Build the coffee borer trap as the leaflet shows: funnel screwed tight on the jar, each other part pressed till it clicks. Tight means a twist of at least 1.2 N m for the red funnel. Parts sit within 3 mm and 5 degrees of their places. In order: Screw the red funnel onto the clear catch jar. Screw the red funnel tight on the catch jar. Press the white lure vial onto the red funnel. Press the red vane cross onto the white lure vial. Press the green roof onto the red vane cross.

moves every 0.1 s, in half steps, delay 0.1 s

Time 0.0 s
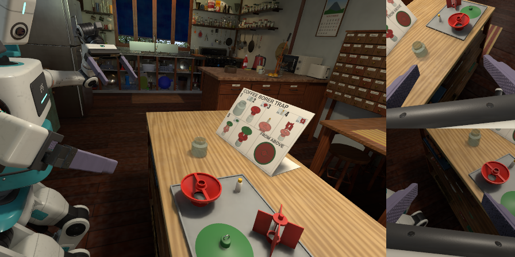C524 R449554331518566573594510467128e371541262 L430544449563563455443499418128e360559518

hold
R500494500 L500496500
R500482500e500482500 L500482500e500482500
R500466500e500464500 L500466500e500464500
R500454500e502458499 L500452500e503454500
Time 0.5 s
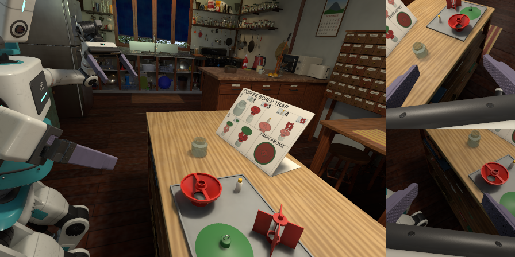C524 R449551331518566573594510467128e371539262 L431541449563563455443499418128e360557518

R500454500e503460500 L500452500e504456499
R500458500e500460500 L500458500e502460499
R500458500e500458500 L500460500e500460500
R500460500e500460500 L500460500e500460500
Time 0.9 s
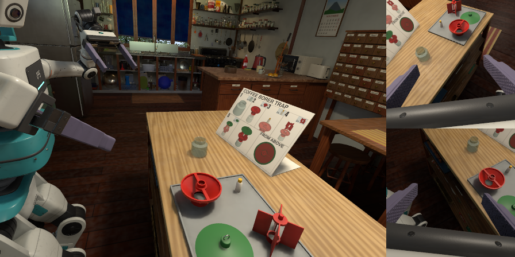C524 R449541331518566573594510467128e372530261 L430531449563563456443499418128e361547518

R500468500e497464500 L500468500e496466501
R500484500e496474501 L500484500e493480501
L500496500
hold
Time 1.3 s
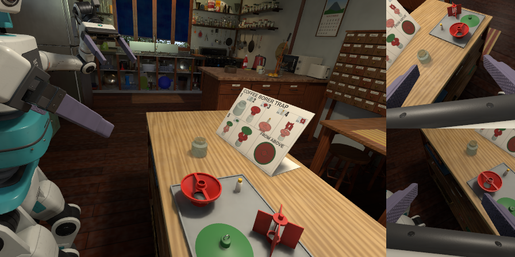C524 R449536331518566573594510467128e371522262 L430526449563563455443499418128e360540518

hold
hold
hold
B507500502
B522500507
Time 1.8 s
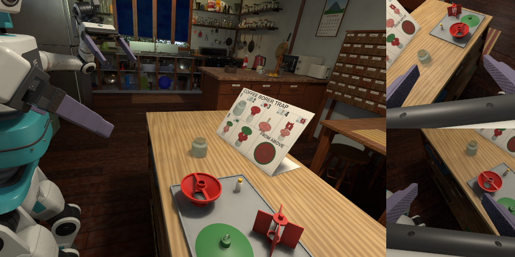C524 R449536331518566573594510467128e371522262 L430526449563563456443499418128e360540518

B537500512
B547501514
B548501515
B541501513
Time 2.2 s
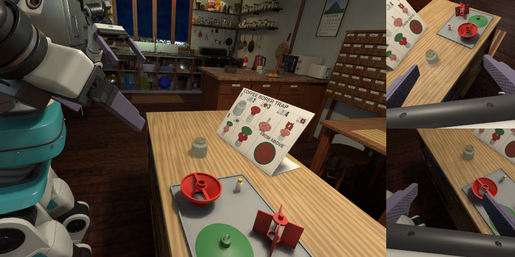C524 R463536340516566573595510470128e387522269 L441526457565563458446499416128e368540525

B527500509
hold
hold
hold
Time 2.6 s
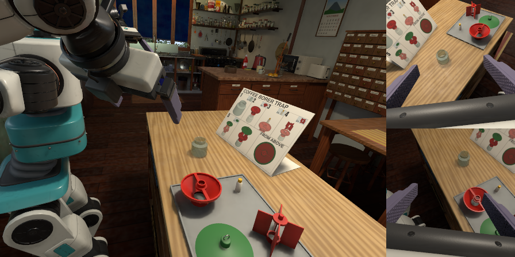C524 R476536349513567573596510473128e402522275 L451526466566563459448499415128e376540531

hold
hold
hold
hold
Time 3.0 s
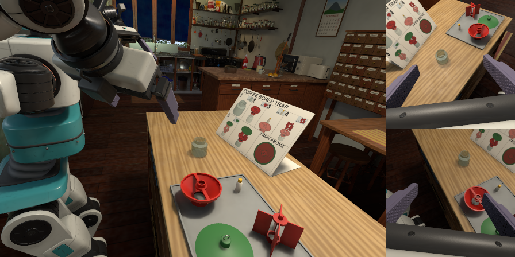C524 R475536349514566573596510473128e401522275 L450526465566563459448499415128e375540531

R511516507493494495460 L513518497499502498488
R525534516484486490460 L529540495
R541558526472478484460 L547568491496504495500
R551574531463470479460 L558588487495506494500
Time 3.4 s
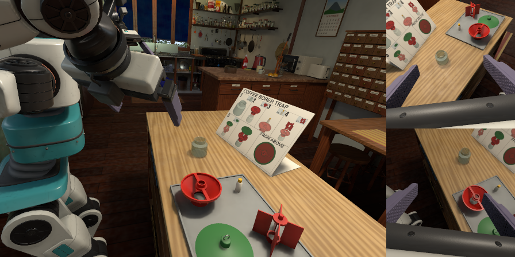C524 R477539350513570570597505477124e406521275 L453530465566563458447499415128e375544530

R556580535458464480460 L566598486495508494500
R559580535459462481472 L568596486494506492500
R559582535461462483500 L568598486494506492500
R557580534460460486500 L566598486494506492500
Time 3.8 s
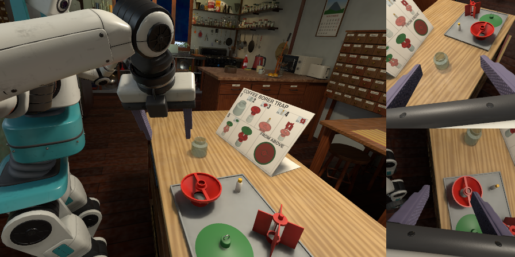C524 R489556358508586550599488505071e430519276 L467550462566558452443499418116e374559526

R557580534460458488500 L567598488494506492500
R557580534461456490500 L568598486497506492500
R557578534462456494500 L568598486497504492500
R555576530463458499500e598552591 L567596488495504491500
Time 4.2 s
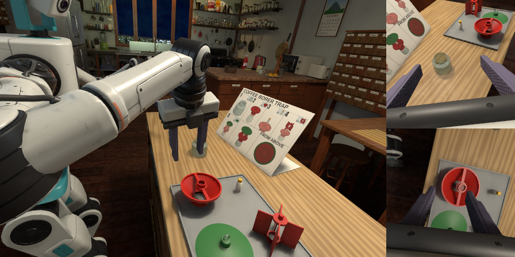C524 R502574365504597525590486540060e459530289 L481572459566552447438499422116e375572519

R547576527469464499500e569538578 L567598488494506492500
R538568519476472499500e547534565 L567596488494504492500
R520556509486482498500e522522534 L561588487497504492500
R510538503494492499500e506512511 L553578489497504492500
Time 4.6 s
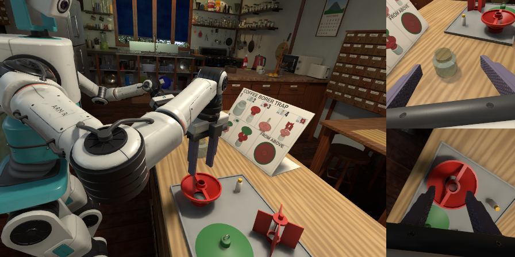C524 R512591371500600502575499566060e475540306 L496593456567546442435499424116e380581509

R504516499 L541556493
R500504500 L527534496498500497500
L512516498
L504506502
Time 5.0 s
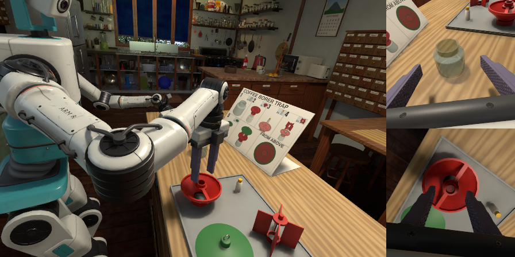C524 R513596372500600500573500568060e476542308 L505606453567542439432500426116e385585501

hold
L500500500
L502500499
R500506500 L506504495
R502514499 L514508489
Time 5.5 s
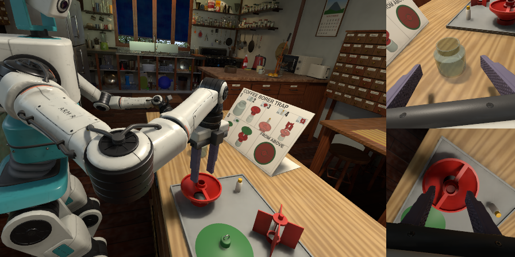C524 R513596372500600500573500568060e476542308 L505607454567542439433500426116e386585501

R502522499 L524516479
R502530499500502500500 L532520472
R500534500 L535520470
R500532500 L535520470503498500500
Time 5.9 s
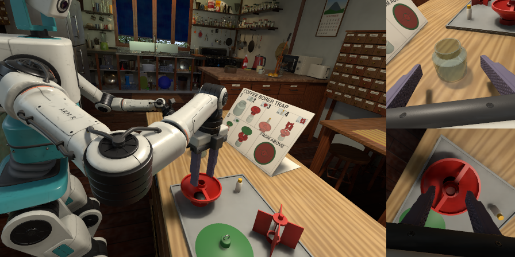C524 R513600372500600500574500568060e476543307 L510610449567542439433500426116e390585497

R500530500 L532520472
R500526500 L528518475500500500500
R500520500 L521514481
R500512500 L513508490
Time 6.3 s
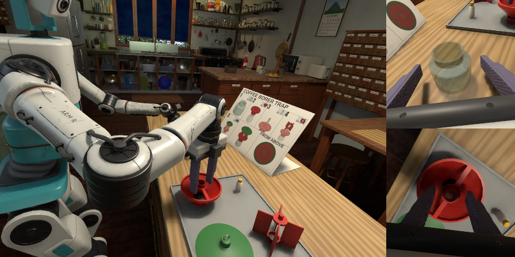C524 R513607372500600500574500568060e475545307 L517614443567543439433500426116e397584491

L505504496
hold
R500500500
L500500500
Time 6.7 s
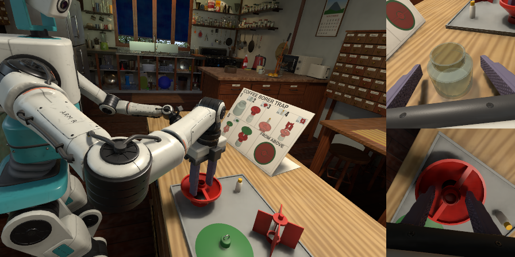C524 R513609372500600500574500568060e475545307 L519615442567543439433500426116e399584489

R500500500499500498460 L500500500500500500460
R500500500499500498460 L500500500500500500460
R500500500500500500460 L500500500500500500460
R500500500500500500460
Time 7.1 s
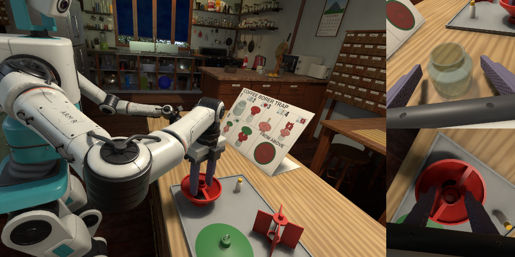C524 R513609372500600499574500568045e475545307 L519615442567543439433500426116e399584489

R500500500500500500463 L500500500500500500460
L500500500500500500460
L500500500500500500460
L500500500500500500490
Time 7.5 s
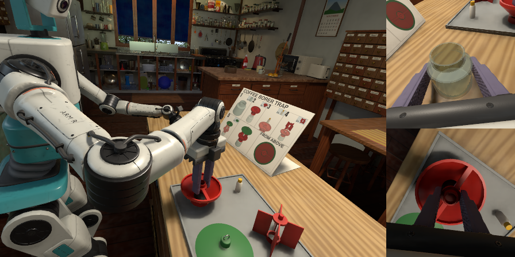C524 R513609372500600499574500568036e475545307 L519615442567543439433500426075e399584489

R500496500 L500500500500500500490
R500478500 L500500500500500500490
R501456507502496499500
R500442538500474500500
R502440573500450500500
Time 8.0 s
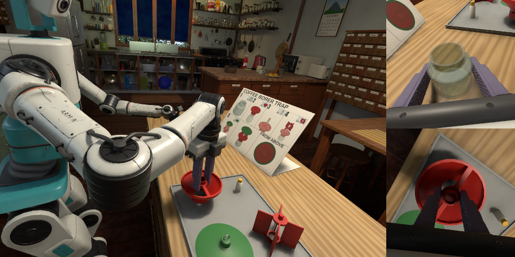C524 R513604372501600500573499568036e475544307 L519615442567543439433500426075e399584489

R503454597498434501500
R502472611498424501500
R502480618500420500500e540484601
R504480617502420499500e532472598
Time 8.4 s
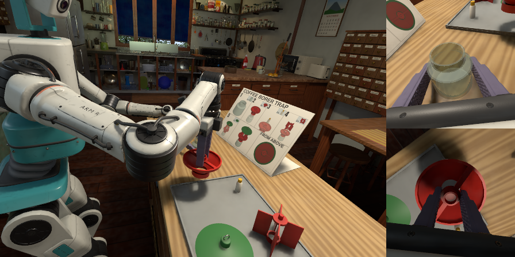C524 R514594392500600499534501594036e485544325 L519615442567543439433500426075e399584489

R504478617502420499500e524474604
R504480617500420497500
R504478617500420497500
R504480614502422499500
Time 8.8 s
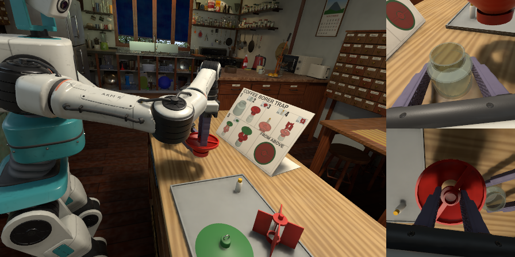C524 R514589418500600499473501596036e490538349 L519615442567543439433500426075e399584489

R503484607502428499500
R502490593502436499500
R503506562502456499500
R502518532502478499500
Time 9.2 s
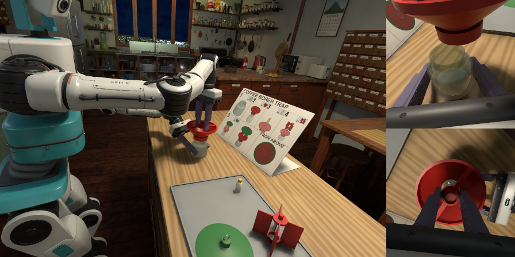C524 R515586441500600499427501568036e488533373 L519615442567543439433500426075e399584489

R502518512502492499500
hold
hold
hold
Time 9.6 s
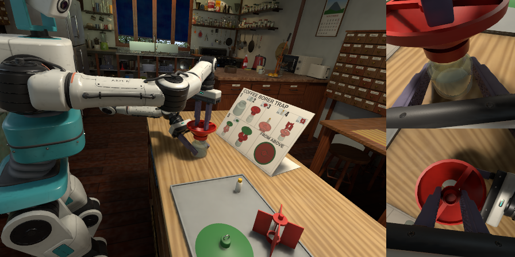C524 R515588445501600499420501560036e486533377 L519615442567543439433500426075e399584489

hold
R501502502
R501506502
R501508502501500502500
R501508502
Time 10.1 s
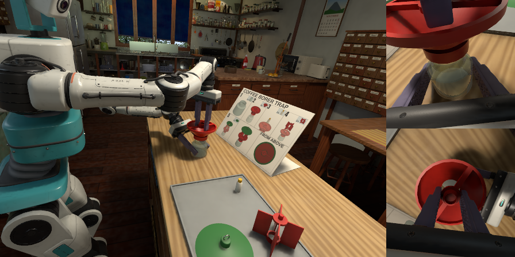C524 R515589445501600500420501560036e486533377 L519615442567543439433500426075e399584489

R500508500
R500510500
R502510499
hold
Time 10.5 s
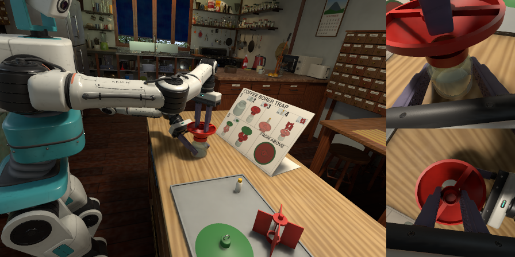C524 R515591445500600500420500560036e486534377 L519615442567543439433500426075e399584489

R500506500
R500508500
R500506500
R500504500
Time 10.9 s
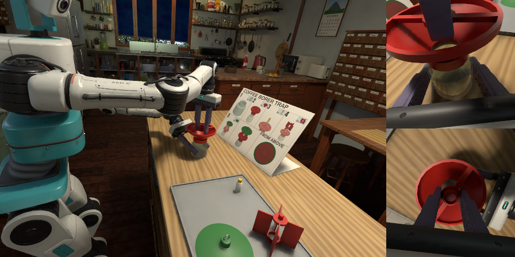C524 R515593445500600500420500560036e486535377 L519615442567543439433500426075e399584489

hold
hold
R500502500500522500500
R500502500500550500500
R502504499500578500500
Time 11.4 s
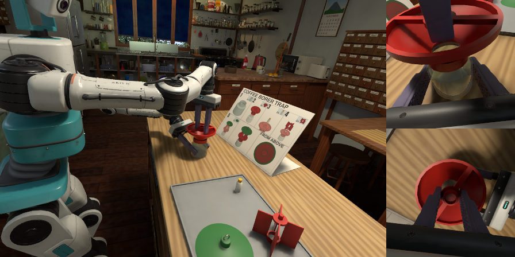C524 R515593445500600500424500565036e486535376 L519615442567542439433500426075e399584489

R500504500500598500500
R500504500500608500500
R500504500500608500500
R500504500500608500500e497514502
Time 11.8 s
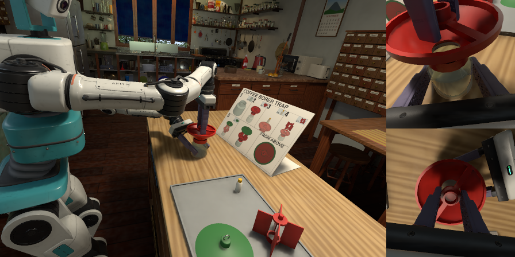C524 R515593445500600500482500598036e486536377 L519615442567542439433500426075e399584489

R500504500502610499500
R501504502502610499500
R501504502501608502500
R501504502502608499500
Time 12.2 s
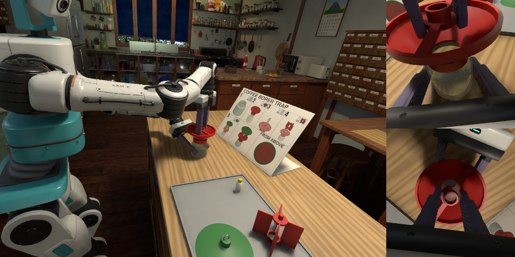C524 R515593445500600500560500580036e486538377 L519615442567542439433500426075e399584489

R501504502502610499500
R501504502502610499500
R501504502502610499500
R501504502502608499500e497518502
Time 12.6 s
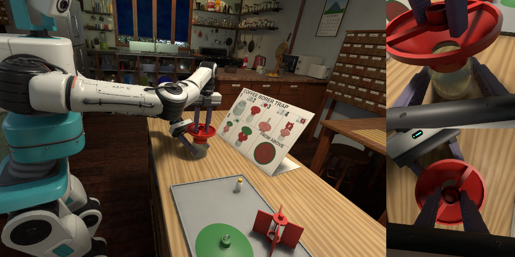C524 R515593445500600500599500511036e486539378 L519615442567543439433500426075e399584489

R501504502502608499500
R501504502502610499500
R502504503502610499500
R504504502502610499500
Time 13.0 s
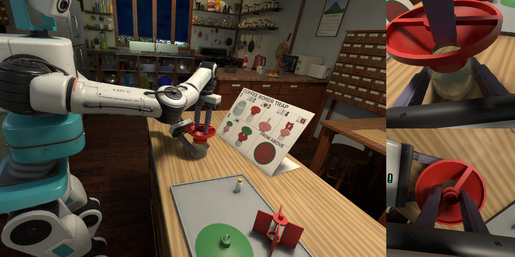C524 R515593445500600500576500434036e485542378 L519615442567543439433500426075e399584489

R503504500502610499500
R503504500500608497500
R503504500499608498500
R503504500500610500500e493516508
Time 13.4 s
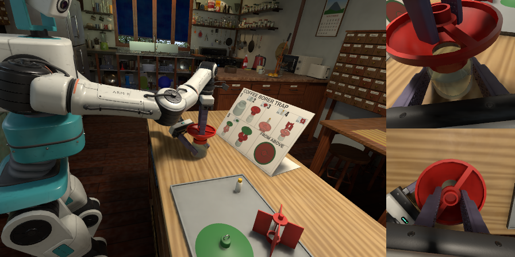C524 R515593445500600500504500400036e484544379 L519615442567543439433500426075e399584489

R503504500502610499500e498510501
R503504500499610498500
R503504500500610500500
R503504500500608500500
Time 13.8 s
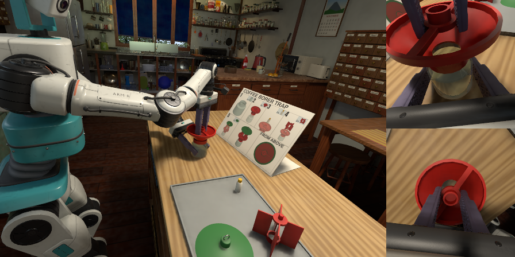C524 R515594445500600500429500430036e483546380 L519615442567543439433500426075e399584489

R503504500500604500500
R502504499499588498500
R502504499500564500500 L500500500
R502504499500534500500
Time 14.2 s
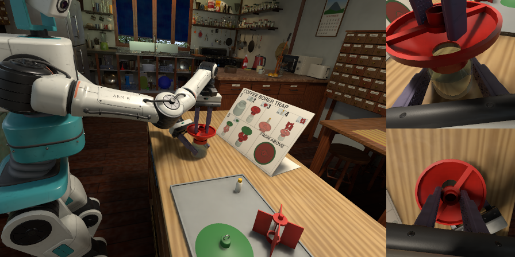C524 R515594445500600500400500497036e483548381 L519615441567543439433500426075e399584489

hold
hold
R500500500
hold
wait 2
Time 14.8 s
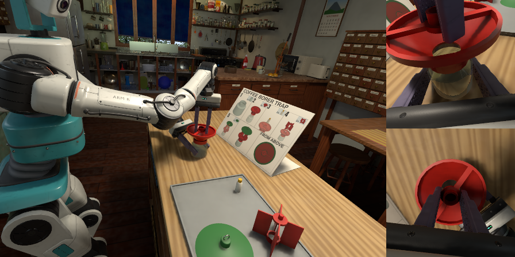C524 R515594445500600500401500511036e482548381 L519615441567543439433500426075e399584489

R500500500500500500514
hold
hold
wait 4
R500492500500492500500
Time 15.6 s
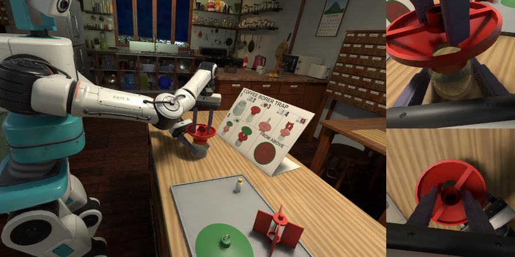C524 R515594445500600500401500512050e482548381 L519615441567543439433500426075e399584489

R499482498500482500500
R499478498500462500500
R500482500500440500500
R500488500499418498500e513466490
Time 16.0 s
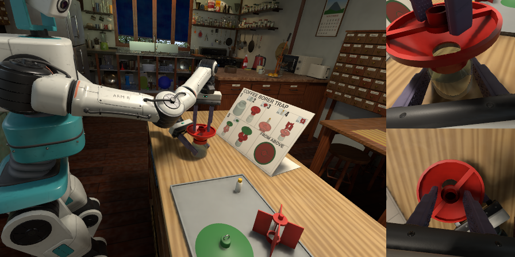C524 R515591445500600500400500496050e483546381 L519615442567543439433500426075e399584489

R500496500500400500500e514462479
R502498499500394500500
R500500500500392500500
R500500500500392500500
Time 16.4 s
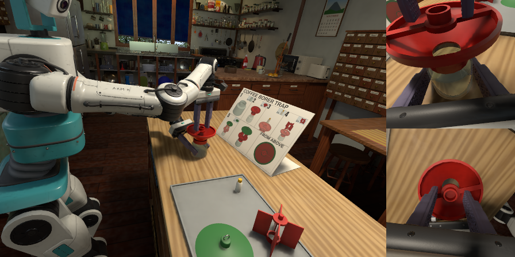C524 R515589445500600500427500432050e485540378 L519615441567543439433500426075e399584489

R500500500500392500500
R500500500500392500500
R500500500500392500500
R500500500500392500500
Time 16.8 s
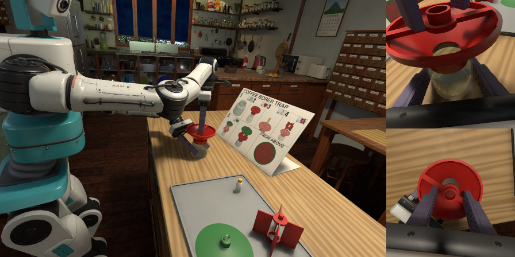C524 R515589445500600500500500400050e486538377 L519615442567543439433500426075e399584489

R500500500500392500500
R500500500500392500500
R500500500500392500500
R500500500500392500500
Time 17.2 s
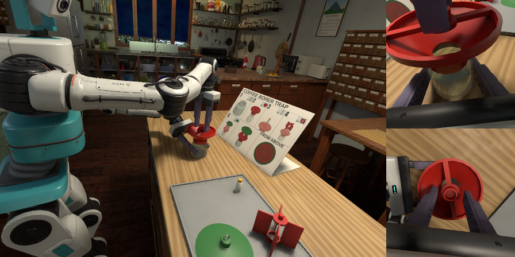C524 R515589445500600500574500432050e486536377 L519615442567543439433500426075e399584489

R500498500500392500500
R500500500500392500500
R500500500500392500500
R500500500500392500500
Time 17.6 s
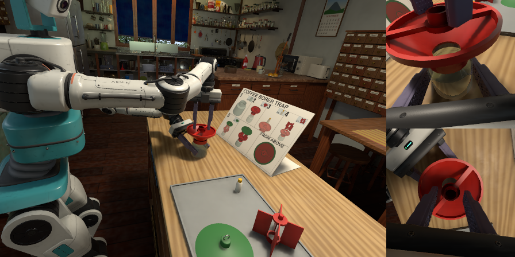C524 R515589445501600500600499508050e487534376 L519615442567543439433500426075e399584489

R501500502500392500500
R501500502500392500500
R500500500499392498500
R499500498499392498500e501502504
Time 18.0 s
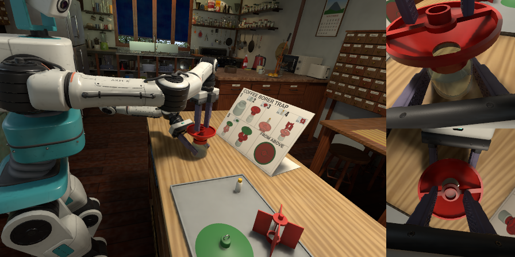C524 R515589445500600501562499579050e487533376 L519615442567543439433500426075e399584489

R500500500498392501500
R500504500498404501500
R500508500500420500500
R500516500500446500500
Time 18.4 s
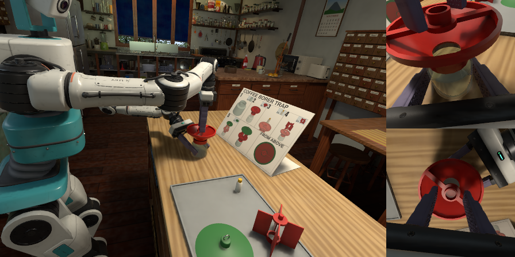C524 R515590445500600500488500599050e487533376 L519615442567543439433500426075e399584489

R500520500500472500500
R498516501500488500500
R500510500
hold
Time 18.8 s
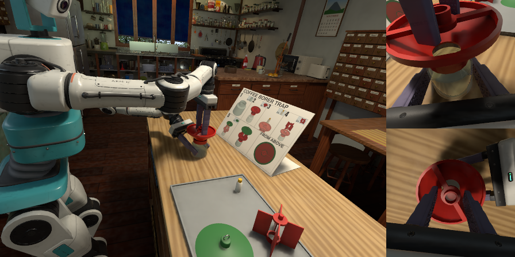C524 R515593445500600500461500592050e487534376 L519615442567543439433500426075e399584489

hold
hold
R500500500499500498460
R500500500499504498460
R500500500500524500460
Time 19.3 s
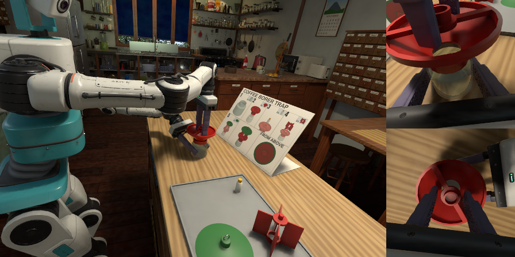C524 R515594445500600500461500592050e487534376 L519615442567543439433500426075e399584489

R500500500500548500462
R500500500502572499500
R500500500502592499500
R500500500502600499500
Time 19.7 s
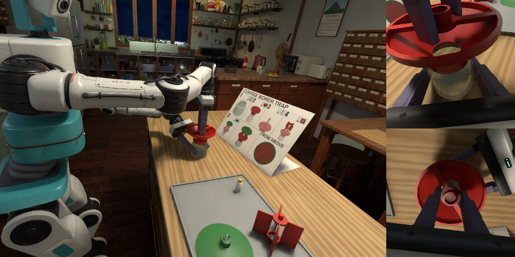C524 R515594445501600500494500600036e487535376 L519615441567542439433500426075e399584489

R500500500502602499500
R500500500502602499500
R500500500502602499500
R501500502502602499500
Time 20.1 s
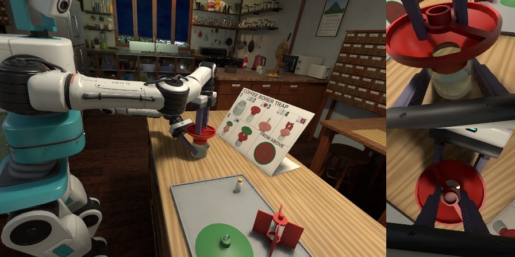C524 R515594445501600500565500576036e487535376 L519615441567542439433501426075e399584489

R501500502502600499500
R502500499502600499500e500510500
R502500499502602499500
R502500499502602499500
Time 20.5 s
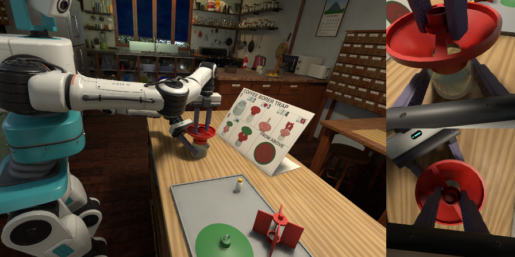C524 R515594445500600500599500511036e486537376 L519615441567542439433501426075e399584489

R500500500500602497500
R500500500499602498500
R503500500499600498500
R503500500500592497500
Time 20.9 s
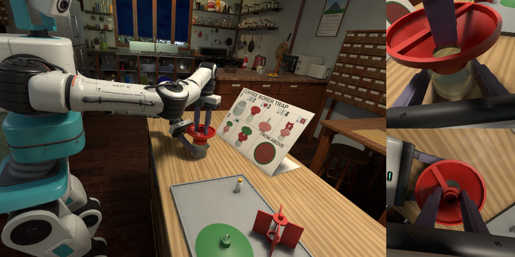C524 R515594445500600500579500438036e486538377 L519615441567542439433501426075e399584489

R502500499500580497500e500510503
R502500499499562498500
R500500500499546498500
R500500500499538498500
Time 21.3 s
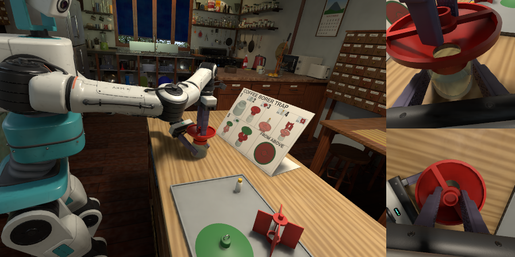C524 R515594445500600500531500405036e486540377 L519615441567542439433500426075e399584489

R502500499499540498500
R502500499499542498500
R500500500500542500500
R500500500500542500500
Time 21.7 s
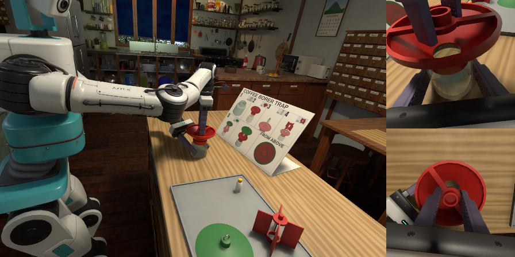C524 R515594445501600500505500400037e486540377 L519615441565542437431500428075e400584489

R500500500500542500500
R501500502500530500500
hold
hold
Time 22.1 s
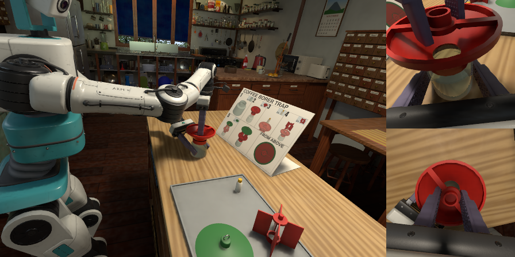C524 R515594445500600500484500401037e485541377 L519615441564543437430500429075e400583489

R502500499
R502500499500512500500
R502500499500526500500
R500500500500536500500
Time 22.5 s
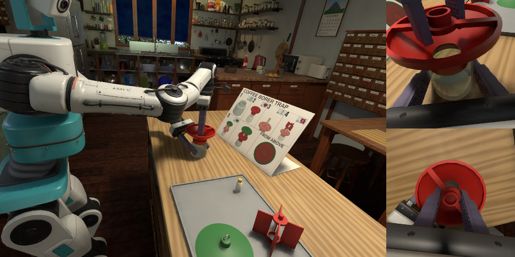C524 R515594445500600500482500402037e485541377 L519615441565543437430500428075e400583489

R498500501500526500500
R500500500500514500500
hold
hold
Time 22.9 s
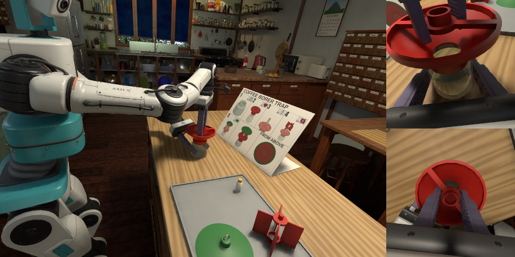C524 R515594445501600500469500405037e485541377 L519615441565542437430500429073e400583489

R501500502500522500500 L505500503500490500490
R501500502500532500500
R501500502502526499500
L505502503502490499500
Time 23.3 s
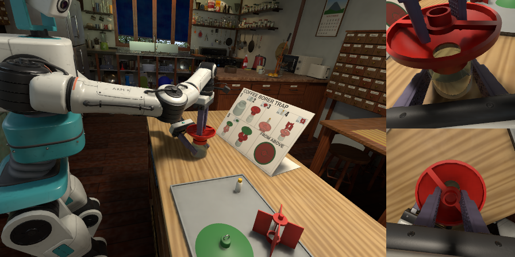C524 R515594445500600499461499408037e485541378 L519615441564542436430500429073e400583489

R501502502
hold
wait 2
R501502502500512500511
hold
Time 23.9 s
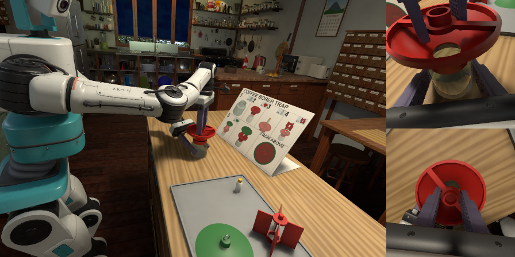C524 R515594445501600500460500409037e485541377 L519615441564542436429500429073e400583489

hold
hold
hold
hold
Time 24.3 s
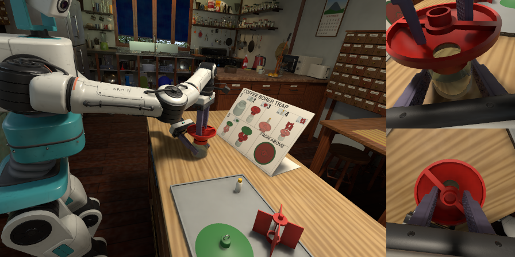C524 R515594445501600499456500410048e485541378 L519615441567542439433500426073e400584489

R498498501500494500500
R500494500500476500500
R500482500500472500500
R500466500
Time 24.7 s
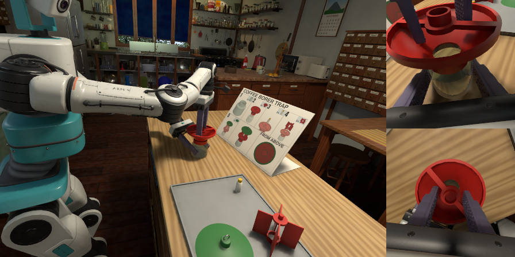C524 R515593445501600500466500406048e485541378 L519615442567542439433500426073e399584489

R504450492502494496500
R513436477503494490500
R528452452503488482500e520478435
R543494425504482473500
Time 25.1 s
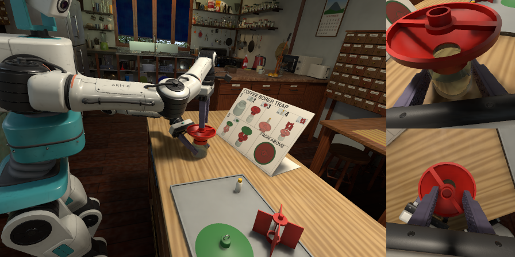C524 R517582442507600501472503404048e487536375 L519615441567542439433500426073e399584489

R549524407504478466500
R546530404504476463500
R539528405503476462500
R532528403500478462500
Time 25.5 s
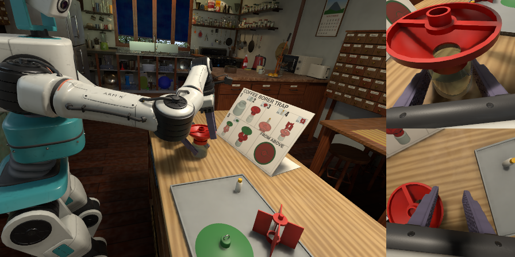C524 R527586422532594508491511401048e490539349 L519615441567543439433500426073e399584489

R528526401497478461500
R523526400494478461500
R516526398494480461500
R510524397494482461500
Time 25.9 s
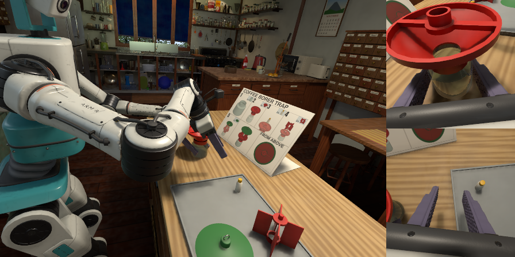C524 R533592400557581513511509401048e483543320 L519615441567543439433500426073e399584489

R513530413494484464500
R525544439494488474500
R531546465496494482500
R527536486
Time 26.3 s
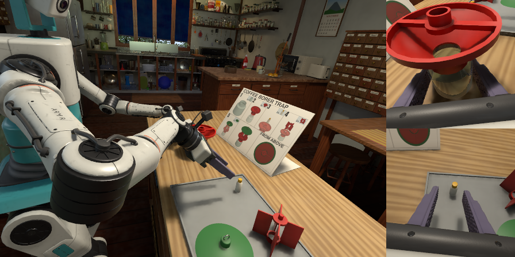C524 R537600383573566518523501403048e470542300 L519615441567543439433500426073e399584489

R516522498499500498500
hold
R502502499
hold
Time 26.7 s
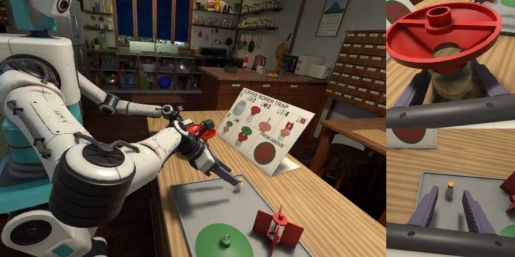C524 R540604382574565518523500403048e469543300 L519615441567543439433500426073e399584489

hold
R507506502
R515514503
R523522507
R533528509501498502500
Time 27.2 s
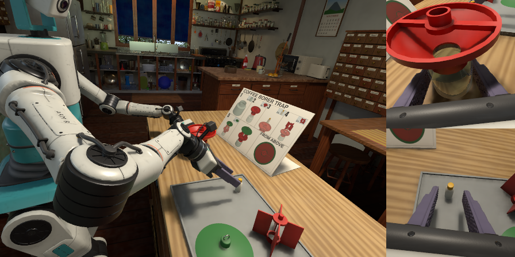C524 R543606383574565517523500403048e470544301 L519615441567543439433500426073e399584489

R535528508
R529526508
R519518505
R512512503
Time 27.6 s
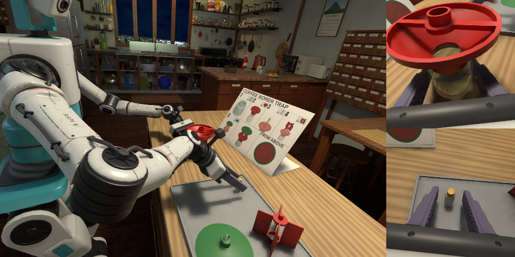C524 R549612385574565518524500403048e472547305 L519615441567543439433500426073e399584489

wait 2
R500500500
hold
R500500500500500500460
R500500500500500500460
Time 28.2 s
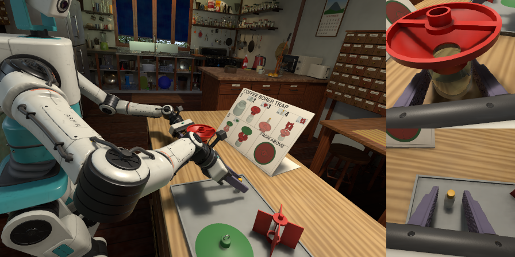C524 R551613385574565518524500403048e473548306 L519615441567543439433500426073e399584489

R500500500500500500460
R500500500500500500460
R500500500500500500480
hold
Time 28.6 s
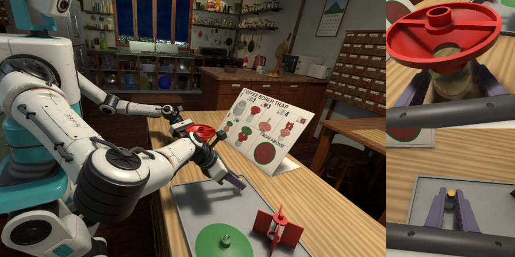C524 R551613385574565518524500403018e473548306 L519615441567543439433500426073e399584489

R500496500
R500476500
R497452505
R487430526500496500500
R475412548498490501500
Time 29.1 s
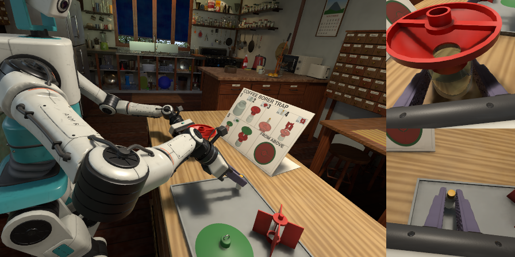C524 R550608385574565519524501403018e473547305 L519615441567543439433500426073e399584489

R462416571498484504500e521478519
R455428587500480503500e526486533
R451436595498478501500e531492545
R448442598498476501500e531490549
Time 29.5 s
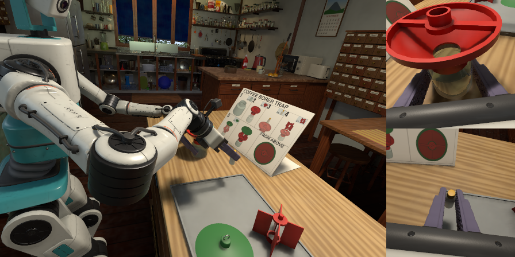C524 R543590400570566526535500406018e477543309 L519615441567543439433500426073e399584489

R446448602501476502500
R444456603501476502500
R443464605502476499500
R444472606503474498500
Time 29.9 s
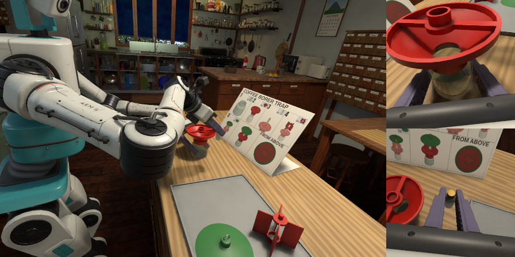C524 R531578422564567538551500414018e484542322 L519615441567543439433500426073e399584489

R447482601503476498500
R455494587502480496500e515502560
R469510558500486497500
R486522527502492499500
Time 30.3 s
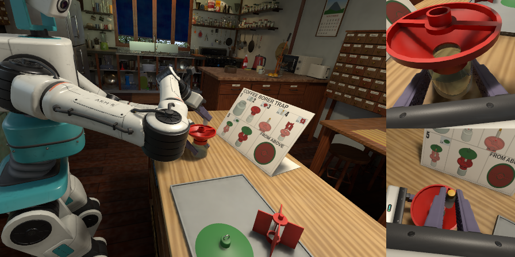C524 R519574443558565549565500424018e488542337 L519615441567543439433500426073e399584489

R493518508
hold
hold
hold
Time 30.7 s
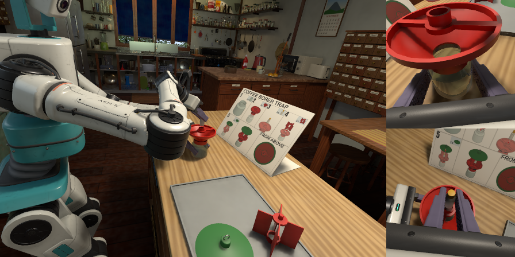C524 R517577447556565551568500426018e488544338 L519615441567543439433500426073e399584489

R502502499
R502504499
R500508500
R500510500
R500510500
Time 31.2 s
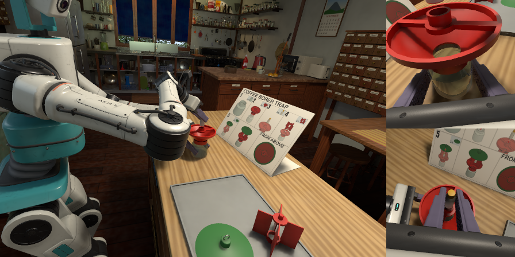C524 R517578447556565551568500426018e488545338 L519615441567543439433500426073e399584489

R500510497
R500512497
R500512500
R500510500
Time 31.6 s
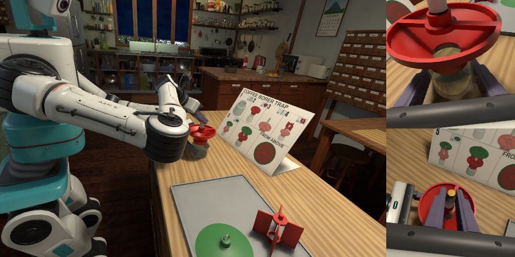C524 R517581447556565551568500426018e488546338 L519615441567543439433500426073e399584489

R500510500
R500510500
R500512500
R500512500
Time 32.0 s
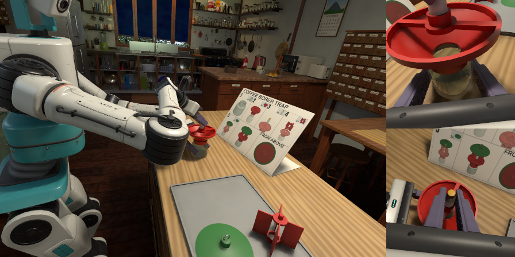C524 R517583447556565551568500426018e487547338 L519615441567543439433500426073e399584489

R500516500
R500520500
R499524498
R499530498
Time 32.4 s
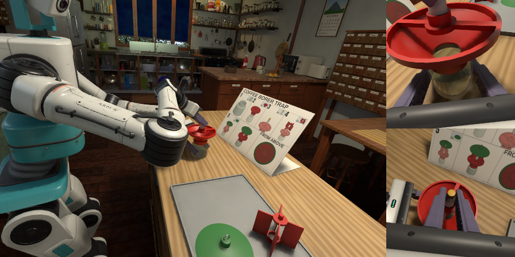C524 R517583447557563552568500426018e487548337 L519615441567543439433500426073e399584489

R500532500
R501502502498500501500 L501502502500500500500
R500502500
L501502502
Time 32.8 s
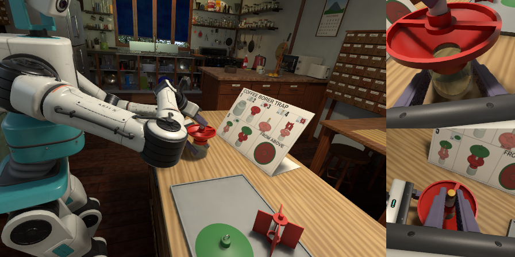C524 R517583447557563552567500426018e487548337 L519615441567543439433500426073e399584489

hold
R500502500498500501500
hold
R500502500498500501500
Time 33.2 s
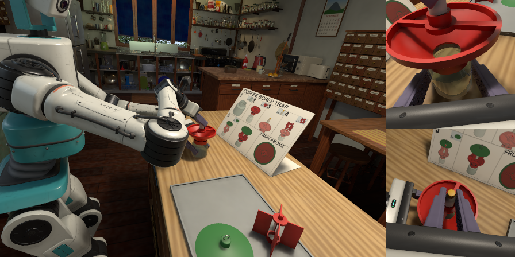C524 R517583447557564552567500426018e487548338 L519615442567543439433500426073e399584489

R499498498
R499494498498500501500
hold
hold
R500500500500500500500
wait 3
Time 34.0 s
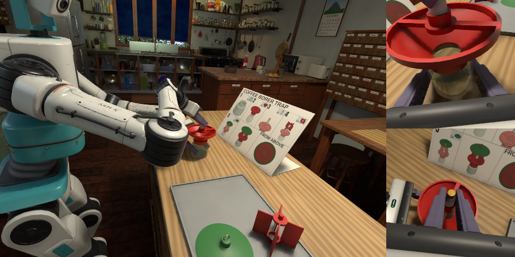C524 R517583447557564552567500426018e487548338 L519615441567543439433500426073e399584489

hold
R500500500500500500525
hold
hold
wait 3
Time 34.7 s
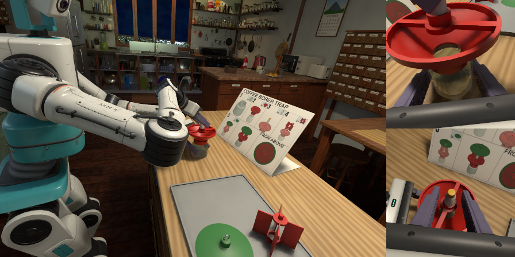C524 R517583447557564552567500426043e487548338 L519615442567543440433500426073e399584489

R493490495
R484470487498500501500
R483454465498504504500
R490448436497508505500
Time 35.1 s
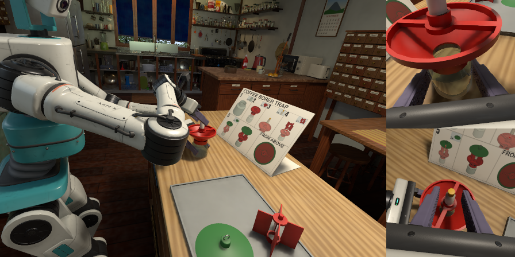C524 R515579444556565551567500426043e487546337 L519615442567543440433500426073e399584489

R510462413496514508500
R538490400494520512500
R556508397493526513500e480480437
R559514394493528511500e477482439
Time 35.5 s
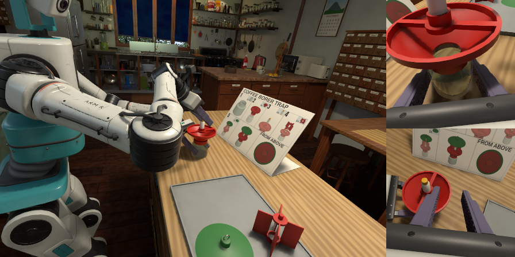C524 R520573425557570542557502418043e485541325 L519615442567543440433500426073e399584489

R555512392493528508500e474486442
R552512389494528505500
R550512389495528504500
R546512387496528501500
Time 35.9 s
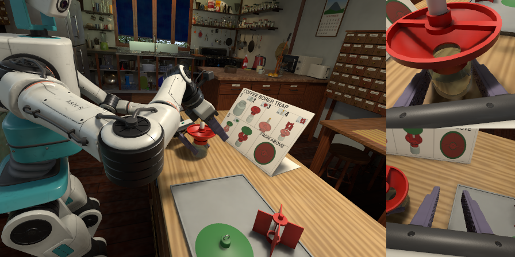C524 R531576401561575526539501408043e479538312 L519615442567543440433500426073e399584489

R540510386496528498500
R537508386496528495500
R536508385498528494500
R532508383500528490500
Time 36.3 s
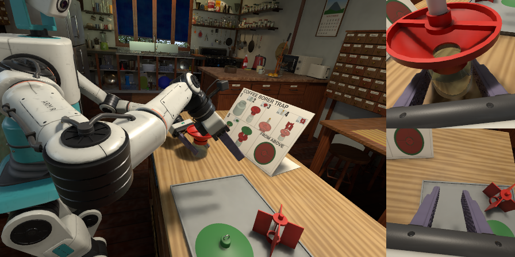C524 R540578376566574511519498402043e471535300 L519615442567543440433500426073e399584489

R526508382500526487500
R523510384500526487500
R529518395503522488500
R538532416501518489500
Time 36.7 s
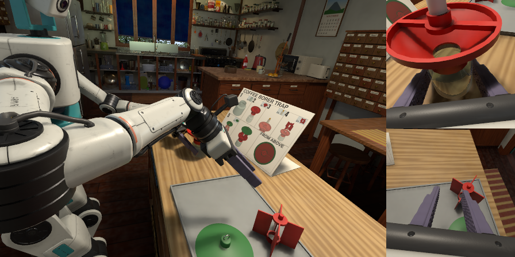C524 R546580350573568498499499400043e459531289 L519615442567543440433500426073e399584489

R539536443501512492500
R530532474
R518520491
R507510499
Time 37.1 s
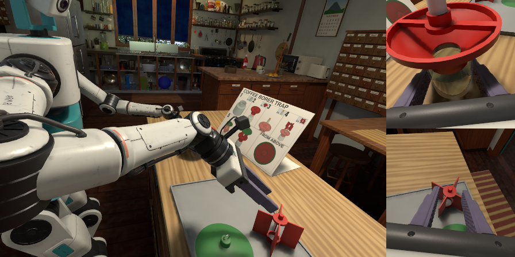C524 R554587340576564494492500400043e455530286 L519615442567543440433500426073e399584489

hold
hold
R507508499
R516516498
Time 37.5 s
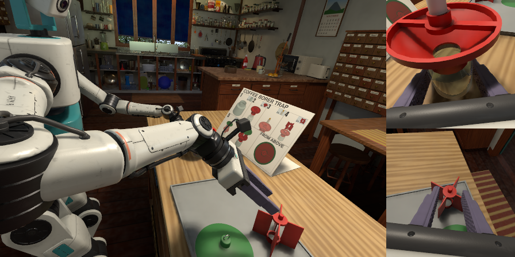C524 R554588340576564494492500400043e456530287 L519615442567543440433500426073e399584489

R526524497
R533530497500502497500
R534532498
R532528498500500500500
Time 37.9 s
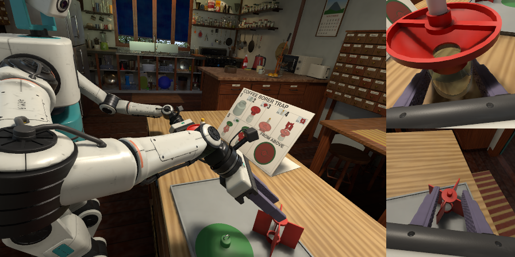C524 R560594339577564493491500400043e459533289 L519615442567543440433500426073e399584489

R524520498
R514512499
hold
R503502500
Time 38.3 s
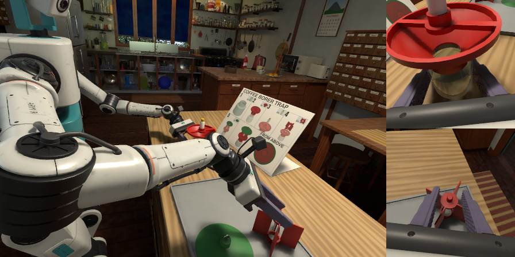C524 R565597339577564493491500400043e462536291 L519615442567543440433500426073e399584489

hold
R500500500
R500500500500500500460
R500500500500500500460
R500500500500500500460
hold
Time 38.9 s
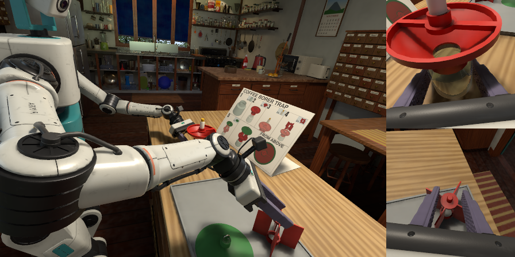C524 R565597339577564493491500400043e462536291 L519615442567543440433500426073e399584489

R500500500500500500471
hold
R500498500
R500480500
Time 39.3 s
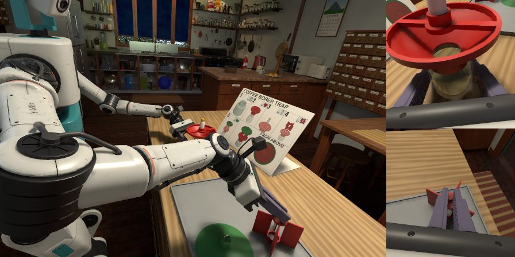C524 R565597339577564493491500400010e462536291 L519615442567543440433500426073e399584489

R499456506
R488434527500494503500
R479422550499488506500
R469426573499482506500
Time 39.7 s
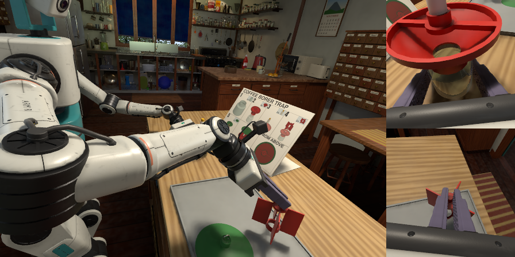C524 R563586343576565496495500400010e461534291 L519615442567543440433500426073e399584489

R463440591499478506500e517494512
R459448596499478506500e526492520
R458450598499478506500e528498526
R458452598499476506500
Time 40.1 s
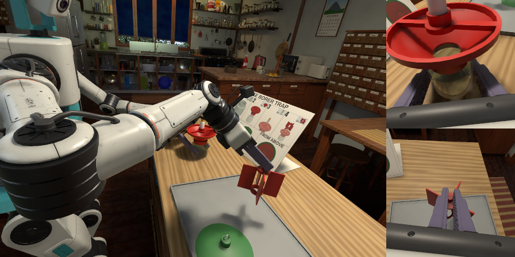C524 R554573362573568507510499401010e464532293 L519615442567543440433500426073e399584489

R459456599499474506500
R459458602500474503500
R456460602501476502500
R456462602503476500500
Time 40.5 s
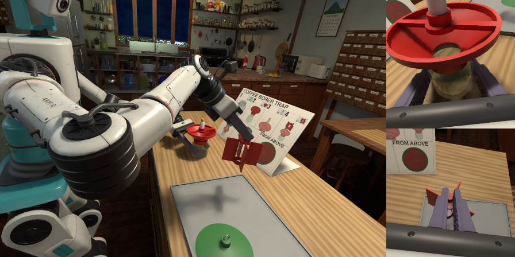C524 R545563384568570520529499404010e472533301 L519615442567543440433500426073e399584489

R457464603503474500500e535492547
R455466605503474500500
R454468606502474499500
R454474606503474498500
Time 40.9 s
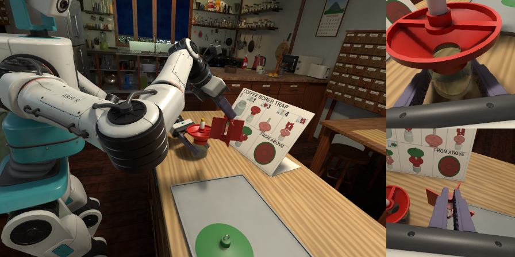C524 R535555407563570534547500412010e480532312 L519615442567543440433500426073e399584489

R455476607505474496500
R455476607505474496500
R454480606503474495500e522492559
R456488599505476493500
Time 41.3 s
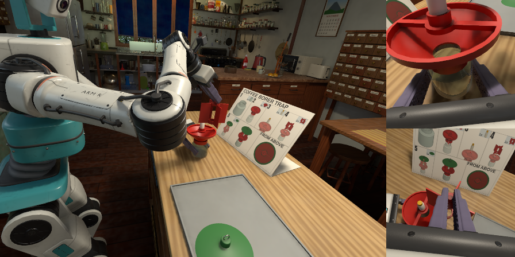C524 R524550431557568547563501422010e487532327 L519615442567543440433500426073e399584489

R462494584505480493500
R474508557503486498500
R487520528502492499500
R496516511502496499500
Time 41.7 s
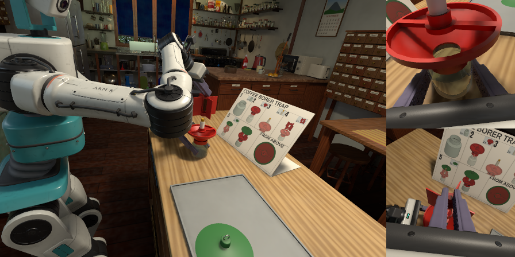C524 R517550446553564555572500431010e490531338 L519615442567543440433500426073e399584489

hold
hold
hold
R502510499
R500520497
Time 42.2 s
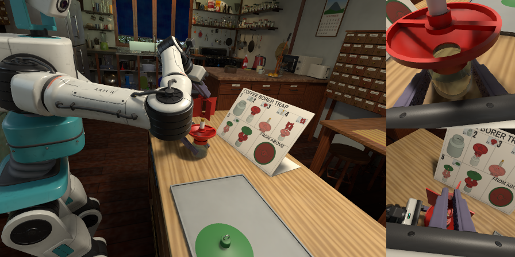C524 R517551447552564556573500432010e490533338 L519615442567543440433500426073e399584489

R500530497
R500534500
R501538502
R500536500
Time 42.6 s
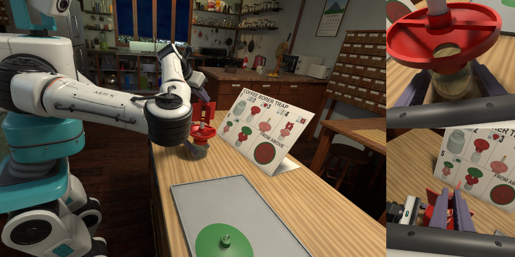C524 R517557447552564556573500432010e489536337 L519615442567543440433500426073e399584489

R500528500
R500518500
hold
R500502500
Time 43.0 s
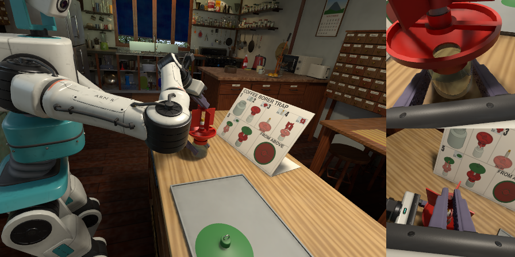C524 R517563447552564556573500432010e489539336 L519615442567543440433500426073e399584489

hold
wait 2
R501504502
R501508502
R500510500
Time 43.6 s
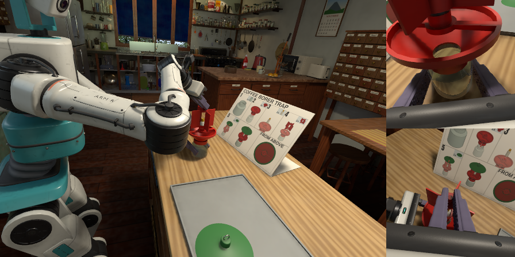C524 R517564447552564556573500432010e489539336 L519615442567543440433500426073e399584489

R500510500
R500510500
R500512500
R500512500
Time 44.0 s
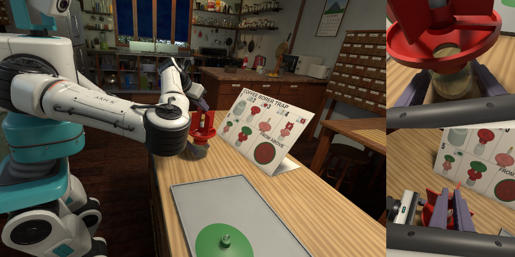C524 R517566447552564556573500432010e488540336 L519615442567543440433500426073e399584489

R500510500
R500510500
R500512500
R500518500
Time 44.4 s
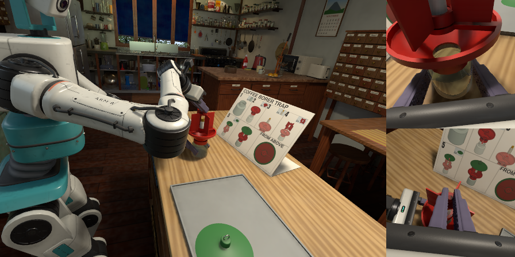C524 R517568447553563557573500432010e488541336 L519615442567543440433500426073e399584489

R502522499
R502526499
R502532499
R503502500500500500500 L501502502
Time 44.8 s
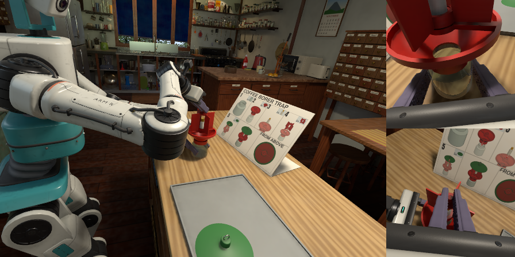C524 R517568447554562558573500432010e488542335 L519615442567543440433500426073e400583489

R502502499497502502500
hold
hold
hold
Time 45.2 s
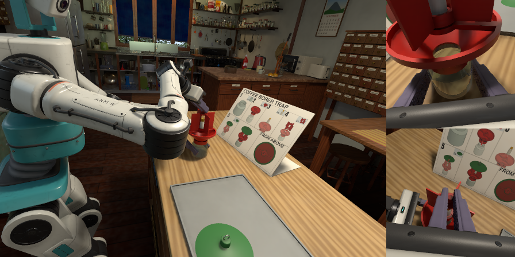C524 R517568447554562557573500431011e488542336 L519615442567543439433500426073e399584489

hold
R500502500497500502500
R499500498
R500496500
R500494500
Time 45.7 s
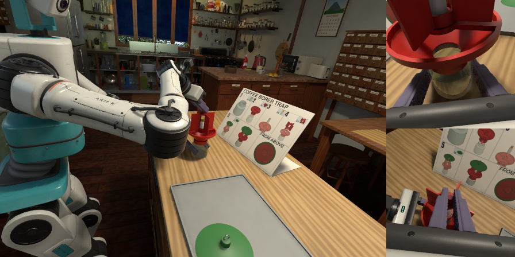C524 R517568447553563556573500431011e488542336 L519615442567543439433500426073e399583489

hold
hold
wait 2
R500502500
R500506500
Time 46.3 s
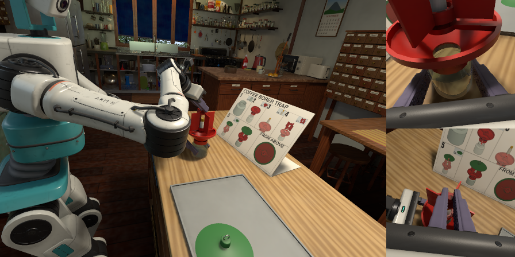C524 R517567447553564556573500431011e488541336 L519615442567543439433500426073e399583489

R503510500
R503512500
R500514500
R499518498
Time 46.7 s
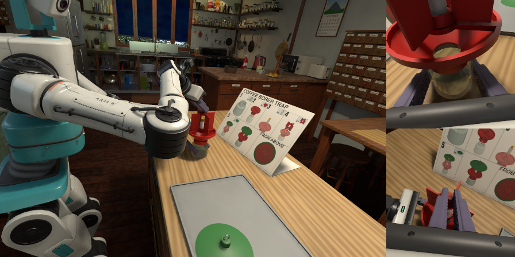C524 R517568447553563556573500432011e488542336 L519615442567543439433500426073e400583489

R500522500
R502526499
R502532499
R500536497
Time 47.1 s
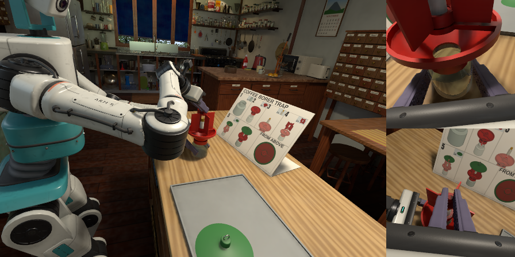C524 R517568447554562557573499432011e488542336 L519615442567543439433500426073e400583489

R500540497
R500544497
R500548497
R500550497
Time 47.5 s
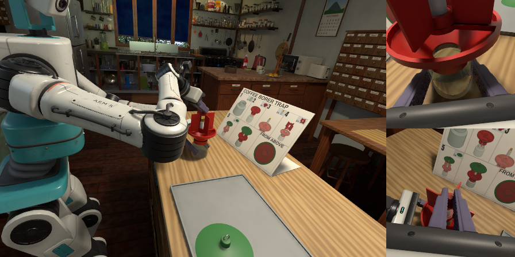C524 R517568447555560558573499432011e488543335 L519616442567543439433500426073e400583489

R504502502498500501500 L503504500
hold
hold
L500504500500500500500
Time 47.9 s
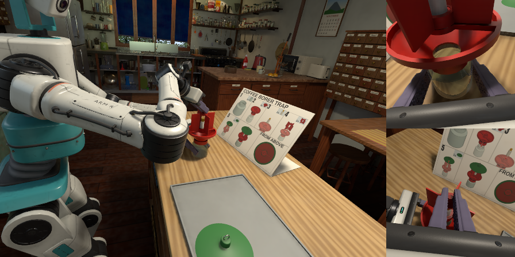C524 R517568447555560558573499432011e488543335 L520615442567543439433500426073e400583489

hold
hold
R500500500
R500496500
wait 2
R500494500500500500540
R500494500500500500540
R500496500502500499540
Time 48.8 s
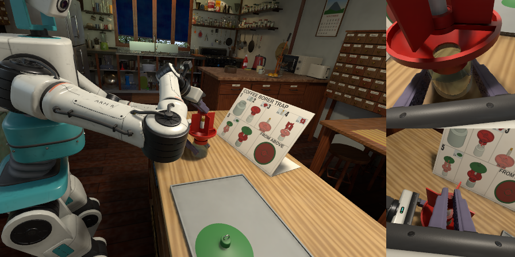C524 R517568447555561558573499432011e488543335 L520615442567543439433500426073e400583489

R500496500502500499540
R499502498498500501529
hold
hold
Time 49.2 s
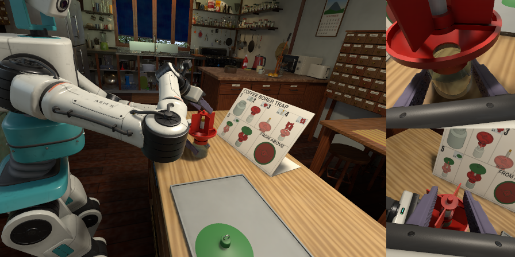C524 R517567447555560558573499432051e488543335 L520615442567543439433500426073e400583489

hold
R495494494
R486478483
R485466458500504503500
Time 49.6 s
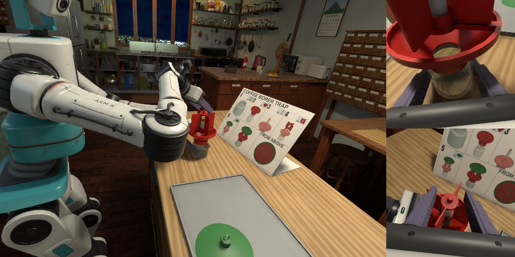C524 R517567447555561558573499432054e488543335 L520615442567543439433500426073e400583489

R490464426497512510500
R510486403492520516500
R533518394491528520500e481480441
R547540389489534522500
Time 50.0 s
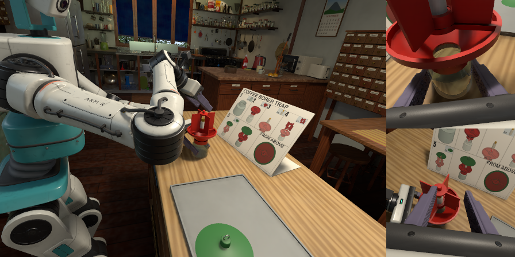C524 R515561432555565552567502426054e486538325 L520615442567543439433500426073e400583489

R544546385489536519500
R537548383490538516500
R529546382492540512500
R519546380492540509500
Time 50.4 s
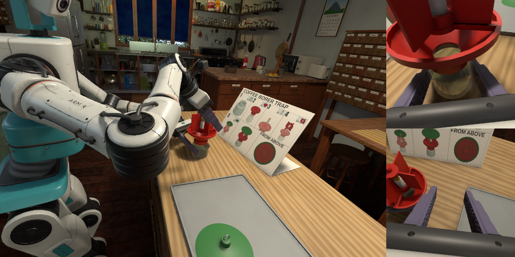C524 R525570407556576532545504411054e480537313 L520615442567543439433500426073e400583489

R511544379491540505500
R502542378493542501500
R494542380493542498500
R482542381495540494500
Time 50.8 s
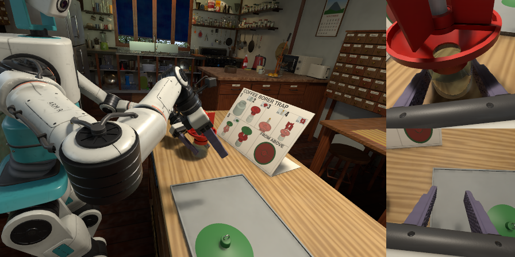C524 R527580381560579510515501401054e472536301 L520615442567543439433500426073e400583489

R475540382494540489500
R467538385494538487500
R463540389498536484500
R470544398500532484500
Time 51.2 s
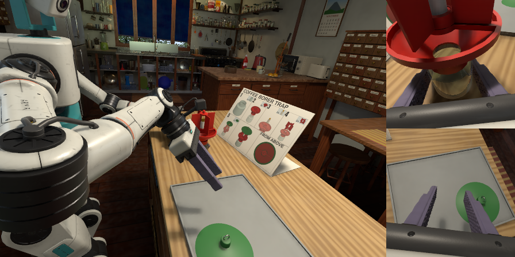C524 R522589354566575488485498401054e460533290 L520615442567543439433500426073e400583489

R488552415500524487500
R504552438498516491500
R515540465
R514524486499502498500
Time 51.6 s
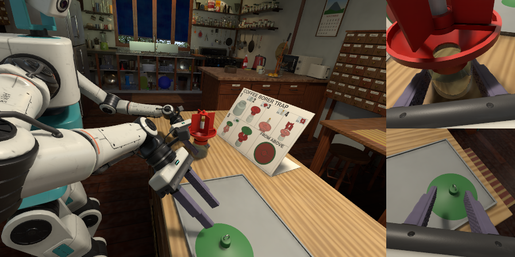C524 R519599336570567476467500406054e452528284 L520615442567543439433500426073e400583489

R506510498
R500504500
hold
hold
R506506498
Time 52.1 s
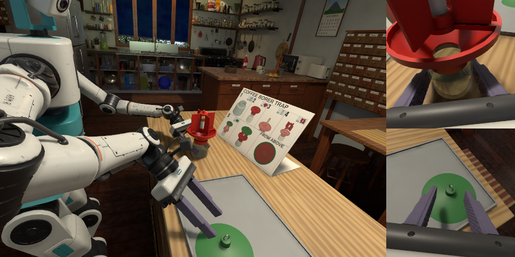C524 R520602334570567475466500406054e452529284 L520615442567543439433500426073e400583489

R513514494
R523524490
R528532488501502502500
R530532489
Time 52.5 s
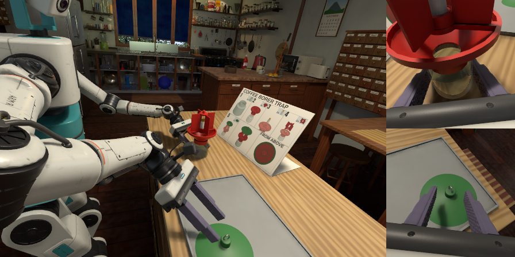C524 R523605332570567475466500406054e453530285 L520615442567543439433500426073e400583489

R528528490500500500500
R519520492
R512512496
R506506498
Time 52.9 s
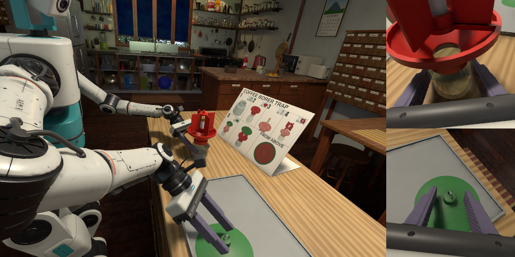C524 R529611330569567474465500406054e455532286 L520615442567543440433500426073e400583489

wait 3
R500500500500500500460
R500500500500500500460
R500500500500500500460
hold
hold
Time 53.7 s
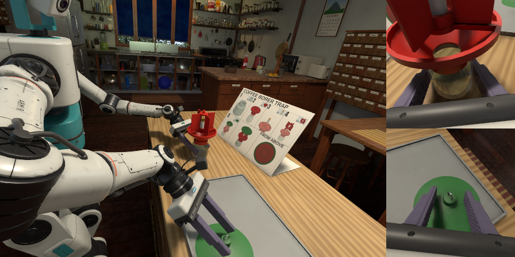C524 R530612330570567474465500406054e455532286 L520615442567543439433500426073e400583489

hold
hold
R502500499500500500460
R502500499500500500475
hold
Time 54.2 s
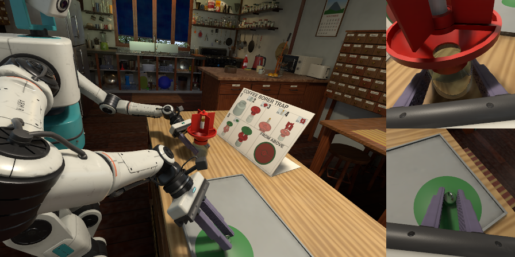C524 R530612330570567474465500406024e455532286 L520615442567543439433500426073e400583489

R501490502
R501468502
R500438503
R499408506
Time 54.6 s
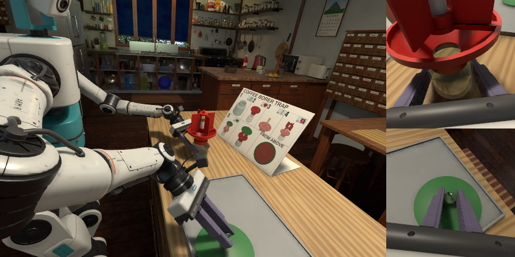C524 R530609330570567474465500406024e454531286 L520615442567543439433500426073e400583489

R500392513500496503500
R500390526500492503500
R498400545499488506500
R495412568501484507500
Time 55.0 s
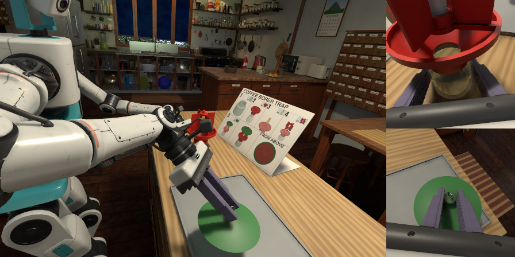C524 R529587333569568477468500405024e450525283 L520615442567543439433500426073e400583489

R493426587501478507500
R490442600501474507500
R492452609501472507500e566520547 Le500502497
R492458611501470507500
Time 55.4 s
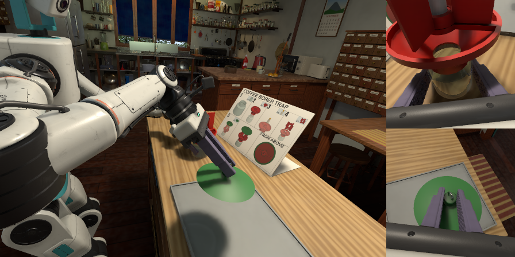C524 R527570351568572488484499401024e458530288 L520615442567543439433500426073e400583489

R491462614501468504500
R490468616501468504500
R491470617502468503500
R489472618503468500500
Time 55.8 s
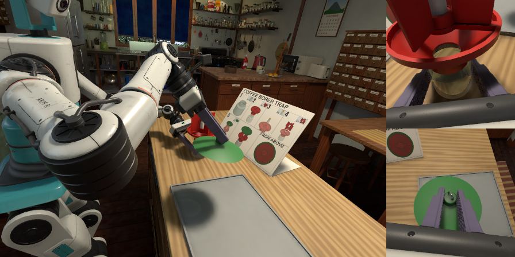C524 R525561376566575504507499400024e473533302 L520615442567543440433500426073e400584488

R489476618504468499500
R488478620504466499500
R488482620505466496500
R489484621505466493500e527498566
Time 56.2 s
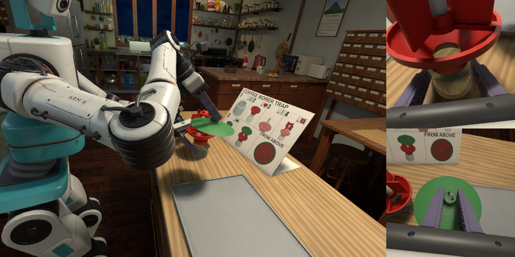C524 R523556402562576521532501405024e483534318 L520615442567543440433500426073e400584488

R489488621505466493500e522498567
R486490621505468491500e518500565
R487496615505470491500e514506563
R489502606505472491500
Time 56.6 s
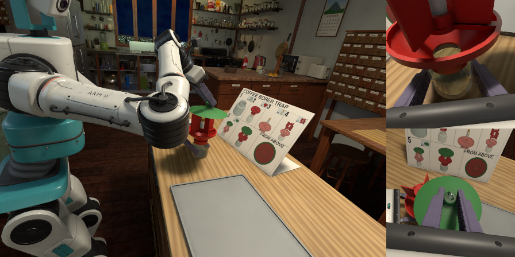C524 R520553429558572538554501416024e489533334 L520615442567543439433500426073e400583488

R494510579507478492500
R496520544503488495500
R499520518503494498500
hold
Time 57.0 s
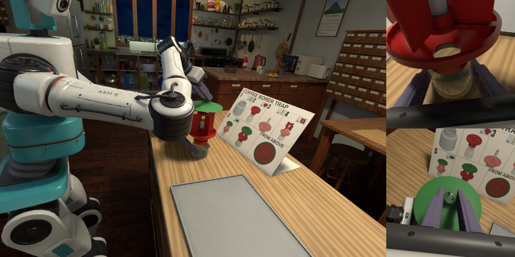C524 R518555446555567549567500425024e490536343 L520615442567543440433500426073e400583488

R500504500
hold
hold
R502502499
R502504499
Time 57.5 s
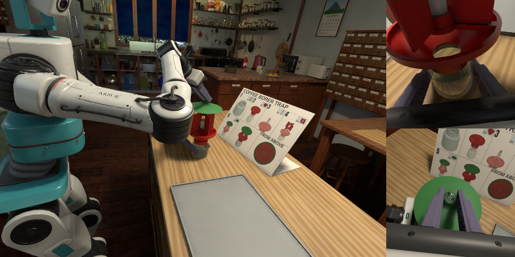C524 R518556447555567551568500426024e490537343 L520615442567543439433500426073e400583488

R500508500
R499510498
R499510498
R500510500
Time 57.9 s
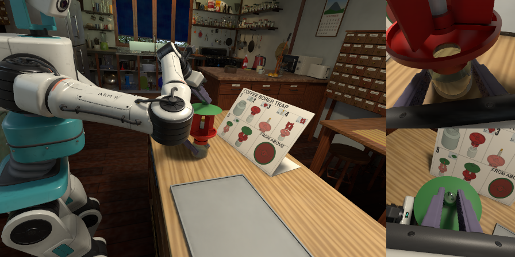C524 R518558447555567550568500426024e490538343 L520615442567543439433500426073e400583488

R501512502
R500512500
R500510500
R502510499
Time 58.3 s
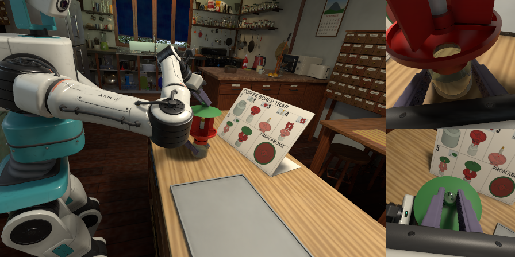C524 R518560447555567551568500426024e490539342 L520615442567543440433500426073e400583488

R500510500
R500512500
R500512500
R502510499
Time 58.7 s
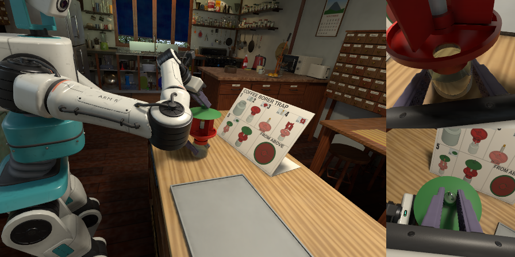C524 R518562447555567551568501426024e489540342 L520615442567543440433500426073e400583488

R502514499
R500518500
R500524500
R502528499
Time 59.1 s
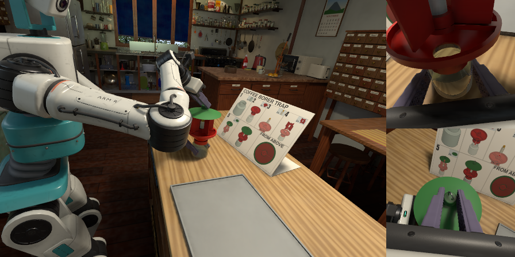C524 R517562447556565552568501426024e489541341 L520615442567543440433500426073e400583488

R502532499
R502536499
R503502500500500500500 L501502502
R503500500498500501500
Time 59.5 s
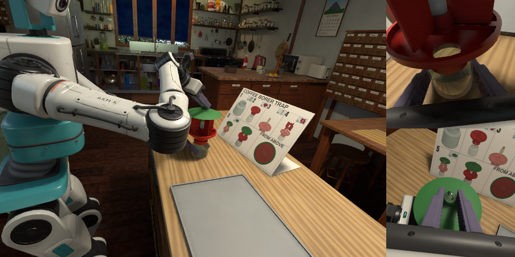C524 R517563447556564552568501426024e489542341 L520615442567543440433500426073e400583488

hold
hold
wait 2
R502496499
R502494499
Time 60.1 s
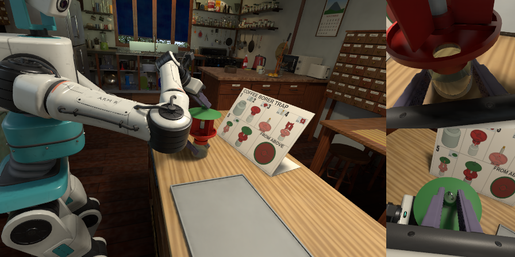C524 R518563447556565552568501426024e489542341 L520615442567543439433500426073e400583488

R501492502
hold
R500492500
L500504500
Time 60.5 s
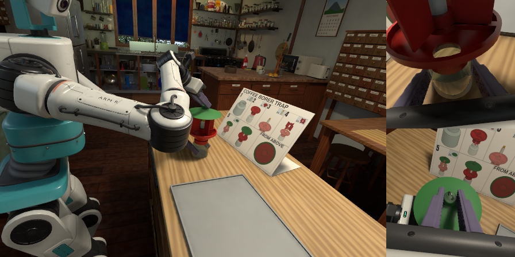C524 R518562447556565552568501426024e489541341 L520615442567543439433500426073e400583488

hold
R500500500500500500500 L500500500
hold
hold
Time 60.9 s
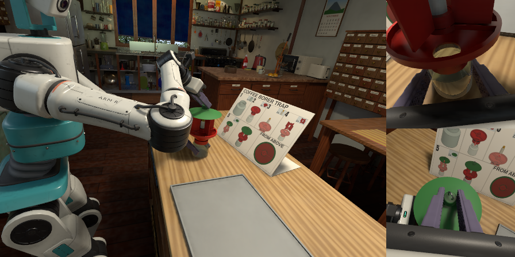C524 R518562447555565552567501426024e489541341 L520615442567543439433500426073e400583488

hold
hold
R500500500
hold
hold
R500498500500500500536 L500500500500500500537
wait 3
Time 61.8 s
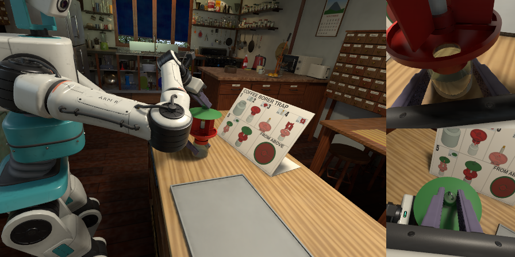C524 R518562447555565552567501426024e489541341 L520615442567543439433499426088e400583488

hold
hold
hold
R496496495 L495498504
R488486489502500499500 L486494511
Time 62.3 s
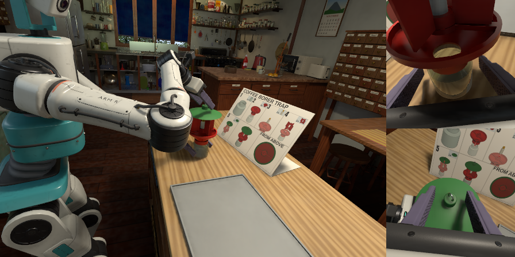C524 R518562447555565552568501426060e489541341 L520615442567543439433500426110e400583488

R479474481 L475488523
R472466474 L465480530
R468460472 L460476537
R469456471 L459476538
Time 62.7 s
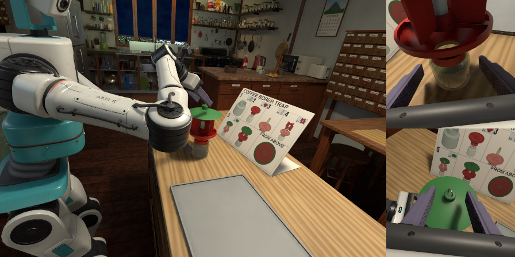C524 R514557443556564552568501426060e489539338 L515613446567543440433500425110e395584493

R473456473 L459480535
R477458477 L462486533
R482468484 L470492526
R487478490 L479496519
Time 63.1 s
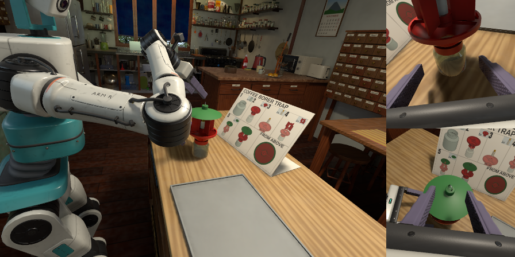C524 R508547437556564552568501426060e489534336 L506608454567543440433500425110e386584501

R495488494 L489498509
R499496498 L497498502
hold
hold
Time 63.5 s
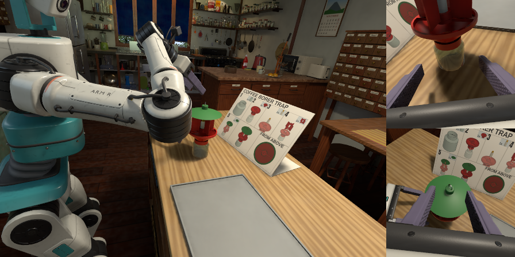C524 R506544436556565552568501426060e489533336 L503608457567543439433499426110e383584503

hold
L500500500
hold
hold
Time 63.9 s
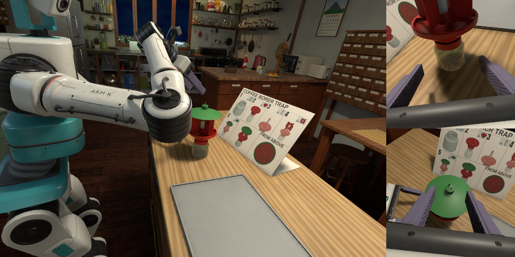C524 R506544436556565552568501426060e489533336 L503608457567543439433499426110e383584503

hold
hold
hold
hold
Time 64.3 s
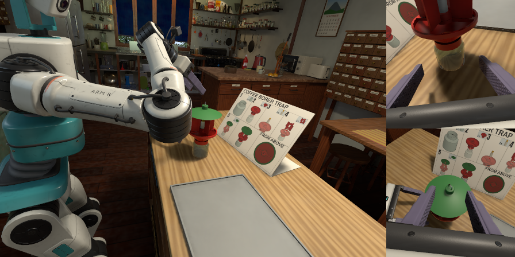C524 R506544436556565552568501426060e489533336 L503608457567543439433500426110e383584503

done
